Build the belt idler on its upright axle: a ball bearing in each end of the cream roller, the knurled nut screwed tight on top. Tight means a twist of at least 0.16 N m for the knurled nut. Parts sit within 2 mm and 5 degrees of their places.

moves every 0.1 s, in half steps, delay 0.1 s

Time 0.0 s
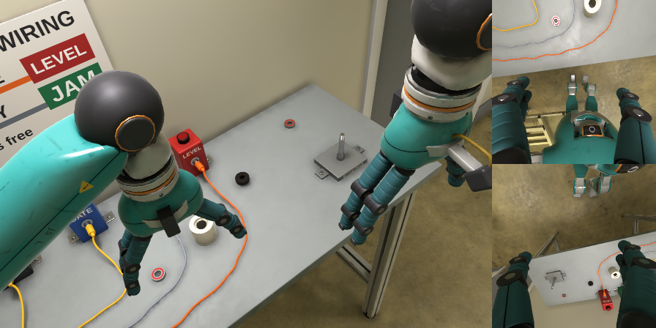C547 R536598320501600500409501458126t500425646i512574647m488574647e598576338 L467610314500600501591500542126t500575645i512426647m488426647e416583270

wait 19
B501499501
B503495502
B506490504
B509485507
B513480510
B515476512
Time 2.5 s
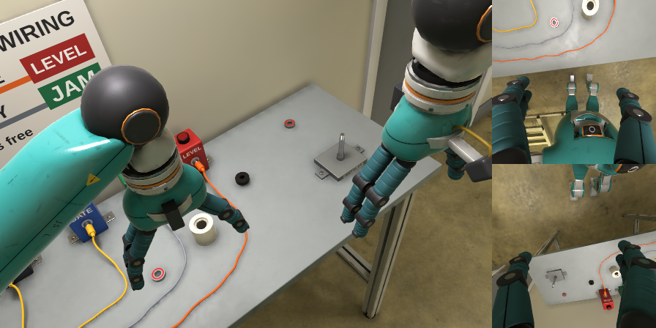C547 R537598323501600500410501457126t500425646i512574647m488574647e599576343 L468610317500600501590499543126t500575645i512426647m488426647e418583272

B517472513
B519469514
B521467515
B523466517
B523464517
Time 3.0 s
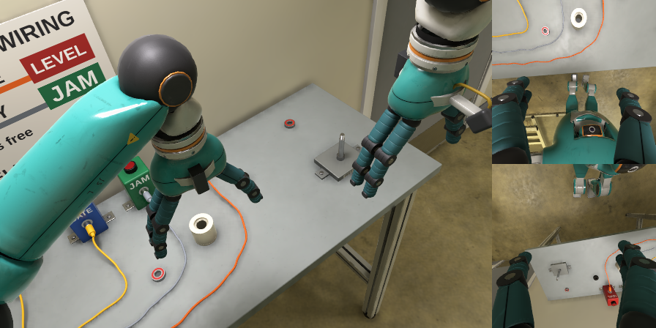C547 R542598339501600500412501453126t500425646i512574647m488574647e603576361 L474610329500600501588500548126t500575645i512426647m488426647e425583282

B523464517
B523464517
B523465517
B522466517
B521468516
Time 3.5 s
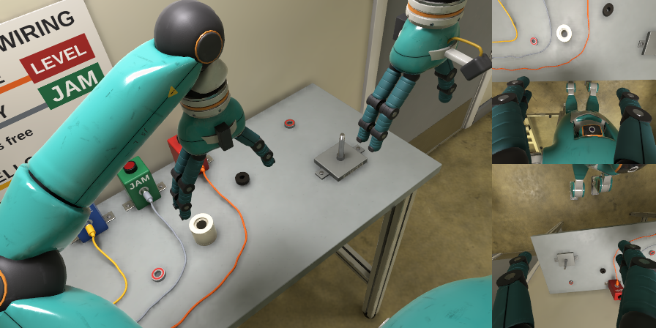C547 R547598359501600500415501447126t500425646i512574647m488574647e606576385 L479610345500600501584500554126t500575645i512426647m488426647e434583294

B519470514
B516474512
B513478510
B511483508
B508487506
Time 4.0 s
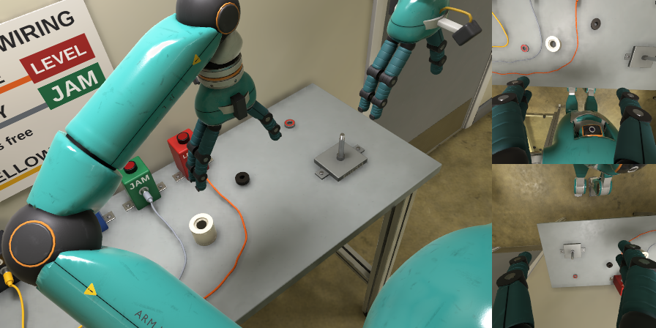C547 R550598375501600500418501443126t500425646i512574647m488574647e608576404 L483610357500600500582500558126t500575645i512426647m488426647e440583305

B505492504
hold
hold
hold
hold
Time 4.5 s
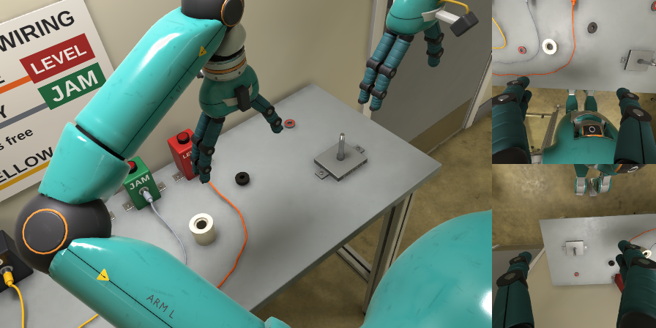C547 R550598379501600500419501442126t500425646i512574647m488574647e608576409 L484610360500600501581500559126t500575645i512426647m488426647e442583307

hold
R491508513t500504500i500496500m500496500e504498499 L492512500t500496500i500504500m500504500e497496489
R479518527t500512500i500488500m500488500e506500498 L479524500t500488500i500512500m500512500e489494476
R466530548e502504501 L466540500t500488500i500512500m500512500e486496467
R456542563t500510499i500490499m500490499e497508505 L456554501t500490500i500511500m500511500e479508465
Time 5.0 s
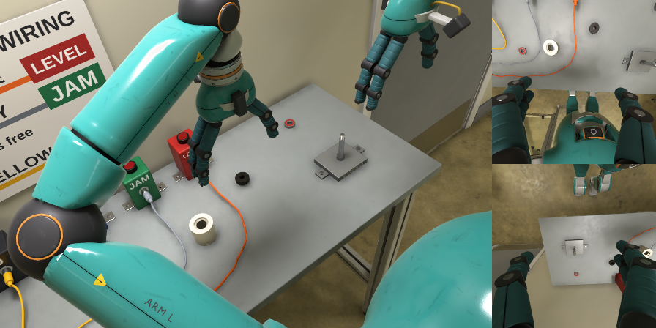C547 R548600382501600500419501442121t500430646i512568647m488568647e608576408 L482612360500600501581500559121t500570646i512432647m488432647e441583305

R450548571t500507499i500489499m500489499e486518510 L448564501t500493500i500511500m500511500e472526471
R447550574t500506500i500489500m500489500e480516510 L444570500t500495500i500511500m500511500e473536473
R446552577t500506500i500488500m500488500e478514509 L444574502t500495500i500511500m500511500e475538474
R448548576t500506500i500487496m500487496e470518511 L450574500500500500500t500494500i500511498m500511498
R448550576t500508500i500488493m500488493e466522512 L456574501t500492500i500511494m500511494
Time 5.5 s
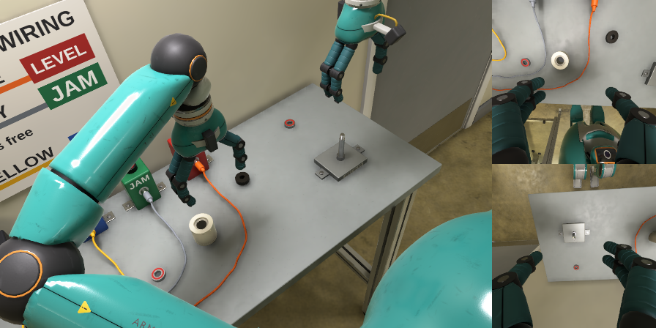C547 R535613401501600499419501442090t500443646i512550647m488550647e604579411 L468629360500600500581500559090t500557646i512449647m488449647e434589296

R447550574t500508500i500487485m500487485 L465572500t500491499i500505497m500505497
R447550574502500501500t500509498i500488488m500488488 L477564499t500491498i500503496m500503496
R447552574t500509494i500491492m500491492 L489548499500500500500t500491495
R449556574t500509490i500497497m500497497 L496530501t500501500i500503498m500503498
R450562571t500511487i500498499m500498499 L500520500t500493501i500507498m500507498
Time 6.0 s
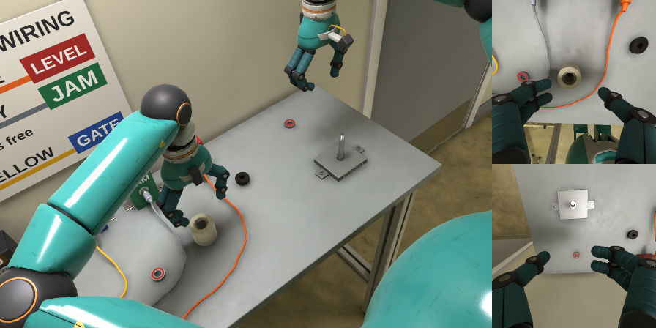C547 R521627421501600499419501442057t500456643i512530631m488530631e593586414 L460647360500600500581500559066t500544644i512460641m488460641e430597293

R456570561t500511490e457530503 Lt500497498i500501500m500501500
R462578553t500507498i500498499m500498499 L500502500t500491497i500502500m500502500
R468586541t500502504i500494498m500494498 Lt500490497i500504500m500504500
R478592530t500496502i500499500m500499500 Lt500502497i500497500m500497500
R486582517t500500496i500501501m500501501 Lt500505498
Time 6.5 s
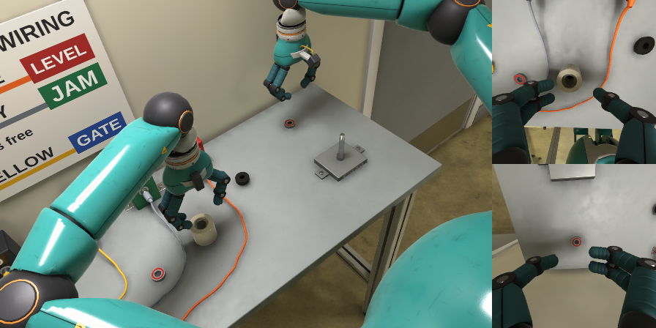C547 R511647437501600499419501442040t500469633i512527630m488527630e581596415 L460650360500600500581500559054t500535641i512465640m488465640e430599293

R494566508t500502495
R498542501501500502500t500503497
R500524500t500502499
R500510500
hold
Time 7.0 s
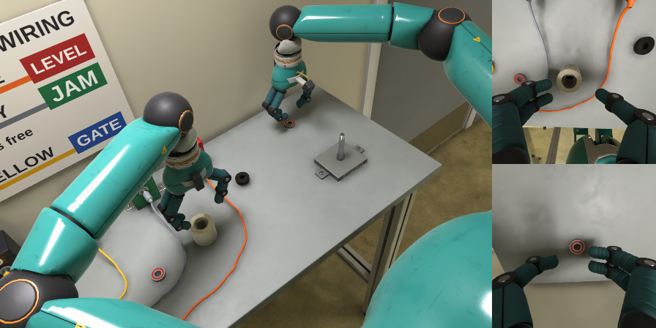C547 R509662439500600500419500442040t500470629i512527631m488527631e580604417 L460650361500600500581500559062t500540639i512461640m488461640e430599293

hold
hold
hold
R496510495 L493518496
R493520492 L488536493
R493530492 L488552495
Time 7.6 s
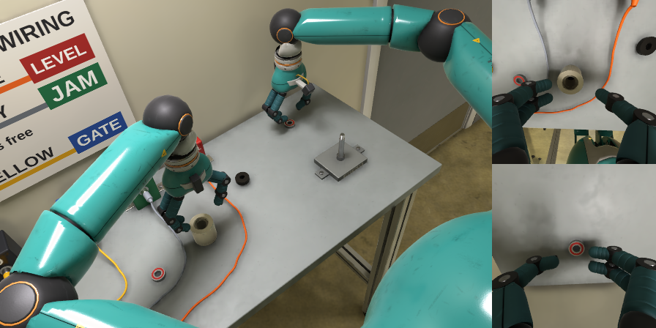C547 R508664438500600500419500442039t500471629i512527631m488527631e580605417 L459652360500600500581500559062t500540639i512461640m488461640e430599292

R497530497502500501500 L496556499
R500524500 L500546500
R502516499 L500528500
hold
hold
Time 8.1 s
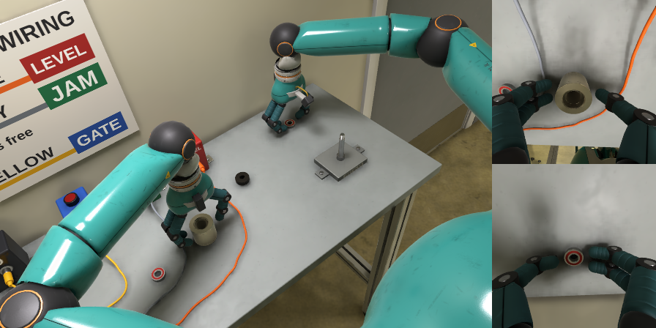C547 R508670438500600501419500442039t500471629i512527631m488527631e580608417 L458663360500600500581500559062t500540639i512461640m488461640e428605291

L500500500
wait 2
Rt500509500i500492500m500492500 Lt500496495i500508490m500508490
Rt500512500i500488500m500488500 Lt500488490i500512490m500512490
Rt500511500i500488500m500488500 Li500511492m500511492
Rt500508500i500489500m500489500 Li500508498m500508498
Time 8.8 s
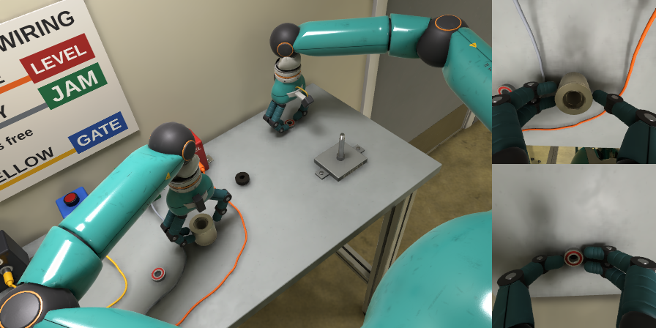C547 R508670438500600501419500442022t500480630i512519631m488519631e580608417 L458663360500600500581500559045t500532633i512470632m488470632e428605291

Rt500494500i500498500m500500499 Lt500499502i500502499m500502499
Rt500498497i500497497m500497497 Lt500501506i500504498m500505498
Rt500503495i500495496m500495496 Lt500495505i500507497m500507497
Rt500511495i500490496m500489496 Lt500491501i500507497m500507497
Rt500503501i500498501m500498501 Lt500489497i500509498m500509498
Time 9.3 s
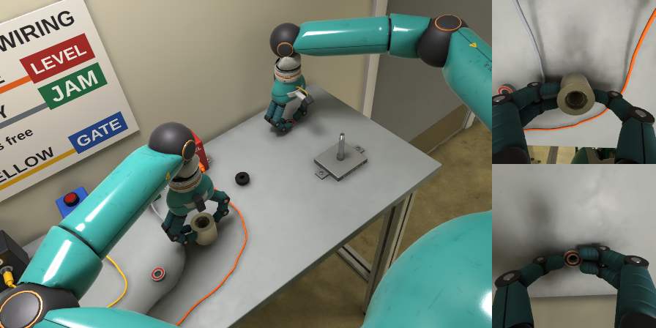C547 R508670438500600501419500442015t500481627i512513629m488514629e580608417 L458663360500600500581500559041t500533637i512475630m488475630e428605291

Rt500503503i500500502m500499502 Lt500488491
Rt500502503
Rt500504501
Rt500502499i500498499m500498499
R500500500t500501499 L500500500
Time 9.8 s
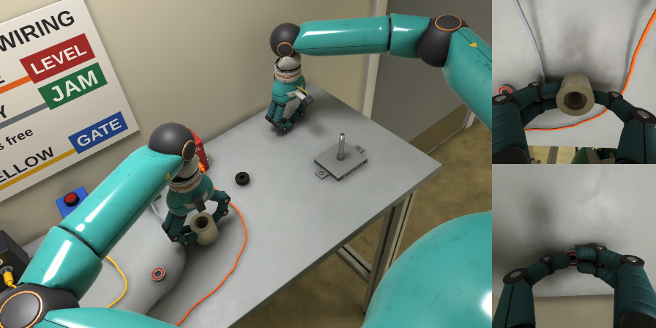C547 R508670438500600501419500442006t500487629i512511630m488511630e580608417 L458663360500600500581500559040t500532632i512475631m488475631e428605291

R500498500t500496500i500503500m500503500
Rt500489501i500512501m500512501
Rt500486503i500516501m500516501
Rt500489501i500513501
Rt500494500
Rm500503500
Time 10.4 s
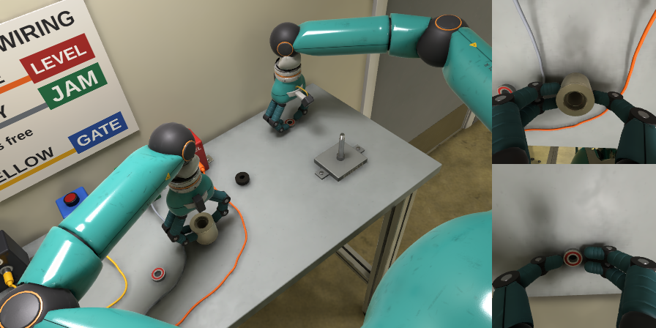C547 R508670438500600501419500442032t500475630i512523631m488523631e580608417 L458663360500600500581500559040t500532632i512475631m488475631e428605291

hold
hold
R499502502
R499506502498500501500
R499508502
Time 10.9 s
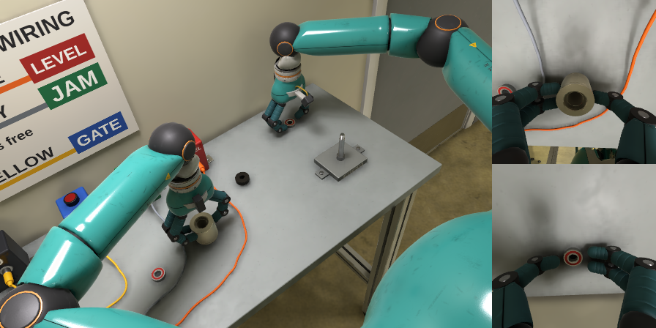C547 R508670438500600500419500442037t500472630i512526631m488526631e580608417 L458663360500600500581500559040t500532632i512475631m488475631e428605291

R499506502
hold
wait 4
Rt500508500i500494500m500494500
Rt500514500i500488500m500488500
Ri500488500m500488500
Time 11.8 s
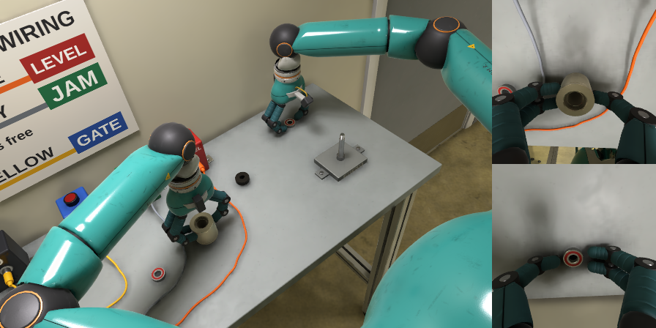C547 R508671438499600500419499442034t500474630i512525631m488525631e579609417 L458663360500600500581500559040t500532632i512475631m488475631e428605291

Rt500508500i500489500m500489500
Rt500496498i500498498m500499498
Rt500500496i500495496m500496496
Rt500505494i500493494m500494495
Rt500508495m500494497
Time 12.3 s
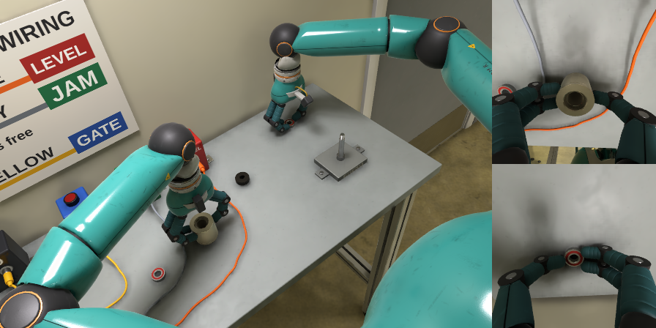C547 R508671438499600500419499442020t500479629i512517631m488517630e579609417 L458663360500600500581500559040t500532632i512475631m488475631e428605291

R500498500t500508496i500494497 L500496500
R500492500t500510496i500491497m500492498 L500490500
R500482500m500492497 L500482500
R500470500 L500470500
R502454499 L500456500
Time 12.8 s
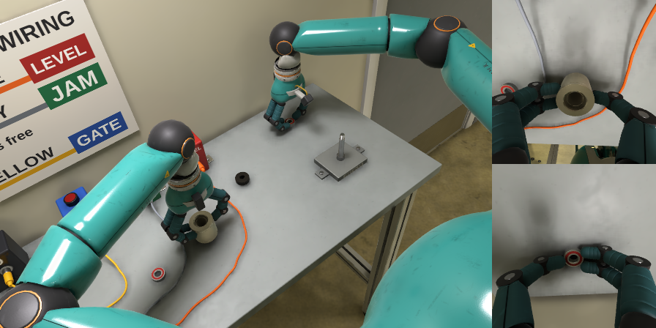C547 R508669438500600500419499442019t500480629i512517631m488516631e579608417 L458661360500600500581500559040t500532632i512475631m488475631e428604291

R503432497499500498500 L501434502
R507418489 L506418505
R517412474e519452494 L518410511e507480508
R532420459 L531414520e521462533
R546442444 L550436533e530456550
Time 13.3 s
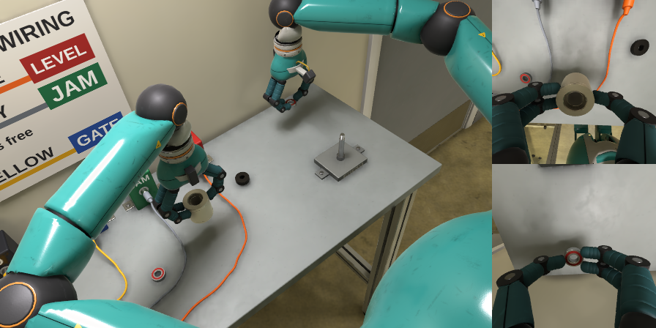C547 R509651436500600500419500442019t500480629i512517631m488516631e581600416 L459643361500600501581499559040t500532632i512475631m488475631e430598293

R555462433 L563458542
R561484425 L568484544
R560492423 L562494540
R560500421 L549500531
R557504426 L531500520
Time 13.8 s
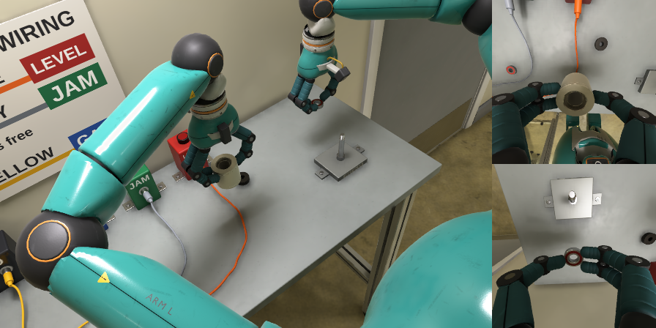C547 R524641418500600500419500442019t500480629i512517631m488516631e598593417 L475633371500600500581500559040t500532632i512475631m488475631e439591308

R545512442t500510495i500490495m500491496 L513500509
R530520462e529498498
R513522481 L500500500
R503516495
R500508500
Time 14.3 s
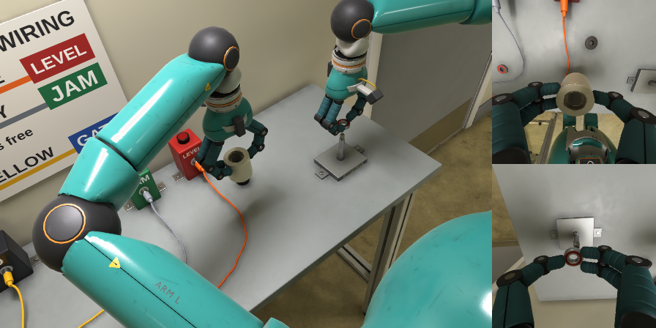C547 R534645404500600500419500442019t500480629i512516631m488516631e607593416 L479633373500600500581500559040t500532632i512475631m488475631e441591312

hold
hold
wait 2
R499502498
R499504496
R498504494
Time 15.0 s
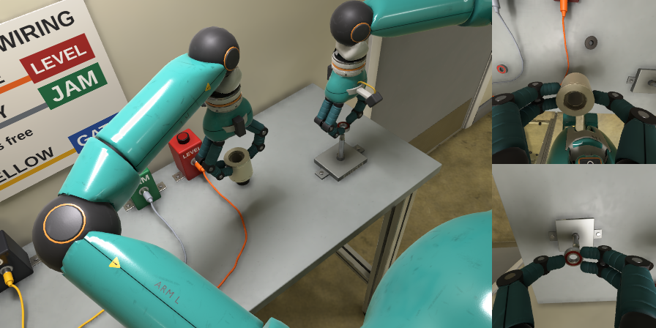C547 R534646404500600500419500442019t500480629i512516631m488516631e607593416 L479633373500600500581500559040t500532632i512475631m488475631e441591312

R498504492
R498504492
R499508496
R500510500
R500510500
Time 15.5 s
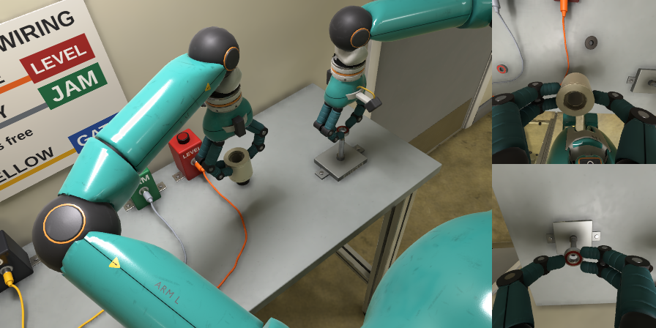C547 R534648403500600500419500442019t500480629i512516631m488516631e607594417 L479633373500600500581500559040t500532632i512475631m488475631e441591312

R500510500 Lt500489495i500508499
R500510500
R500510500
R500510500
R500510500
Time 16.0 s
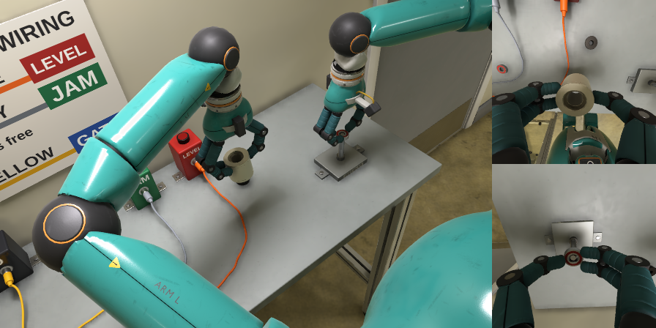C547 R534651403500600500419500442019t500480629i512516631m488516631e607595417 L479633373500600500581500559040t500532632i512475632m488474631e441591312

R500510500
R500510500
R500510500
R500510500
hold
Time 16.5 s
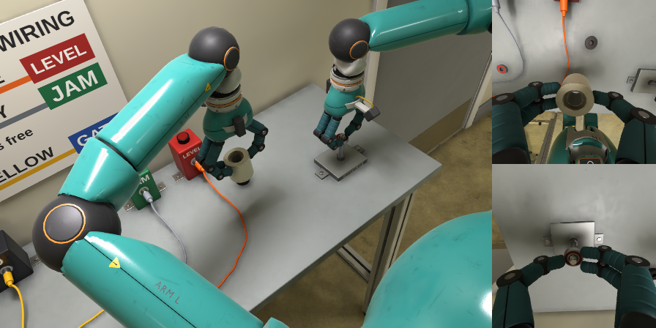C547 R534653403500600500419500442019t500480629i512516631m488516631e607596417 L479633373500600500581500559040t500532632i512475632m488474631e441591312

hold
Li500509497
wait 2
R500516500
R500532500
R500544500
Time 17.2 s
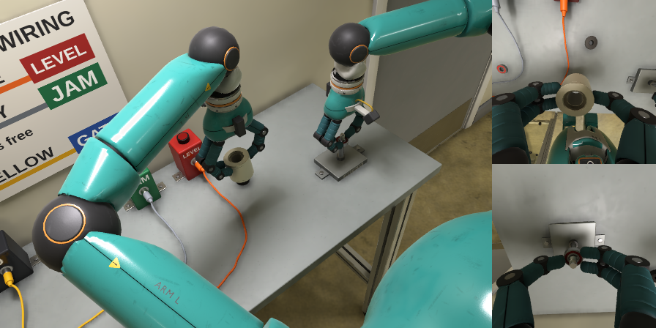C547 R534656403500600500419500442019t500480630i512516631m488516631e607597418 L479633373500600500581500559040t500532632i512475632m488474631e441591312

R500546500
R500536500
R500522500
hold
Rt500509496i500490494m500491495
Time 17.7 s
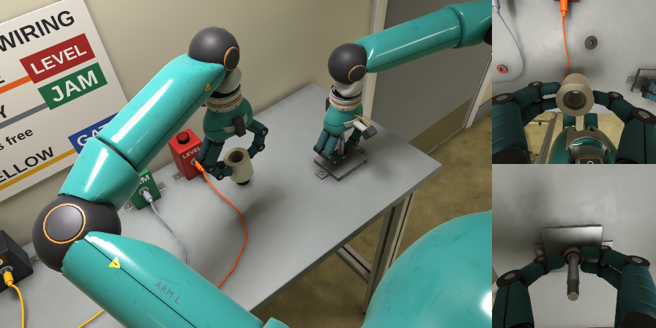C547 R534665403500600500419500442019t500480629i512516631m488516631e606601419 L479633373500600500581500559040t500532632i512475632m488474631e441591312

hold
hold
hold
R501502502500498500500t500505498i500495498m500496498
R501502502500496500500t500500499i500500501m500500501
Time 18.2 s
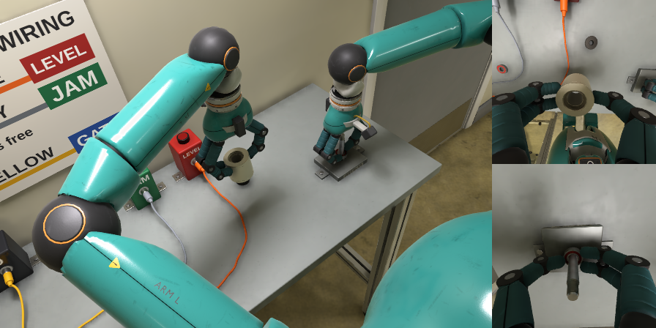C547 R534665403500600500419500442019t500479630i512516631m488516631e606601419 L479633373500600500581500559040t500532632i512475632m488474631e441591312

R501498502t500498500i500502500m500502500
R500492500t500497500i500503500m500503500e499492498 Li500509496m500508498
R500476500500498500500t500495500i500504499m500504499e501482496
R500458500500494500500t500491501i500511500m500511500 L502500501
R500430500500486500500t500491501i500512499m500512500 L515500508
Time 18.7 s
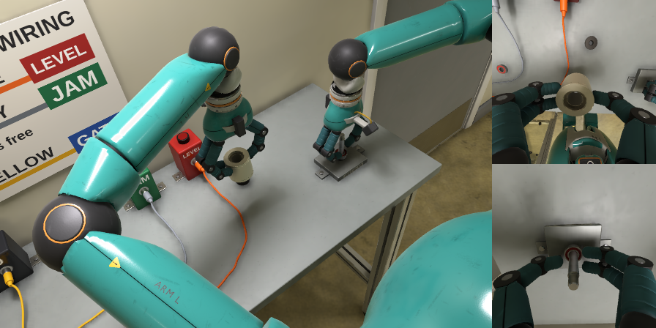C547 R534661403500600500420500440027t500476629i512520631m488519630e606600418 L479633374500600500581500559040t500532632i512475631m488474631e441591312

R503410503500476500500 L530500516
R516414525500472500500 L550500529502500499500
R529434548500472500500i500502500 L570502537
R543464573500472500500t500500499e543492491 L582502544501500498500
R554486588502470499500t500501499 L585504545503500497500
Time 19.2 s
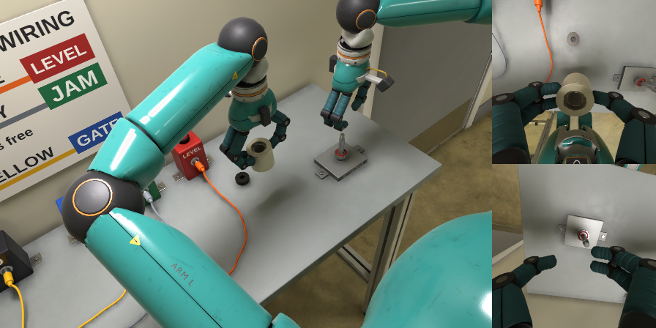C547 R538641410500600500436500423046t500468630i512530630m488530631e610594416 L492634380501600501581499559040t500532632i512475631m488474631e447591320

R558496595502470499500 L587504545e560490553
R558500595502472499500 L587502547503500497500
R556500596502472499500 L587502547
R555502594501472498500 L585502547503500497500
R554500590502480499500 L585502545
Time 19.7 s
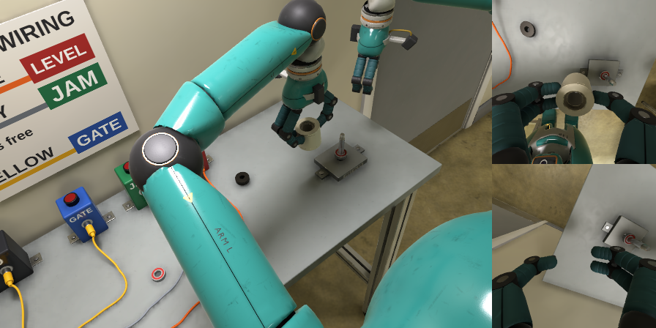C547 R554641436500600500459500409045t500468629i512531630m488530631e623596414 L516635393503600502581496559040t500532632i512475631m488474631e464590335

R548500582502488499500 L580504543503500497500
R537500562502494499500 L567508534
R525500542 L547512525
R513498521 L525514513
Re499492498 L507514504
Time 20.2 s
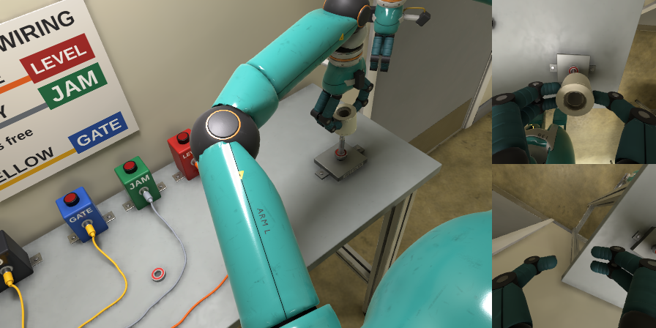C547 R564641453500600500466500406045t500468629i512531630m488530631e626598414 L533637402505600503581494559040t500532632i512475631m488474631e482591344

hold
hold
R500502500 L500500500
hold
hold
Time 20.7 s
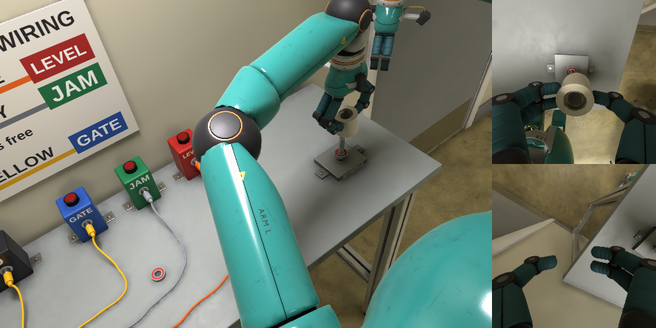C547 R564641453500600500466500406045t500468629i512531630m488530631e626597414 L534638403505600504581494559040t500532632i512475631m488474631e482592345

hold
L497506503491500513500
L493510506484500524500
L497506505489500518500
L499502502
hold
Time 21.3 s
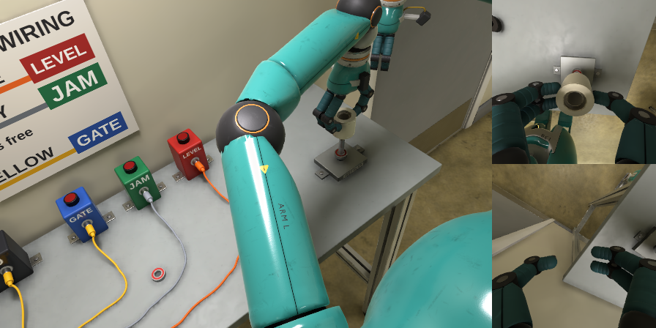C547 R564641453500600500466500406045t500468629i512531630m488530631e626597414 L533640403494600496581507559040t500532632i512475631m488474631e491592347

Lt500490497i500509496
hold
hold
L499518498
L498538499
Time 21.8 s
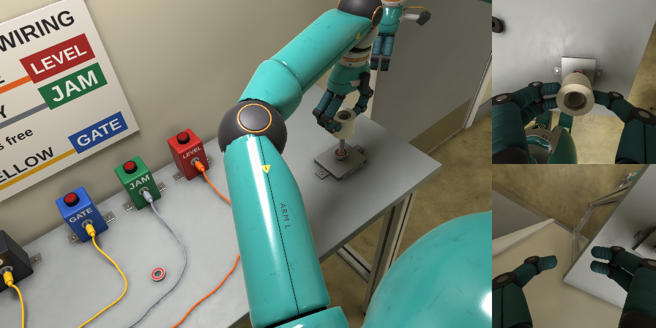C547 R564641453500600500466500406045t500468629i512531630m488530631e626597414 L533640403493600497581507559040t500532632i512475631m488475631e491592347

L498556499
L500560500
L502546499
L502526499
L499512498
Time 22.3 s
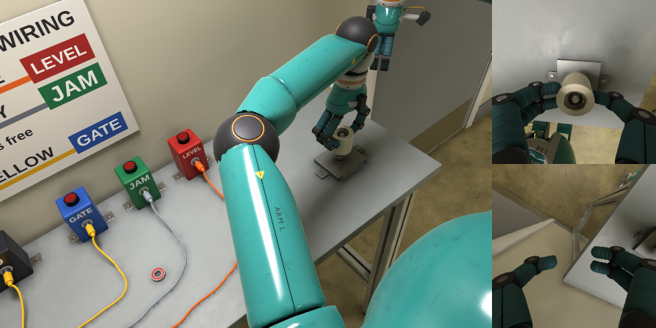C547 R564641453500600500466500406045t500468629i512531630m488530631e626597414 L532653403493600497581507559040t500532632i512475631m488475631e488598348

hold
hold
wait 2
L501500502
L502502501
L502506499
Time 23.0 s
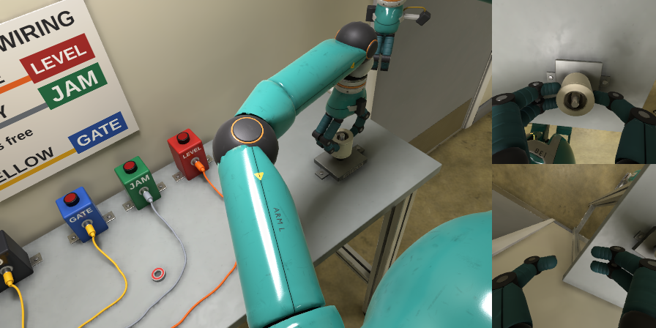C547 R564641453500600500466500406045t500468629i512531630m488530631e626597414 L532654403494600497581507559040t500532632i512475631m488475631e488599348

L500508500
L500510500
L500510500
L500510500
L500510500
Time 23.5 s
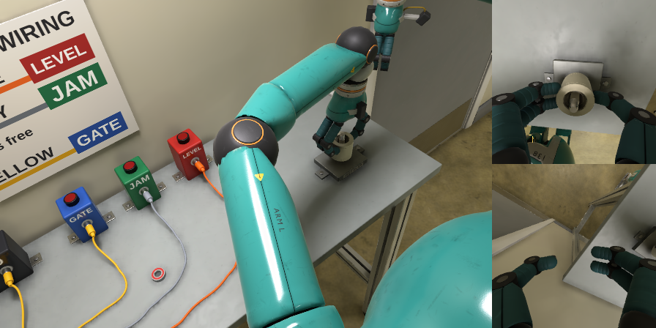C547 R564641453500600500466500406045t500468629i512531630m488530631e626597414 L532657403493600497581507559040t500532632i512475631m488475631e488600348

L499510498
L500500500
hold
hold
L500500500
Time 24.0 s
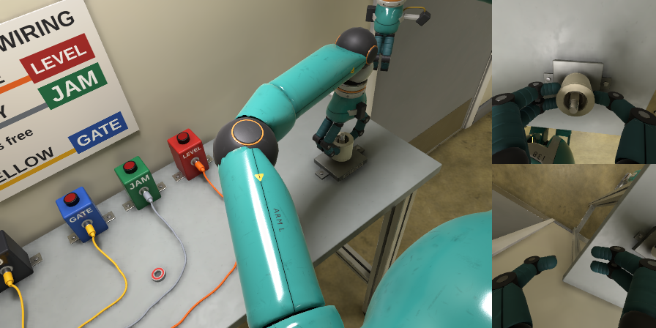C547 R564641453500600500466500406045t500468629i512531630m488530631e626597414 L533657403494600497581507559040t500532632i512475631m488475631e488600348

hold
hold
L500500500500498500500t500492497i500507498m500506498
L500500500500496500500t500497499i500502499m500502499
L500496500t500501501i500499500m500499500
L500490500t500501502i500498500m500498500
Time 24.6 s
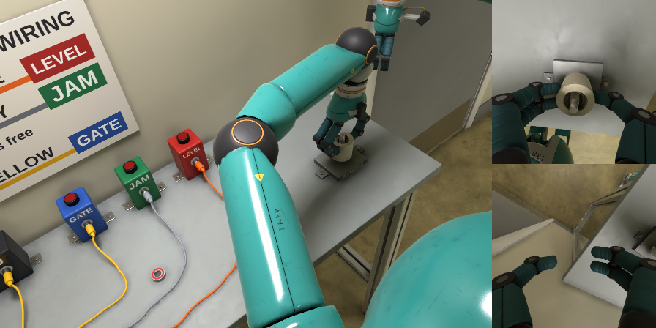C547 R564641453500600500466500406045t500468629i512531630m488530631e626597414 L533657403494600497580507560041t500533632i512475631m488475631e488600348

L500476500t500503505i500497500m500497500
R498500499 L498458501t500503506i500496500m500496500
R484500490 L495436497t500507508i500490506m500490506
R468500476500498500500 L486426489t500506503
R444500460500492500500 L458442471501500498500t500500497
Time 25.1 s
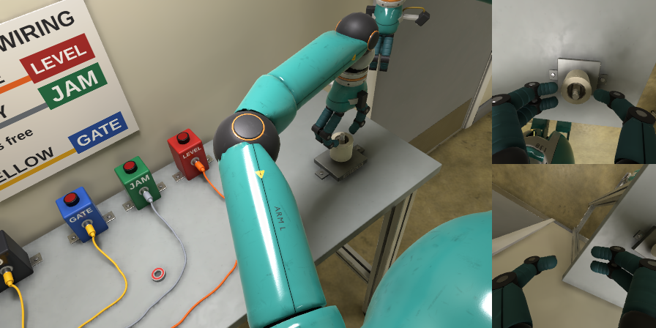C547 R563641452500600500466500406045t500468629i512531630m488530631e625597414 L532648403494600497580507560052t500538639i512469633m488469633e488596347

R426500449500488500500 L429466452t500498496
R414500442500486500500 L412486443t500498497
R411500441500486500500e438492510 L408496438499500498500t500498497
R411500441500486500500e433492508 L408500436t500499499
R411498439498486501500e428492505 L408500438499502498500
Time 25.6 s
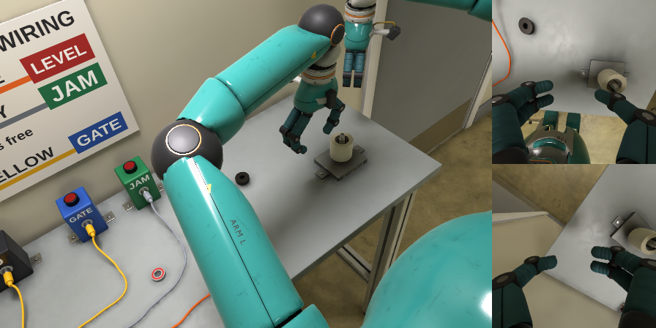C547 R543641439500600501476501403045t500468629i512531630m488530631e613597417 L514639391495600498580505560058t500538637i512463637m488463637e467591337

R411500439498486501500 L410500437499502498500
R411500439500486500500 L408498438
R411502439500486500500 L408500438499500498500
R411500439501486502500 L408500438e437504415
R411500439501484502500 L408500436e443502408
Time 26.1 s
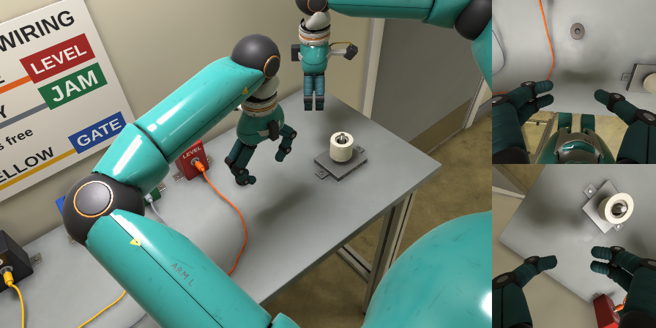C547 R519641423501600500489500401045t500468629i512531630m488530631e591596417 L489639374497600499580503560058t500538636i512463637m488463637e444593317

R413500439500484500500 L410500437500500500500
R413502441498486501500e416494471 L411500439499500498500
R413508441498486501500e416494465 L409500440
R416522442500486500500 L408502438
R421538446501488502500 L410508437500502500500
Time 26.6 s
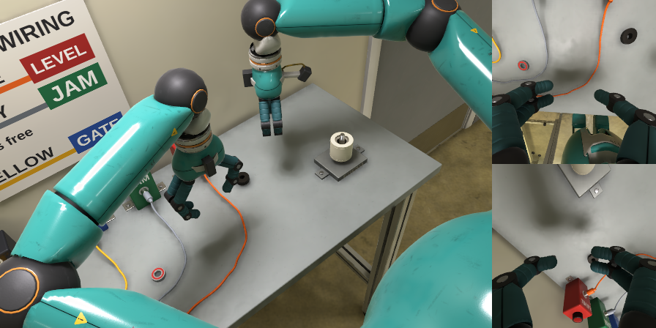C547 R495642406501600500503500400045t500468629i512531630m488530631e568595410 L464639357498600499580502560058t500538636i512463637m488463637e431595292

R435560457501492502500 L413522441501502498500
R453578468 L419540447e491512415
R471580481 L432566456
R488568493 L453584468500500500500
R498546499 L476584482
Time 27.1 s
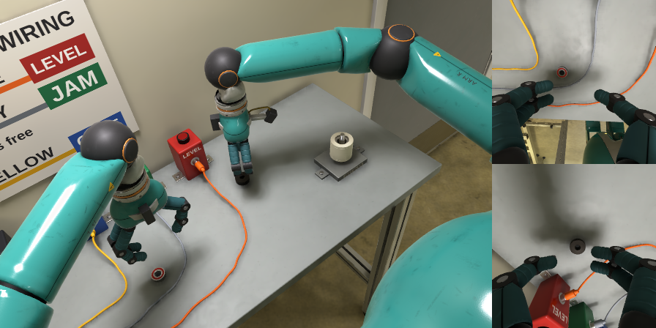C547 R479658396500600500510500400045t500468629i512531630m488530631e553604404 L441648342500600500581500559058t500538636i512463637m488463637e427599269

R500526500 L491572492
L498550499502500499500
R500504500 L500530500
R500500500 L500512500
hold
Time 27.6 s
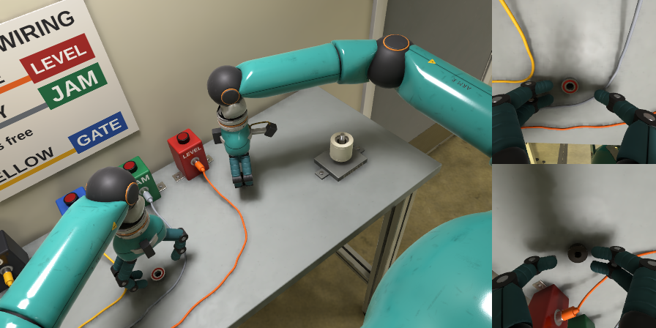C547 R479665396500600500510500400045t500468629i512531630m488530631e553608404 L438665339500600500581500559058t500538636i512463637m488463637e426604265

hold
hold
hold
R497516497 L498502499t500496495i500505494m500505494
R495530491e495508497 L496506499t500495493m500505493
R498532492 L491510498i500505495m500505495
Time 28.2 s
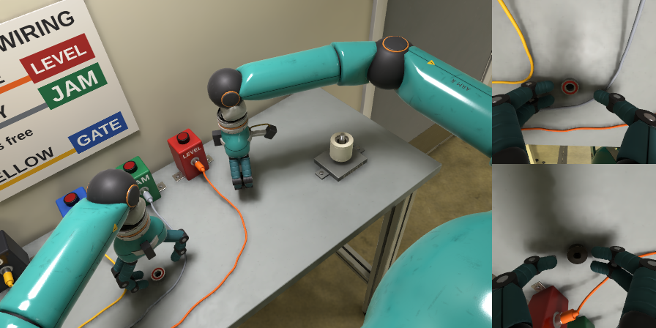C547 R478667395500600500509500400045t500468629i512531630m488530631e552608404 L438665339500600500581500559052t500535634i512466634m488466634e426604265

R499522498 L491510498498500501500i500504498m500504498
R500512500 L495510497t500499499i500504499m500504499
L498510499t500499500
L498510501t500498500i500502500m500502500
L500508500t500497500
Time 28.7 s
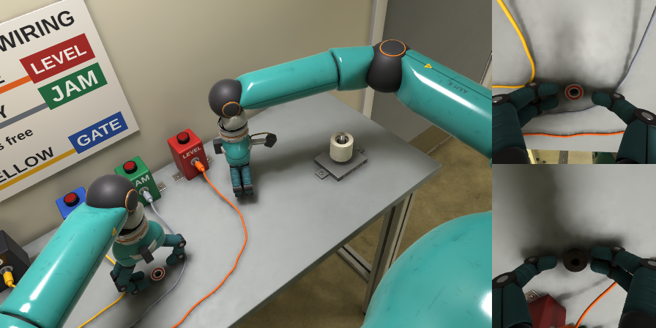C547 R478671394500600500509500400045t500468629i512531630m488530631e552610404 L436668339500600499581500559043t500532629i512472630m488472630e426605265

L502506499
L500504500t500498500
hold
hold
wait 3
Rt500510500i500492500m500491500 Lt500492500i500508500m500508500
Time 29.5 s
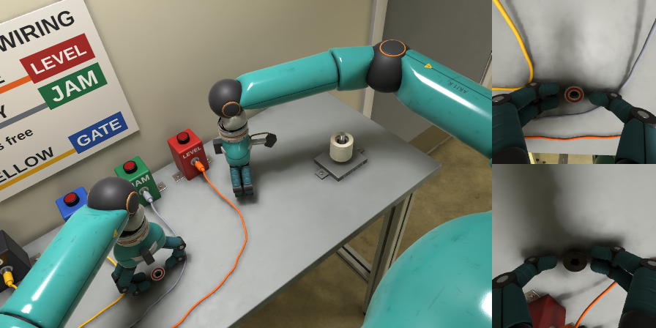C547 R478671394500600500510500400045t500468629i512531630m488530631e552610404 L436669339500600500581500559039t500529629i512473631m488472630e426605265

Rt500513500i500488500m500488500 Lt500488500i500512500m500512500
Rt500512500i500488500m500488500 Li500512500m500512500
Rt500508500i500488500m500489500 Lt500493500i500511500m500511500
Rt500494499i500500499m500499499 Lt500507500i500502500m500500499
Rt500498497i500498498m500497497 Lt500502498i500502498m500503498
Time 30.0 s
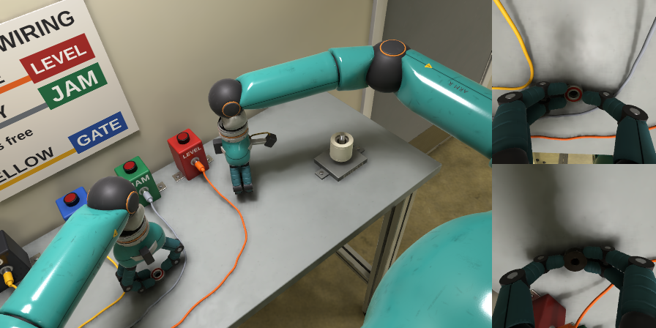C547 R478671394500600500510500400024t500479631i512519632m488520632e552610404 L436669339500600500581500559020t500520630i512484632m488483632e426605265

Rt500503496i500496497m500495496 Lt500497496i500504496m500504496
Rt500508496i500494497m500494497 Lt500489495i500509496m500510496
Rm500496498
Rt500509497i500492497m500493498
R500496500 L500496500
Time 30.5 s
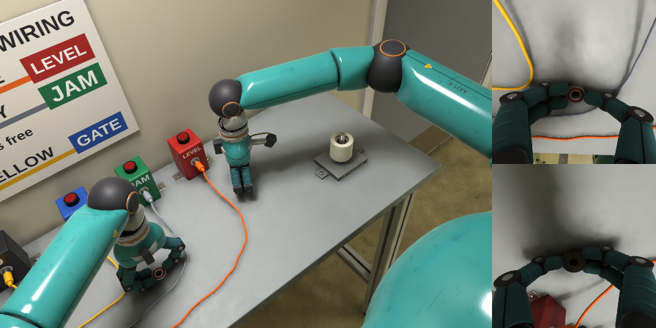C547 R478671394500600500509500400023t500478628i512518629m488518630e552610404 L436669339500600500581500559019t500522629i512486630m488485630e426605265

R500488500m500492498 L500490500
R500474500t500509497 L500474500
R500460500i500492497 L500458500
R502438501 L505436503
R507414504 L514414511e505470511
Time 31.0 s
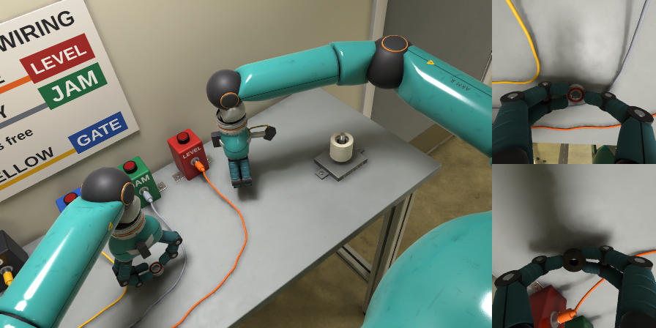C547 R478665394500600500510500400023t500478629i512518630m488518631e552608404 L436662339500600500581500559019t500522630i512486631m488485631e426604265

R519404513500496500500 L532410522
R535406525500492500500e531450507 L555422536
R553422536500488500500e552456520 L573444549
R571442548500486500500 L582466559
R582466557499484498500 L589484561
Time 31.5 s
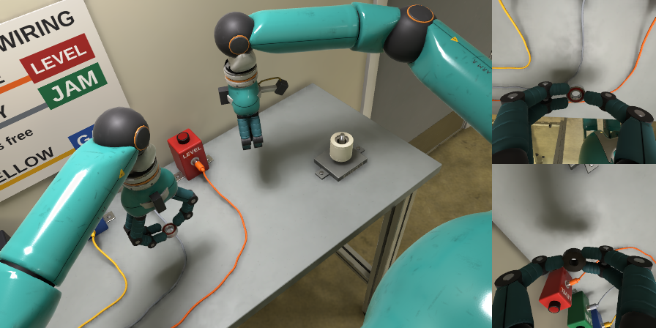C547 R487641401500600500516500401023t500478629i512518630m488518631e559595406 L450643348500600500581500559019t500522630i512486631m488485631e428597275

R585480560499484498500 L592492562
R589494561499486498500e588500534 L592498562e528488594
R590500563500486500500e588502530 L591500560e533488588
R590500563500486500500e589504523 L594500562e539490588
R589502561499486498500e582508517 L592500562
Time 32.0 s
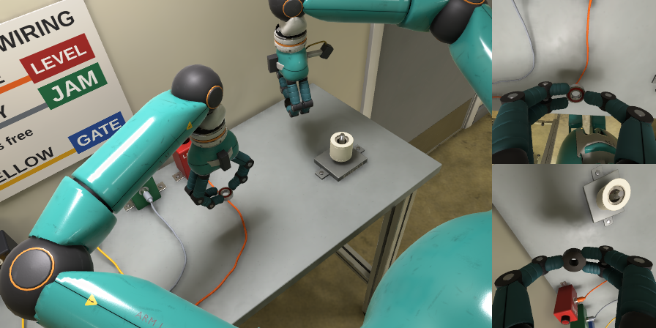C547 R511638417499600500530500405023t500478629i512518630m488518631e582595415 L475641364500600499581501559019t500522630i512486631m488485630e434595300

R587500561499486498500e581508511 L589500561
R590500563500486500500e581508507 L591500560
R589498561502486499500e578504502 L592500562
R589500561501486498500e572504497 L592500562
R588498563500486500500e569504494 L592500562
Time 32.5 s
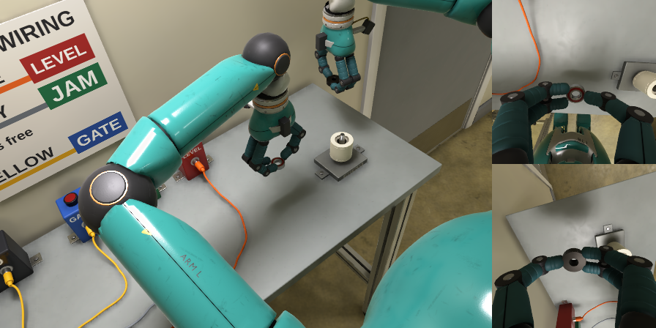C547 R536638433500600500543500409023t500478629i512518630m488518631e604597418 L500641381500600499581501559019t500522630i512486631m488485630e449593324

R590502563500486500500e567508492 L592502562
R587498559502488499500e559500488 L592500562
R582500557 L593498560
R566500547500496500500 L583502554
R548498534 L568508546
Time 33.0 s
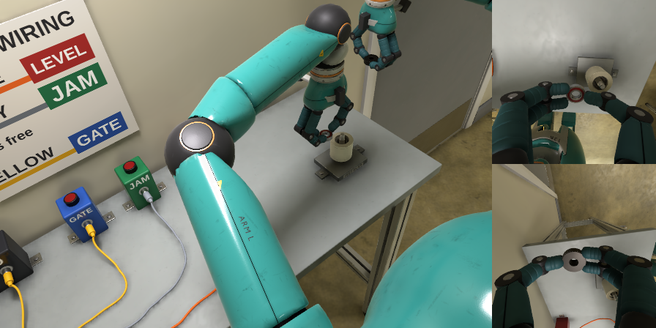C547 R559638449500600500551500414023t500478629i512518630m488518631e621597415 L525641398500600499581501559019t500522630i512486631m488485630e473593341

R529500519 L545514532
R511500507 L521516515
L503514503
L498508499502500499500
hold
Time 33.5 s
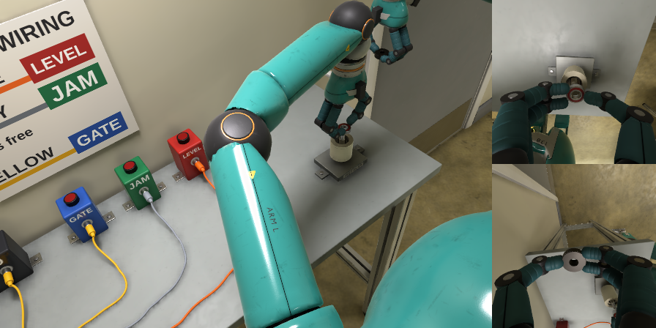C547 R564638453500600500552500415023t500478629i512518630m488518631e625598414 L533645403500600499581500559019t500522630i512486631m488485630e486595346

L500500500
hold
L500500500
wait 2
L500502500
L498506499
L496508499
L496510499
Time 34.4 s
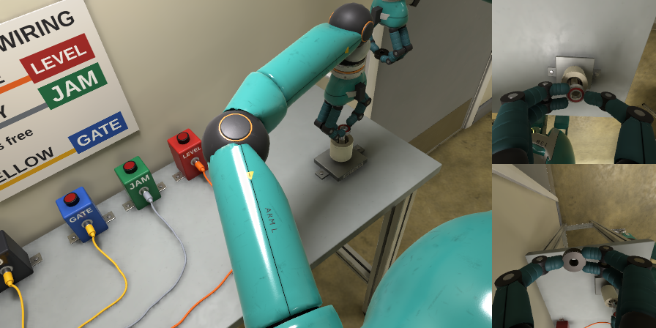C547 R564638453500600500552500414023t500478629i512518630m488518631e625598414 L533645403500600500581500559019t500522630i512486631m488485630e485595346

L500510500
L500510500
L500510500
L500512500
L500512500
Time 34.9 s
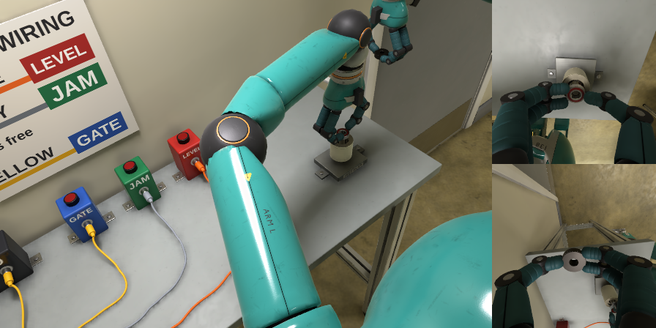C547 R564638453500600500552500414023t500478629i512518630m488518631e625598414 L532648403500600500581500559019t500522630i512486631m488485630e484596346

Rt500508497i500491496 L500510500
L500510500
L502510499
L502510499
L500510500
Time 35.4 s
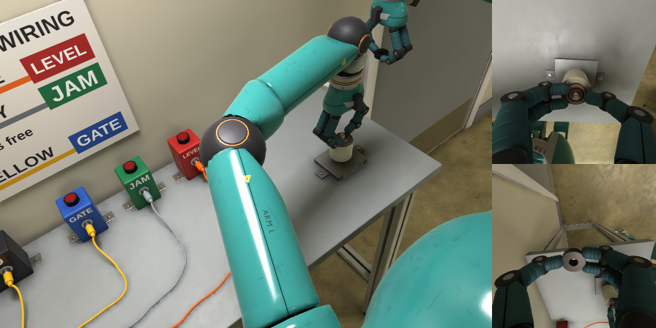C547 R564638453500600500552500414023t500478629i512517630m488517631e625598414 L532651403500600500581500559019t500522630i512486631m488485630e484598347

L500510500
L500510500
L499512498
L500500500
hold
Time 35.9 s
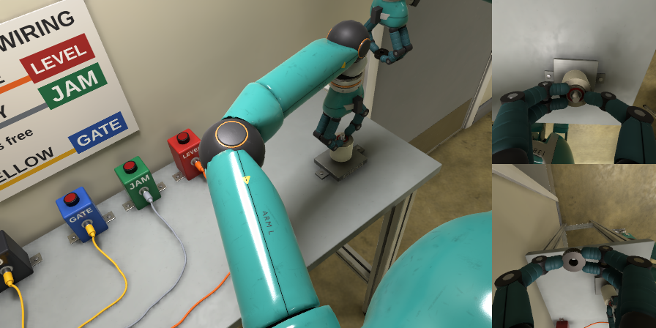C547 R564638453500600500552500414023t500478629i512517630m488517631e625598414 L532652403500600501581499559019t500522629i512486631m488485630e483599347

hold
hold
hold
hold
L500500500500498500500t500493497i500505498m500505498
L500500500500496500500t500498499i500501499m500501499
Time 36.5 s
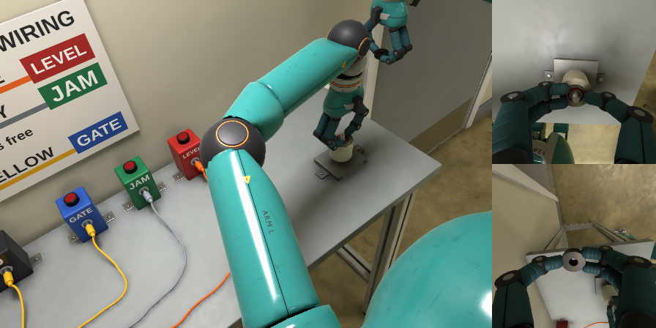C547 R564638453500600500552500414023t500478629i512517630m488517631e625598414 L532652403500600500581500559019t500522629i512486631m488485631e483599347

L500496500t500501500i500499500m500499500
R499500498 L500490500t500503500i500497500m500497500
R495500491500498500500 L500478500t500504500i500496500m500496500
R488500481500494500500 L499466498t500508501i500489500m500490500
R479502467500482500500 L492452486t500504500
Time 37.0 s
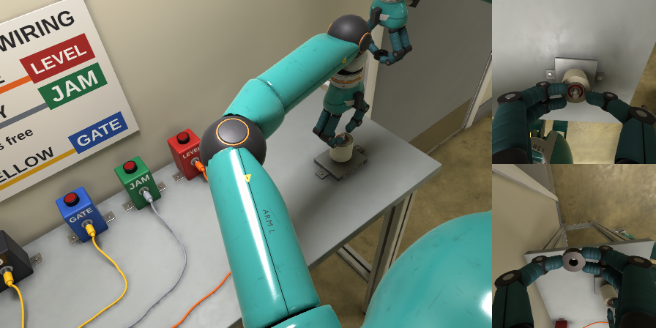C547 R563638452500600500553500415023t500478629i512517630m488517631e625598414 L532649403500600500580500560026t500525629i512483631m488482631e484598347

R472502454500472500500 L480446468
R464502444500466500500 L465460446t500499500
R460502437500466500500 L453478426t500499500
R459504433500466500500 L447492416498502501500
R459502433500466500500e480494504 L447498414
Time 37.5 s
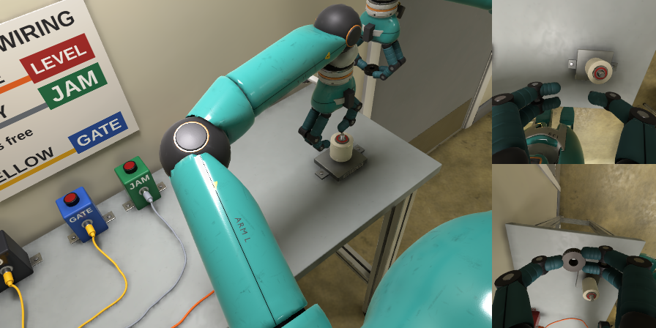C547 R554639438500600500574500432023t500478629i512517630m488517631e623598415 L524639390500600501580499560036t500528629i512474631m488474631e472591340

R460502435500466500500e476494505 L449500413
R460502435500466500500e473496506 L447500416
R459504433498466501500e469500507 L447500416
R459504433498466499500e461500508 L447502416
R459504433500466500500e458498506 L451502421498502501500
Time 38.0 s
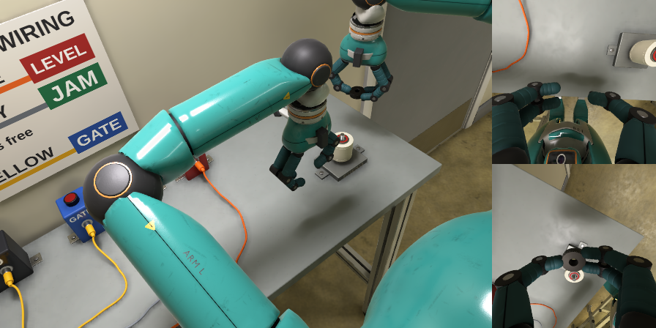C547 R543639420500600500591500459023t500478629i512517630m488517631e617597416 L510639367500600501580500559036t500527629i512474631m488474631e452590325

R460506435500468500500e462498505 L458500431
R464512442500468500500 L470500449
R471518452500468500500 L479500465
R481522470498476501500 L488500483
R492524486498486501500
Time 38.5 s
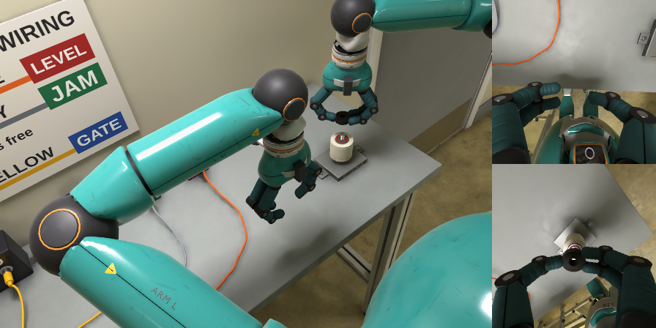C547 R534643405500600501599500488023t500478629i512517630m488517631e606598418 L501639352500600501581500559036t500527629i512474631m488474631e440591311

R499522496500494500500
R500514500500498500500
hold
R500502500
hold
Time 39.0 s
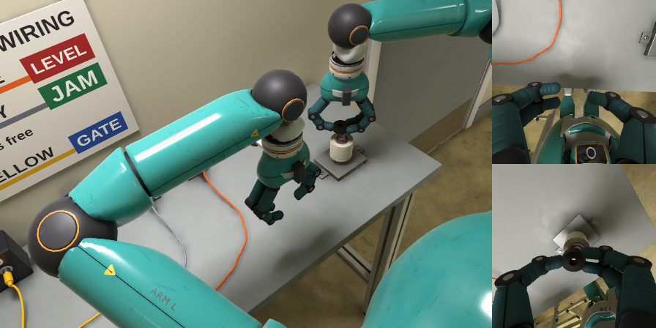C547 R533647403500600500600500493023t500478629i512517630m488517631e605600418 L501639352500600500581500559036t500527629i512474631m488474631e440591310

hold
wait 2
R504502499
R505504496
R505504496
R504506499
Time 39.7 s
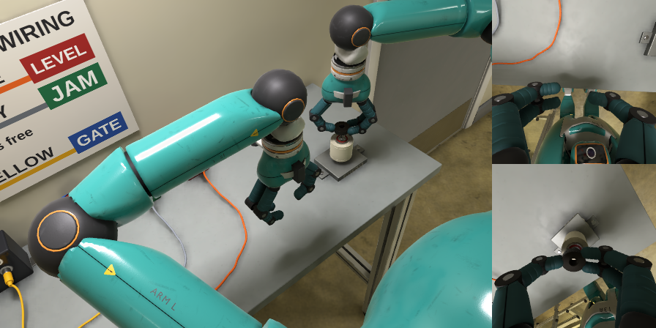C547 R534647403500600500600500493023t500478629i512517630m488517631e606600418 L501639352500600500581500559036t500527629i512474631m488474631e440591310

R502508499
R502510499
R500510500
R500508500
R500508500
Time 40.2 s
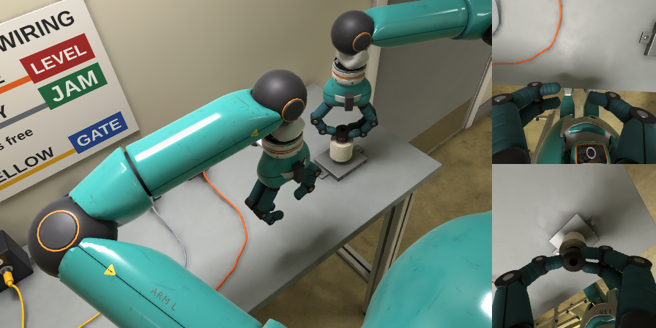C547 R534650403500600500600500493023t500478629i512517630m488517631e606601419 L501639352500600500581500559036t500527629i512474631m488474631e440591310

R500510500
R500510500
R500510500
R500500500
hold
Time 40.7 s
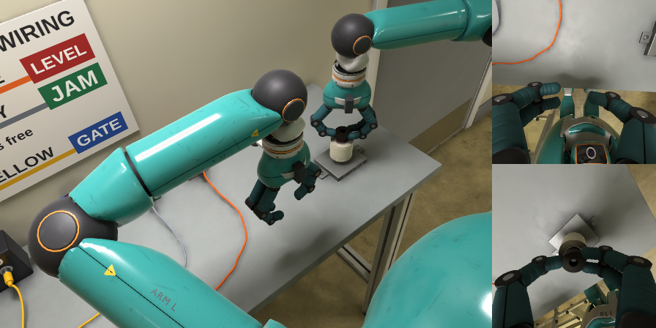C547 R534651403500600500600500493022t500478629i512517630m488517630e606602419 L501639352500600500581500559036t500527629i512474631m488474631e440591310

hold
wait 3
R500502500500508500500
R500502500500544500500
R500502500500584500500t500510496i500491495
R498502501498604501500e501490498
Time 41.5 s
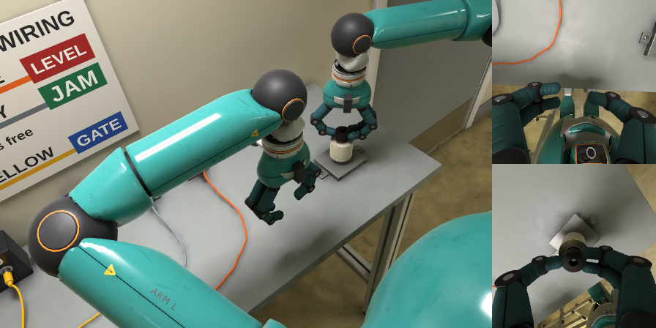C547 R534651403500600500598500479022t500478629i512517630m488517630e606602419 L501639352500600500581500559036t500527629i512474631m488474631e440591310

R498502501498608501500
R498500501498610501500
R498502501500610500500e503486497
R498502501500608500500
R498500501498608501500
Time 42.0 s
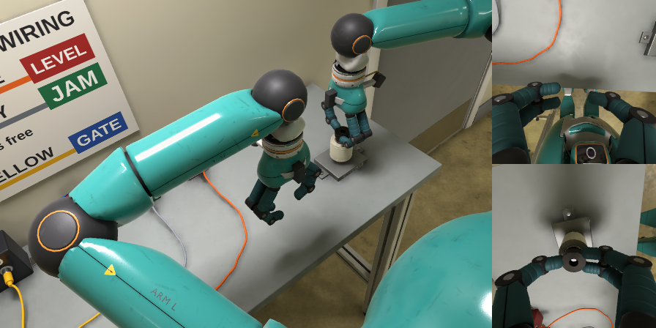C547 R534651403500600500536500407022t500478629i512517630m488517631e607599418 L501639352500600500581500559036t500527629i512474631m488474631e440591310

R498500501498610501500e501490498
R498502501498608501500
R498502501498608501500
R498500501498608501500e499486496
R496500501498608501500
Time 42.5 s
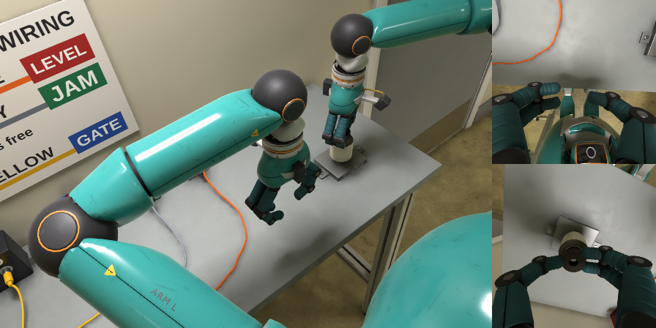C547 R534651403500600500440500420022t500478629i512517630m488517631e607597417 L501639352500600500581500559036t500527629i512474631m488474631e440591310

R497502503498608501500
R499502502498608501500e501488496
R499500502498608501500
R499500502498608501500
R499500502499608502500
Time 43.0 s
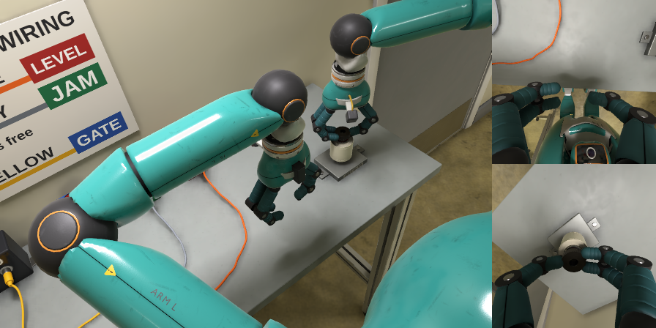C547 R534651403500600500400500507022t500478629i512517630m488517631e607593416 L501639352500600500581500559036t500527629i512474631m488474631e440591310

R499500502501606502500e501488496
R499500502500608500500
R499500502498608501500e501488496
R499500502499608502500
R499502502499610502500e503486495
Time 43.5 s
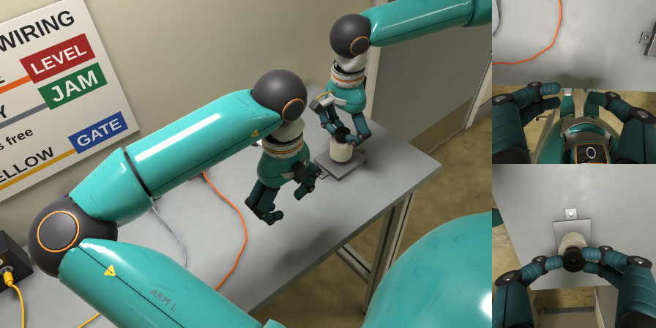C547 R534651403500600500453500588022t500478629i512517630m488517631e607591415 L501639352500600500581500559036t500527629i512474631m488474631e440591310

R501500502498608501500
R501500502498608501500
R501502502500608500500e503488495
R501502502500608500500
R501500502500600500500
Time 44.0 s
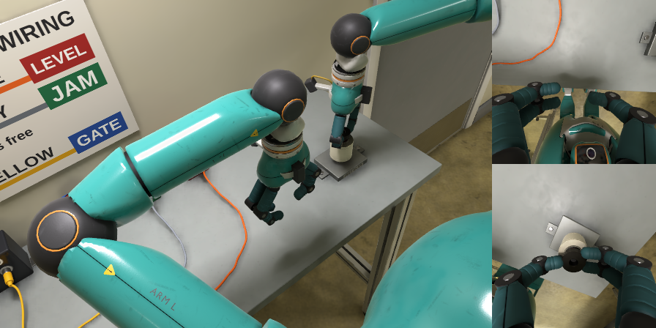C547 R534651403500600500550500587022t500478629i512517630m488517631e608587414 L501639352500600500581500559036t500527629i512474631m488474631e440591310

R501500502500562500500
R501500502500522500500
hold
R501500502500500500500
R501502502t500507497i500493497m500494498
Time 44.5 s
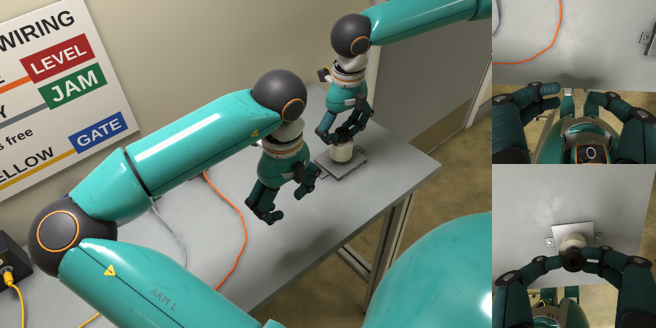C547 R534651403500600500585500553022t500478629i512517630m488517631e608586414 L501639352500600500581500559036t500527629i512474631m488474631e440591310

R499502502500498500500t500502499i500498499m500498499
R498502501500494500500t500499500i500501500m500501500
R498502501500486500500t500498500i500502500m500502500
R498502501500474500500t500497500i500503500m500503500
R498500501500442500500t500496501i500504500m500504500e500500500
R500500500502410499500t500496500i500506500m500507500
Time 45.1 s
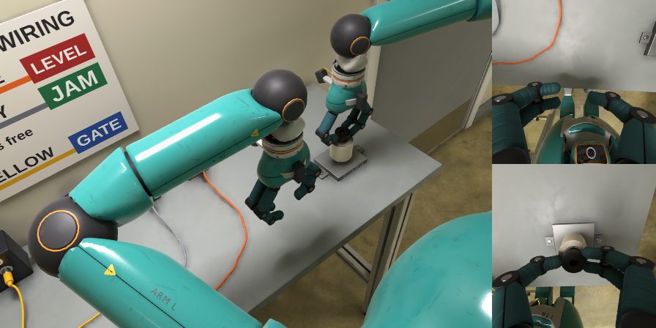C547 R534651403500600500579500561027t500475629i512519630m488520631e608587414 L501639352500600500581500559036t500527629i512474631m488474631e440591310

R499500498502396499500t500499500m500505500
R500500500502392499500
R500500500502392499500t500501500e501510504
R502500499500392500500
R500500500499394498500
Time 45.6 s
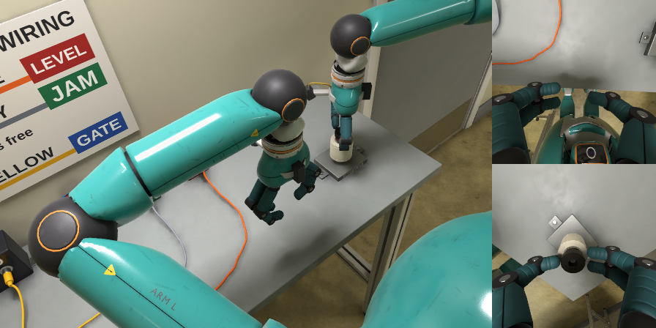C547 R534651403500600501498499600036t500473629i512525630m488526631e608589415 L501639352500600500581500559036t500527629i512474631m488474631e440591310

R500500500502392499500e499506502
R500500500502392499500
R500500500502394499500
R500502500502392499500
R500500500502392499500e499508502
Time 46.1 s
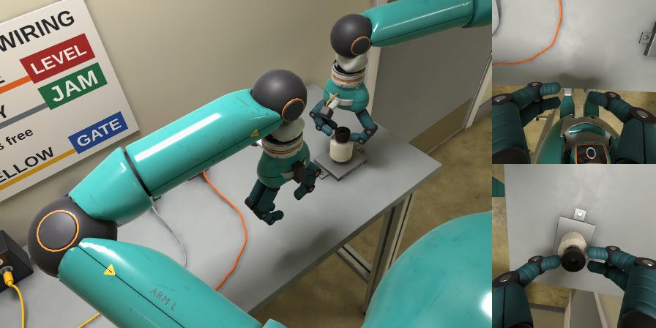C547 R534651403500600500415499552035t500473629i512525630m488526631e607592416 L501639352500600500581500559036t500527629i512474631m488474631e440591310

R500500500499394498500
R500500500500394500500
R500500500502394499500e499508502
R500500500502394499500
R500500500502392499500
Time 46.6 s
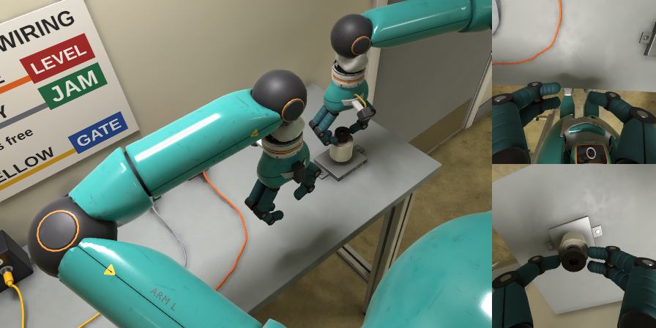C547 R534651403500600500410500456035t500473629i512525630m488526631e607595417 L501639352500600500581500559036t500527629i512474631m488474631e440591310

R500500500502392499500e497512503
R500500500502394499500
R500500500502392499500e501506502
R500500500502392499500
R500500500502392499500
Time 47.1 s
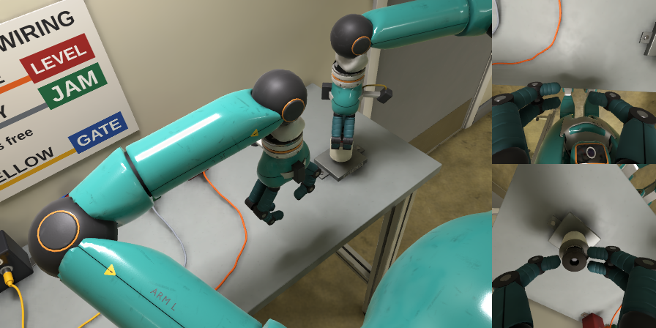C547 R534651403500600500489500401035t500473629i512525630m488526631e607598418 L501639352500600500581500559036t500527629i512474631m488474631e440591310

R500502500501392498500e497510503
R500500500501394498500
R500500500500394500500
R500500500500392500500e501508502
R500500500502392499500
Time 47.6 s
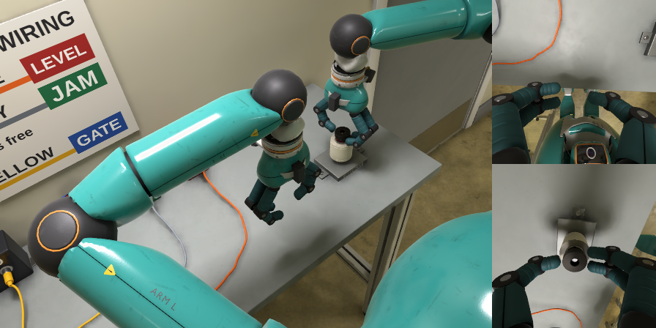C547 R534651403500600500578500437035t500473629i512525630m488526631e606601419 L501639352500600500581500559036t500527629i512474631m488474631e440591310

R499500498502400499500
R500502500500438500500
R500500500500478500500
hold
R500500500500500500500
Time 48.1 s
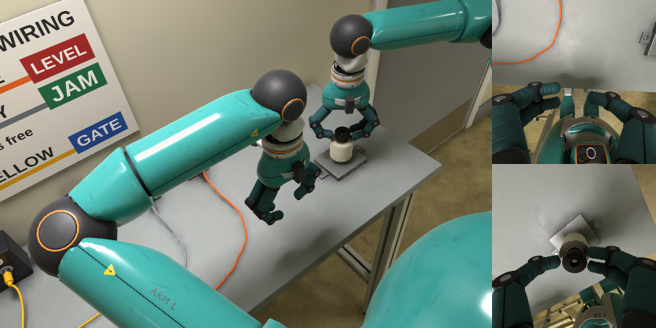C547 R534651403500600500600500501035t500473629i512525630m488526631e606603419 L501639352500600500581500559036t500527629i512474631m488474631e440591310

hold
hold
R500500500500504500500t500505500i500496501m500495500
R500500500500514500500t500512500i500489501m500488500
R500500500500550500500t500512500i500488500m500488500e506490498
R500500500500588500500t500500499i500500499m500500499
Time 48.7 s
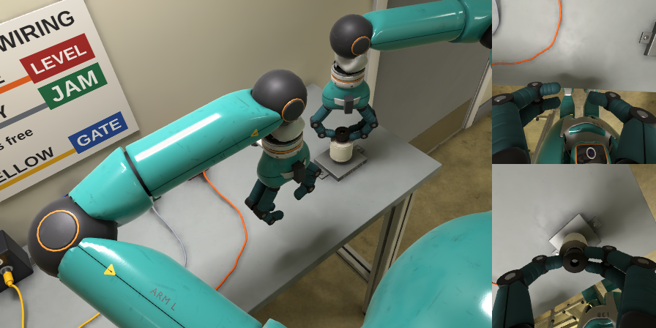C547 R534651403500600500600500492024t500479630i512520631m488520631e606603419 L501639352500600500581500559036t500527629i512474631m488474631e440591310

R500500500498606501500t500503496i500499497m500498497
R500502500498610501500t500507494i500496495m500495495e501490498
R500500500498610501500t500508495m500494496
R500498500500610500500t500510496i500492497m500492497
R500498500500610500500t500509496e503486497
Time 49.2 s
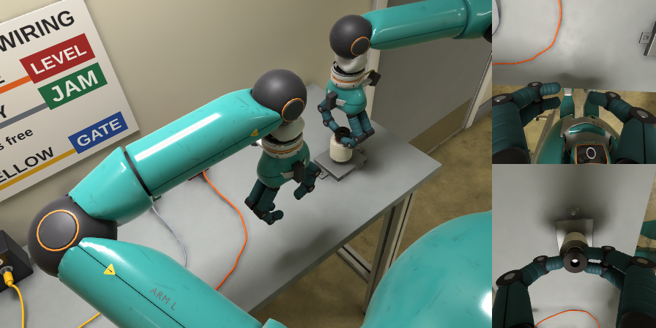C547 R534651403500600500548500412023t500480628i512520629m488520630e606600418 L501639352500600500581500559036t500527629i512474631m488474631e440591310

R499498498498610501500
R499498498499610502500m500492497
R499498498498610501500t500509496e501486496
R499498498498610501500
R498498499500610500500
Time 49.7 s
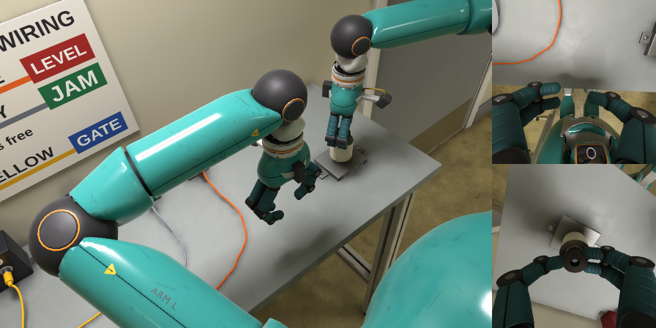C547 R534651403500600500450500413022t500480629i512519630m488519630e607597418 L501639352500600500581500559036t500527629i512474631m488474631e440591310

R498498499500610500500
R498498499498610501500e501484496
R498498501499610502500
R496498501499610502500
R496498501498610501500
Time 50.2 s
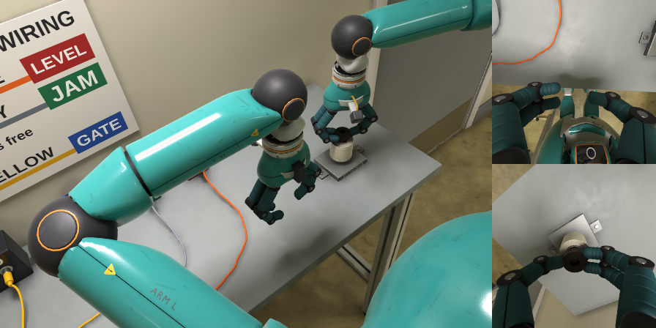C547 R534651403500600500400500498022t500480629i512519630m488519630e608594417 L501639352500600500581500559036t500527629i512474631m488474631e440591310

R496498501498610501500e501486496
R496498501500610500500
R497498503500610500500
R497498503499610502500e501488496
R497498503499612502500
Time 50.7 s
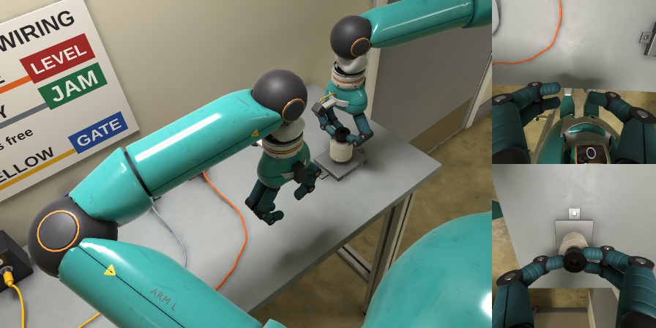C547 R534652403500600500446500584022t500479629i512519630m488519630e607591416 L501639352500600500581500559036t500527629i512474631m488474631e440591310

R497498503500610500500
R499498502500608500500e498486494
R499498502498610501500
R499498504498610501500
R499498504500610500500e503486495
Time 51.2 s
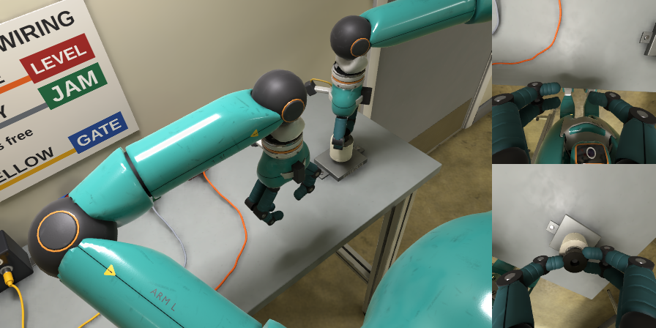C547 R534652403500600499544501590022t500479629i512519630m488519630e608588415 L501639352500600500581500559036t500527629i512474631m488474631e440591310

R499500502500602500500
R499498502500564500500
R501498502500524500500
hold
hold
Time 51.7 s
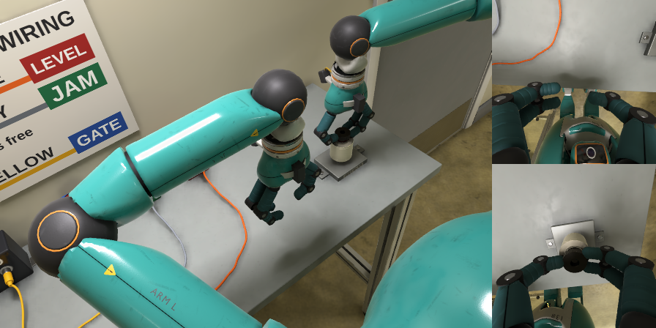C547 R534652403500600500587500549022t500479629i512519630m488519630e607586414 L501639352500600500581500559036t500527629i512474631m488474631e440591310

R501498502500496500500t500508496i500495498m500495498
R501498502500494500500t500503499i500498500m500498500
R501498502500488500500t500499500i500501500m500501500
R501500502500476500500t500498500i500502500m500502500
R501500502500442500500t500497499i500503499m500503499
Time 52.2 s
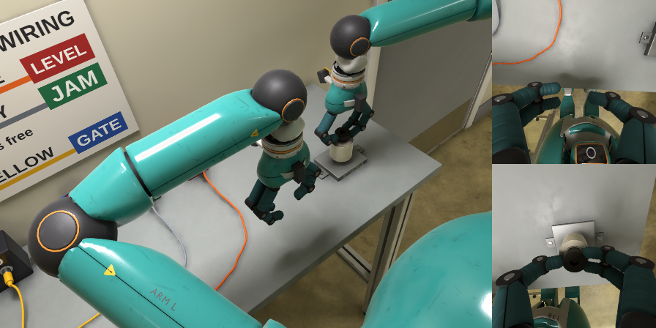C547 R534651403500600500584500555025t500478630i512520631m488520631e608586414 L501639352500600500581500559036t500527629i512474631m488474631e440591310

R501500502502410499500t500496499i500504499m500504499e501506502
R500500500502394499500t500496500i500504500m500505500
R499500498502390499500m500503500
R500500500502392499500t500499500e499510504
R500500500502392499500i500501500
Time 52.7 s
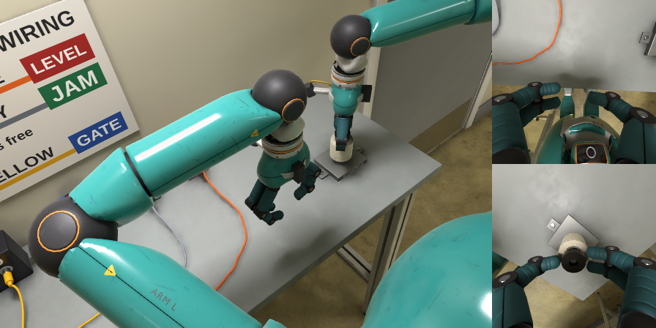C547 R534651403500600500512500599035t500473629i512524630m488525630e608589415 L501639352500600500581500559036t500527629i512474631m488474631e440591310

R500500500499392498500t500501500
R500502500499390498500e499512504
R500500500502392499500
R500500500502390499500
R500500500502392499500e503508503
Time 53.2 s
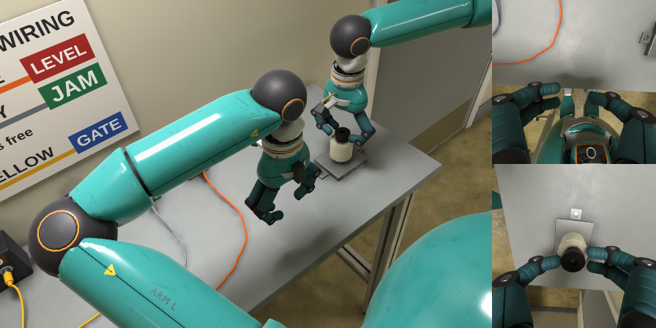C547 R534651403500600500422500563034t500474629i512525630m488525630e607592416 L501639352500600500581500559036t500527629i512474631m488474631e440591310

R500500500500392500500
R500500500500392500500
R500500500502392499500e499508502
R500500500502392499500
R500500500502392499500
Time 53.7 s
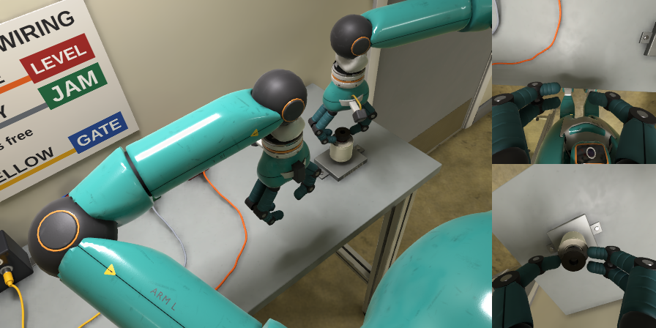C547 R534651403499600500405500467034t500474629i512525630m488525630e607595417 L501639352500600500581500559036t500527629i512474631m488474631e440591310

R500500500502392499500e499508502
R500500500502392499500
R500500500502390499500
R500500500502392499500
R500500500502392499500e496506501
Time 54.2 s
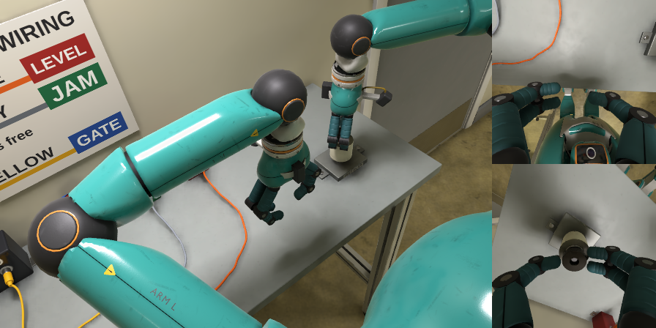C547 R534651403499600500478500402034t500474629i512525630m488525630e607598418 L501639352500600500581500559036t500527629i512474631m488474631e440591310

R500500500502392499500
R500500500501392498500
R500500500501392498500e497510503
R500500500500392500500
R500500500500392500500
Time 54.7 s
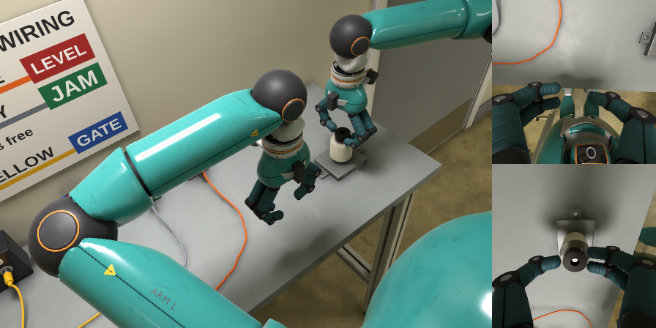C547 R534651403500600500571500430034t500474629i512525630m488525630e606600418 L501639352500600500581500559036t500527629i512474631m488474631e440591310

R500500500502392499500e501506502
R500498500502398499500
R500500500502436499500
R500502500500478500500
hold
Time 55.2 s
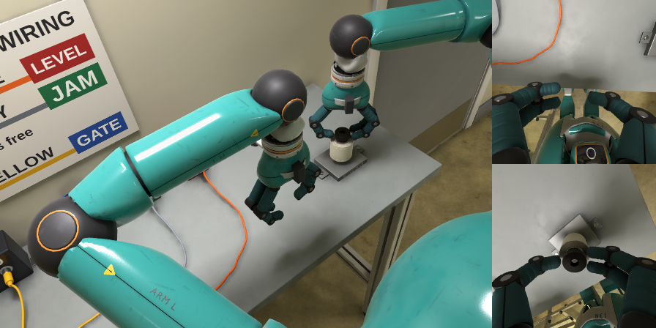C547 R534651403500600500600500501034t500474629i512525630m488525630e606603419 L501639352500600500581500559036t500527629i512474631m488474631e440591310

hold
R500500500500504500500t500504500i500496500m500496500
R500500500500514500500t500512500i500488500m500488500
R500500500500550500500t500509500i500491500m500491500
R500500500498588501500t500500499i500500499m500500499e503488497
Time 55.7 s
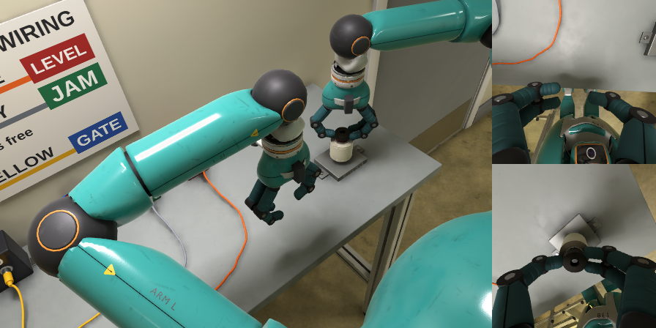C547 R534651403500600500600500492024t500479630i512519631m488520631e606603419 L501639352500600500581500559036t500527629i512474631m488474631e440591310

R500500500498606501500t500503496i500499497m500498497
R500500500498610501500t500508494i500496496m500495496
R500500500500610500500
R499498498500610500500t500510496i500493498m500492497e501488498
R499498498498610501500
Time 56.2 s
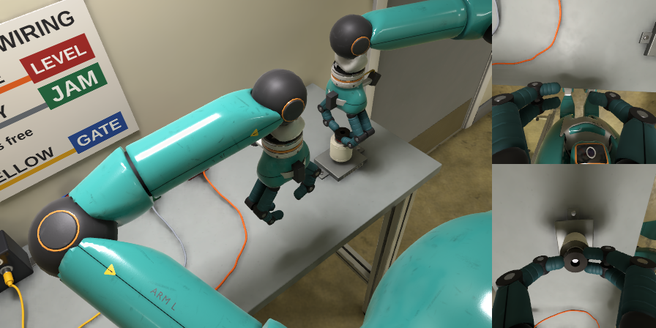C547 R534651403500600500549500413023t500480628i512520629m488520629e606601418 L501639352500600500581500559036t500527629i512474631m488474631e440591310

R499498498498610501500i500493498e501484496
R499498498498610501500m500492497
R499498498500610500500
R498500499500610500500e501488498
R498500499499610502500
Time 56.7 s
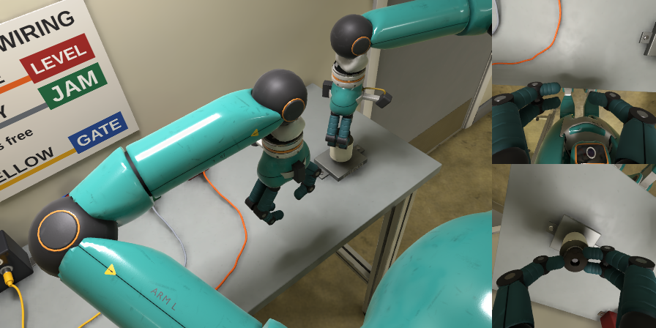C547 R534651403500600500450500413023t500480629i512519630m488520630e607597418 L501639352500600500581500559036t500527629i512474631m488474631e440591310

R498498499499610502500
R496498501498610501500e499488496
R496500501498610501500
R496498501500610500500
R496498501500610500500e499486496
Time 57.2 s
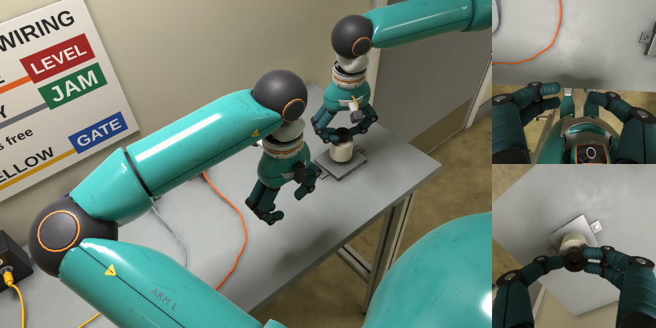C547 R534651403500600500400500498023t500480629i512519630m488519630e608594417 L501639352500600500581500559036t500527629i512474631m488474631e440591310

R496500501498610501500
R497500503499610502500
R497498503499612502500e503486495
R497498503500610500500
R497500503500608500500
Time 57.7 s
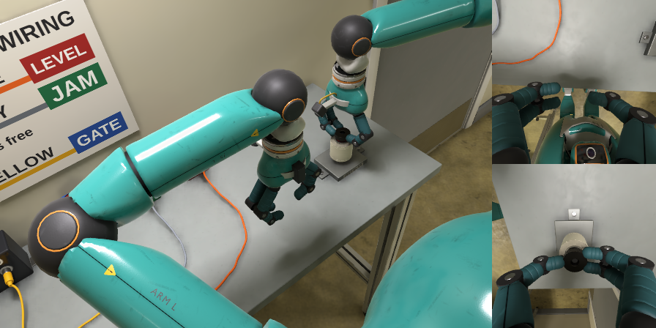C547 R534651402500600500446500584023t500479629i512519630m488519630e608591416 L501639352500600500581500559036t500527629i512474631m488474631e440591310

R497500505498610501500e503486495
R499498504499610502500
R499498504500610500500
R499500504500610500500
R499500504498610501500e498486494
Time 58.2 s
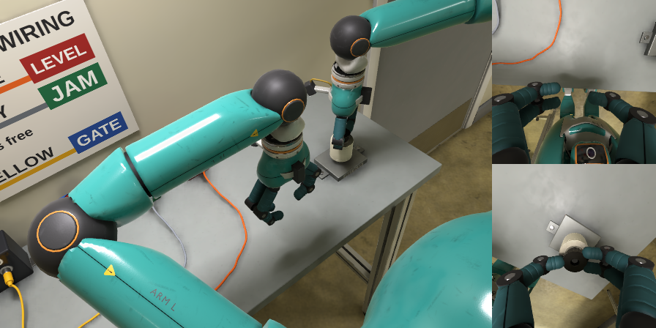C547 R534651403500600500544500590023t500479629i512519630m488519630e607588415 L501639352500600500581500559036t500527629i512474631m488474631e440591310

R501500504498604501500
R501500502500566500500
hold
hold
R501498502500500500500
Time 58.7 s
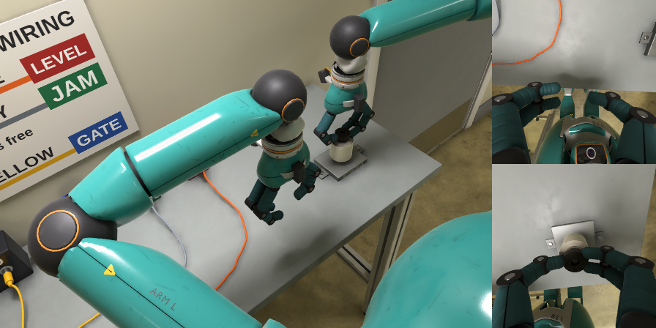C547 R534651403500600500587500550023t500479629i512519630m488519630e607586414 L501639352500600500581500559036t500527629i512474631m488474631e440591310

Rt500507497i500495498m500494498
R501500502500498500500t500503499i500498499m500498499
R501500502500494500500t500499500i500501500m500501500
R501500502500488500500t500498500i500502500m500502500
R501500502500476500500t500497500i500503500m500503500
R500500500500442500500t500496500i500504500m500504500
R500500500502410499500e501510504
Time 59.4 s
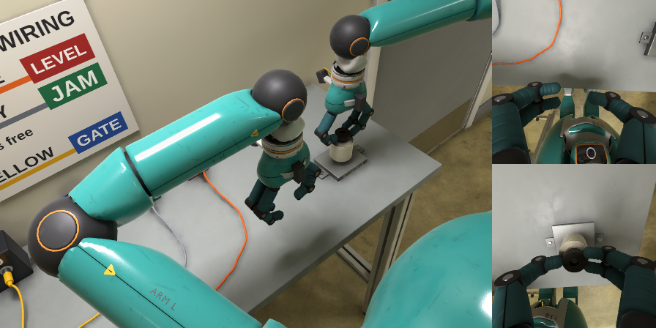C547 R534651403500600500582500558028t500476630i512521630m488521630e607586414 L501639352500600500581500559036t500527629i512474631m488474631e440591310

R500500500502394499500i500503500
R500500500502392499500e501510504
R500500500500392500500m500501500
R500500500500392500500i500501500
R500500500502392499500e499508502
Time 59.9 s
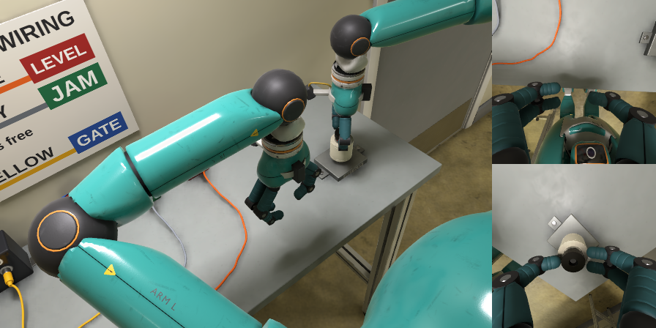C547 R534651403500600500502500600034t500473630i512525630m488525630e608590415 L501639352500600500581500559036t500527629i512474631m488474631e440591310

R500500500502392499500
R499500498502392499500
R500502500502392499500e499506502
R500500500501390498500
R500500500501392498500
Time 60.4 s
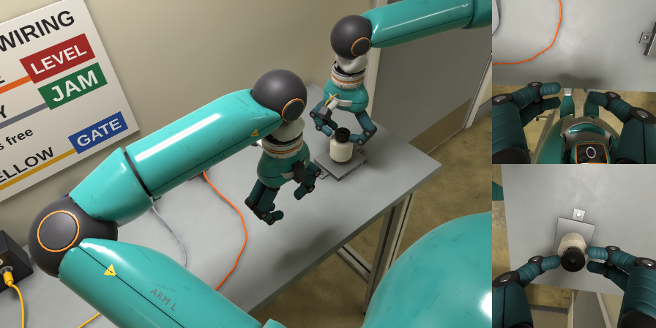C547 R534651403499600500416499555035t500473630i512525630m488525630e608592416 L501639352500600500581500559036t500527629i512474631m488474631e440591310

R500502500502392499500
R500500500500392500500e503510503
R502498499500392500500
R500500500502392499500
R500500500502392499500e499508502
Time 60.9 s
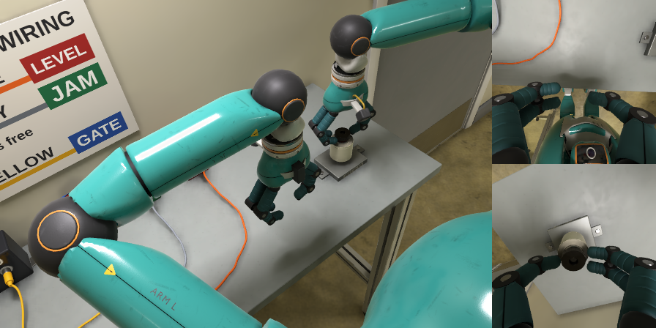C547 R534651403500600500409499458035t500473630i512525630m488525630e607595417 L501639352500600500581500559036t500527629i512474631m488474631e440591310

R500500500502392499500
R500500500502392499500
R500502500502390499500e499510502
R500500500502392499500
R500498500502392499500
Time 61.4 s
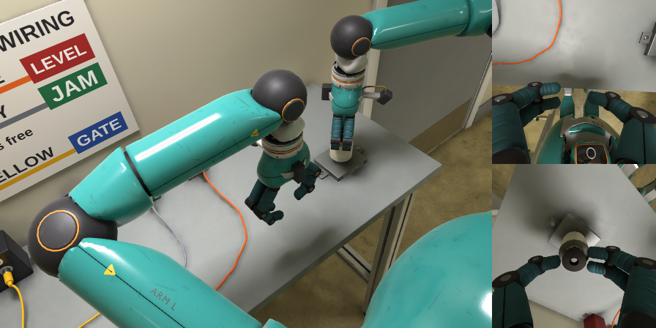C547 R534652403500600500488500401035t500473630i512525630m488525630e607598418 L501639352500600500581500559036t500527629i512474631m488474631e440591310

R500500500502392499500e496506501
R500502500502392499500
R500500500502392499500
R500500500501392498500
R500500500502392499500e494510502
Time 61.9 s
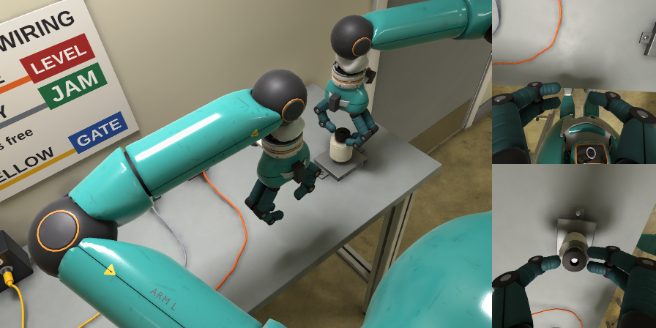C547 R534651403499600500578501437035t500473630i512525630m488525630e607601419 L501639352500600500581500559036t500527629i512474631m488474631e440591310

R500500500500398500500
R500500500500436500500
R500500500500476500500
hold
hold
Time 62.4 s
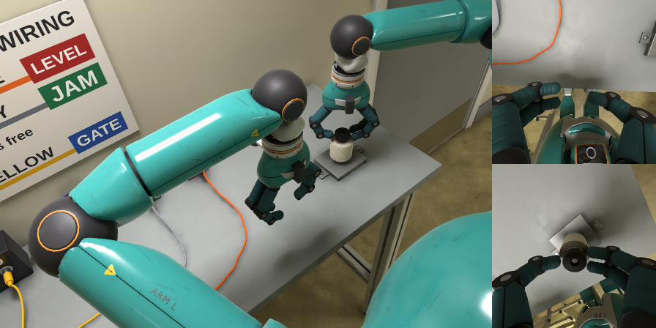C547 R534651403500600500600500501035t500473630i512525630m488525630e606603419 L501639352500600500581500559036t500527629i512474631m488474631e440591310

R500500500500504500500t500505500i500496500m500496500
R500500500500514500500t500513500i500488500m500488500
R500500500500552500500e503486497
R500500500500588500500t500500498i500501499m500501499
R500502500498606501500t500503496i500500497m500499497
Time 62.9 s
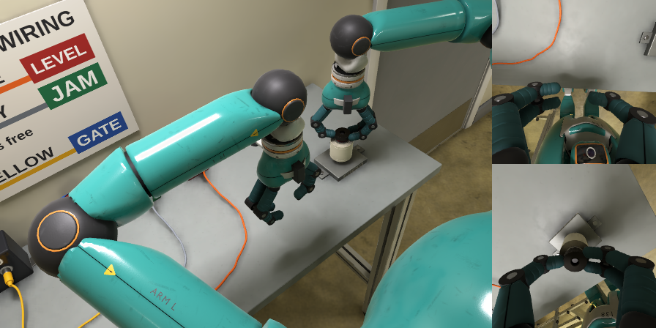C547 R534651403500600500599500484023t500479631i512519631m488520632e606602419 L501639352500600500581500559036t500527629i512474631m488474631e440591310

R500502500498610501500t500507494i500496496m500495496
R500500500498610501500e501490498
R502498499498608501500t500509496i500492498m500492497
R499498498498610501500t500509496m500492497e505484496
R499498498500610500500
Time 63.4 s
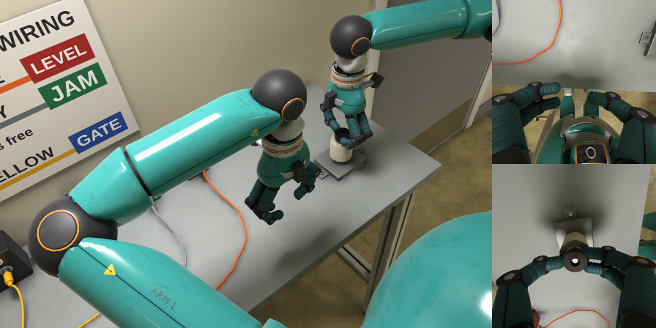C547 R534652403500600500539500408023t500479628i512520629m488520630e607600418 L501639352500600500581500559036t500527629i512474631m488474631e440591310

R499498498500610500500t500510496
R499498498498610501500
R498500501498610501500e503488497
R498500499498610501500
R498498499500610500500
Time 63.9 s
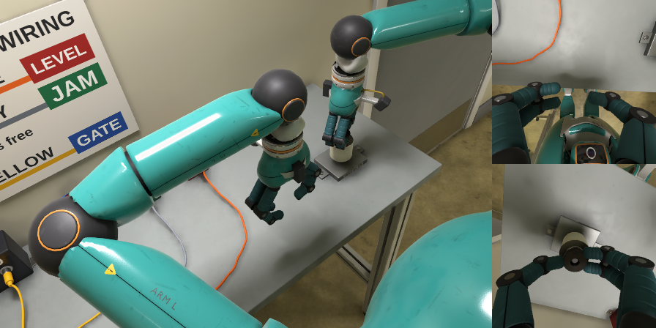C547 R534652403500600500441500419023t500479629i512519630m488519630e607597417 L501639352500600500581500559036t500527629i512474631m488474631e440591310

R498500501500610500500e501484496
R496500501499608502500
R496498501499610502500
R496498501498610501500
R496500501500610500500e499486496
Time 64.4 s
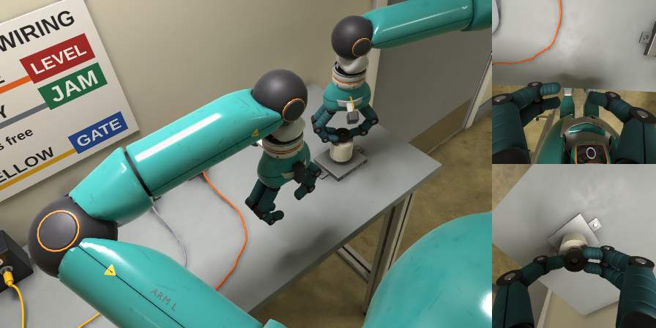C547 R534652403500600500400500508023t500479629i512519630m488519630e608594417 L501639352500600500581500559036t500527629i512474631m488474631e440591310

R496500501500610500500
R497500503499610502500
R497500503499610502500
R497498503500610500500e498484494
R497500503500610500500
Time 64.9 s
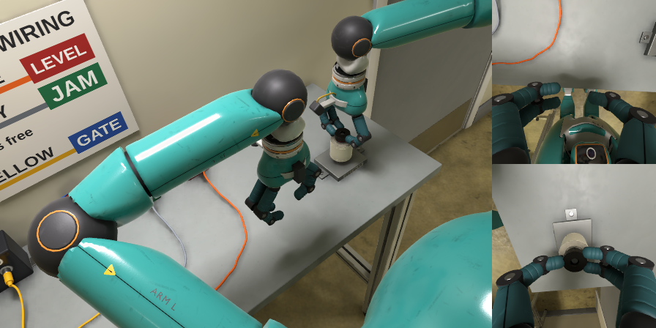C547 R534652402499600500455500589023t500479629i512519630m488519630e608591416 L501639352500600500581500559036t500527629i512474631m488474631e440591310

R499500504498610501500
R499498504498610501500e501488496
R499500504498610501500
R499500504500610500500
R501500504500602500500e500486494
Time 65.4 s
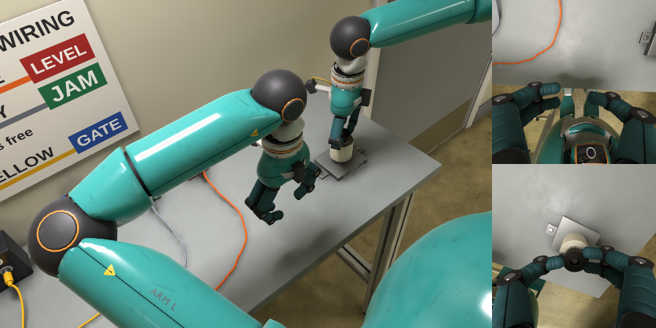C547 R534652403500600500553500585023t500479629i512519630m488519630e608588414 L501639352500600500581500559036t500527629i512474631m488474631e440591310

R501500502500564500500
hold
R501500502500504500500
hold
hold
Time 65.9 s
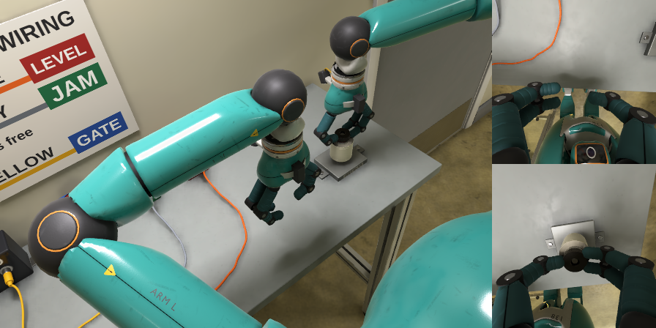C547 R534652403500600500587500549023t500479629i512519630m488519630e607586414 L501639352500600500581500559036t500527629i512474631m488474631e440591310

R501500502500496500500t500507497i500495498m500494498
R501500502500494500500t500503499i500498499m500498499
R501500502500488500500t500499500i500501500m500501500
R501500502500476500500t500498500i500502500m500502500
R501500502500442500500t500497500i500503500m500503500
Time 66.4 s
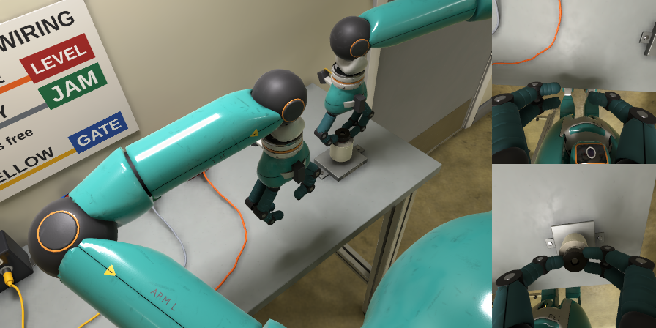C547 R534652403500600500584500554025t500478629i512520630m488520630e607586414 L501639352500600500581500559036t500527629i512474631m488474631e440591310

R500500500500410500500t500496500i500504500m500504500
R500500500502394499500i500504500e501508504
R500500500502390499500
R500500500502390499500i500502500
R500500500502392499500m500501500e497510503
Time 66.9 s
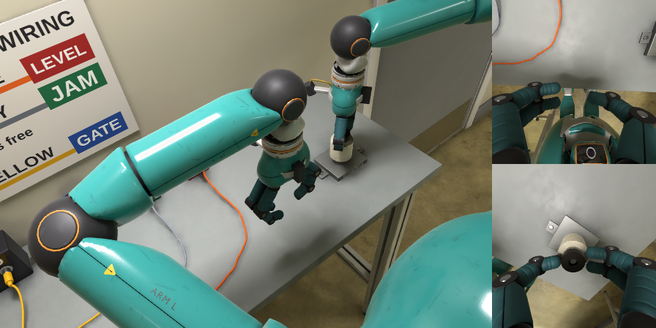C547 R534652403500600500521500598034t500474629i512524630m488524630e608589415 L501639352500600500581500559036t500527629i512474631m488474631e440591310

R500500500502392499500
R500500500502392499500
R500500500499390498500e497508503
R500500500499390498500
R500500500502390499500
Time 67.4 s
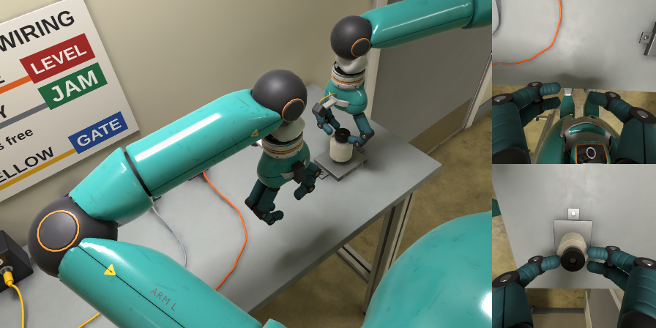C547 R534652403500600500428500569035t500473630i512525630m488525630e607592416 L501639352500600500581500559036t500527629i512474631m488474631e440591310

R500502500502390499500
R499500498502390499500e499508502
R500500500500390500500
R500500500500392500500
R500500500502392499500e499508502
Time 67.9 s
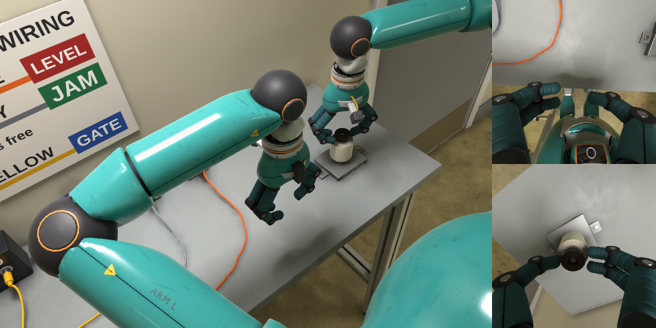C547 R534652403500600500403500474035t500473630i512525630m488525630e607595417 L501639352500600500581500559036t500527629i512474631m488474631e440591310

R500500500502390499500
R500500500502390499500
R500500500502390499500e501506502
R500500500502398499500
R500500500500436500500
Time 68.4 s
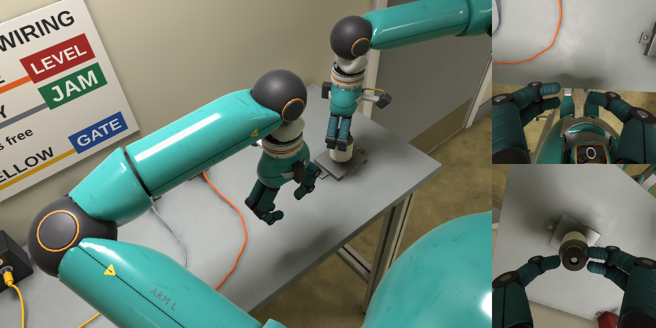C547 R534652403500600500472500404035t500473630i512525630m488525630e607598418 L501639352500600500581500559036t500527629i512474631m488474631e440591310

hold
hold
hold
R500500500500504500500t500509500i500492500m500492500
R500500500500512500500t500513500i500488500m500488500
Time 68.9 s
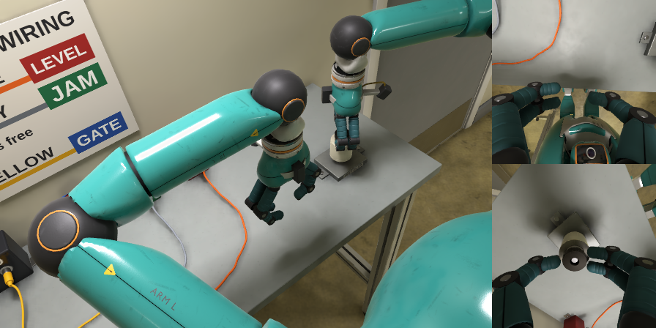C547 R534652403500600500500500400035t500473630i512525630m488525630e607598418 L501639352500600500581500559036t500527629i512474631m488474631e440591310

R500500500500544500500t500503500i500498500m500498500
R500500500500576500500t500501497i500500498m500500498
R500502500500590500500t500506494i500496496m500497496e503488497
R499500498498592501500t500511493i500491495m500492495
R499498498498592501500t500510495m500493497
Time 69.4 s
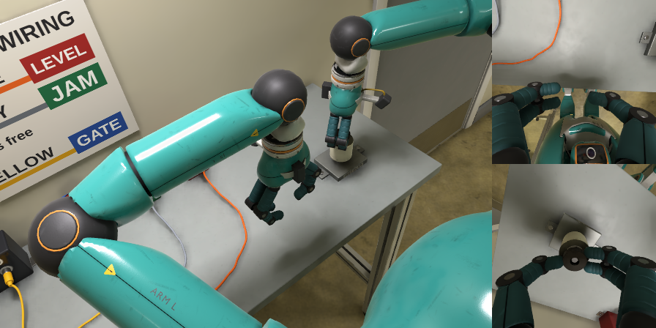C547 R534652403500600500453500412025t500478629i512521630m488520629e607597418 L501639352500600500581500559036t500527629i512474631m488474631e440591310

R499498498498594501500t500512495i500490496m500492497
R499498498500594500500i500490497e501484496
R499498498500594500500
R498498499500592500500
R498498499499594502500
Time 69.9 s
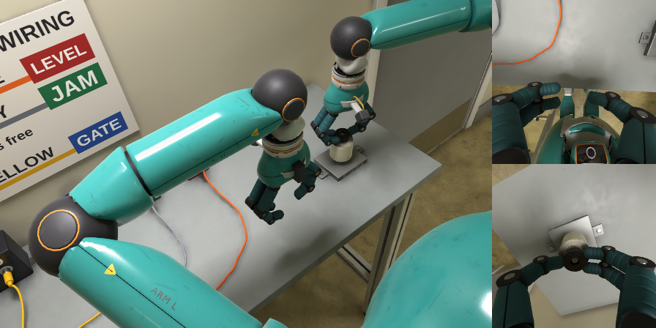C547 R534652403500600500402500479023t500479629i512520630m488518629e607594417 L501639352500600500581500559036t500527629i512474631m488474631e440591310

R498498499499592502500
R496498499498592501500e499488496
R496498499500578500500
R496498501500564500500
R496498501500558500500
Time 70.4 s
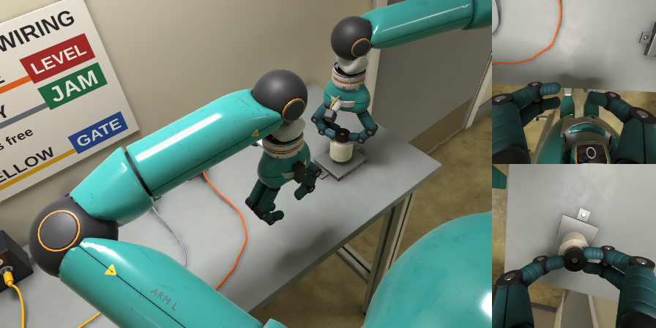C547 R534652403500600500418500557023t500479629i512520630m488518629e608592416 L501639352500600500581500559036t500527629i512474631m488474631e440591310

R496498501501556502500
R496498501501556502500
R497498503500556500500e499488496
R499498504500556500500
R499498504500554500500
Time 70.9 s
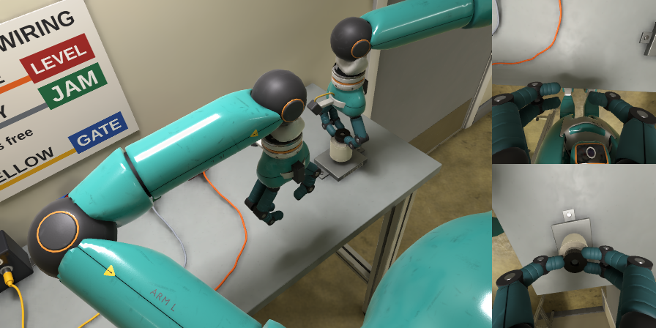C547 R534652402500600500457500590022t500479629i512517630m488519630e607591416 L501639352500600500581500559036t500527629i512474631m488474631e440591310

R499498504500542500500
R501498504500528500500
R501500502500492500500
R502500501i500494496m500490496
hold
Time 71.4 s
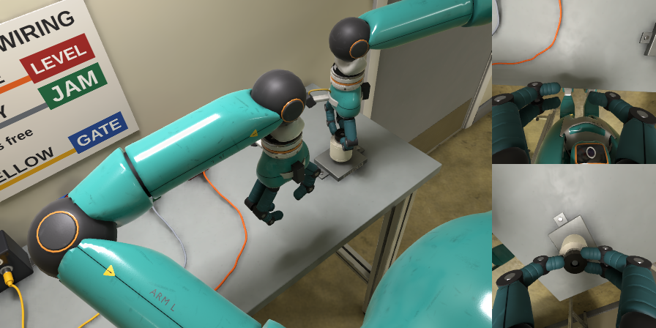C547 R533652402500600500482500598022t500480629i512517630m488520630e607590415 L501639352500600500581500559036t500527629i512474631m488474631e440591310

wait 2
R502500501500498500500t500508497i500496498m500493498
R502498501500496500500t500502499i500499499m500498499
R502496501t500499500i500501500m500501500
R502490501t500498500i500502500m500502500
R502478501t500496500i500503500m500503500
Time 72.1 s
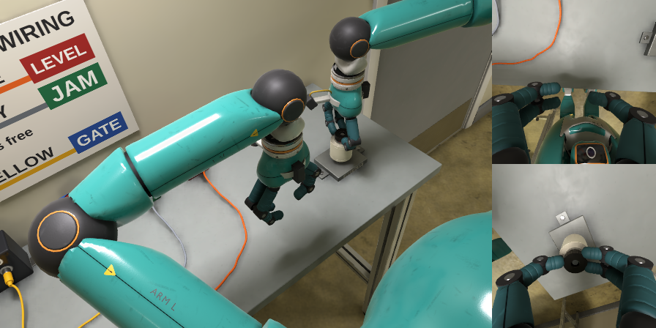C547 R534652402500600500478500597024t500478629i512518630m488521630e607591415 L501639352500600500581500559036t500527629i512474631m488474631e440591310

R502460501500500500500t500495500i500506499m500505500
R504438501t500491500i500511499m500508500
R513422502500502500500i500509500m500506500
R531422505t500496500e531472484
R548436508e545476482
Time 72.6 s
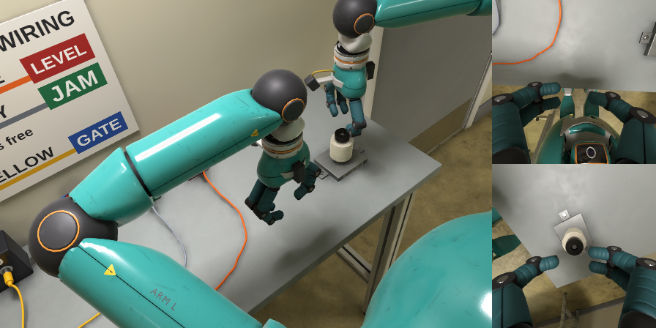C547 R535639403500600500478500598042t500470629i512528630m488529630e609587414 L501639352500600500581500559036t500527629i512474631m488474631e440591310

R564460512
R572486512
R560498511
R542500508
R520500504499502498500
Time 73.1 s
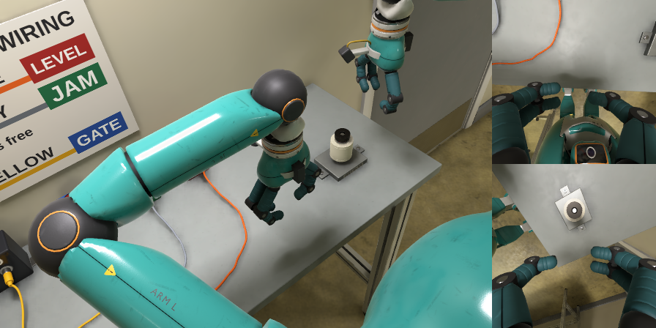C547 R551630405499600500479500598044t500469629i512530630m488530630e624585410 L501639352500600500581500559036t500527629i512474631m488474631e440591310

hold
hold
hold
hold
hold
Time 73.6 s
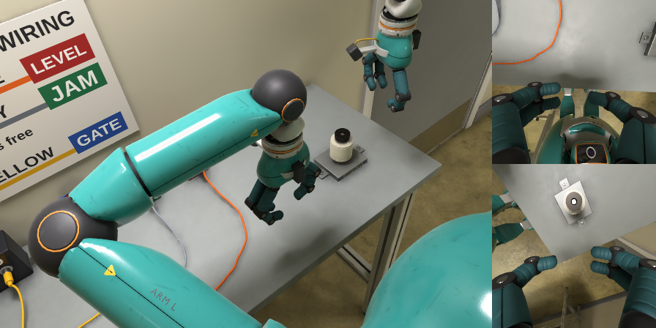C547 R553630406500600500479500598044t500469629i512530630m488530630e626586409 L501639352500600500581500559036t500527629i512474631m488474631e440591310

hold
hold
hold
hold
hold
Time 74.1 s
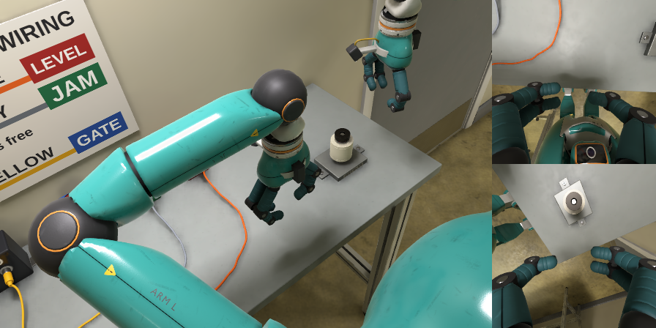C547 R553630406500600500479500598044t500469629i512530630m488530630e626586409 L501639352500600500581500559036t500527629i512474631m488474631e440591310

done
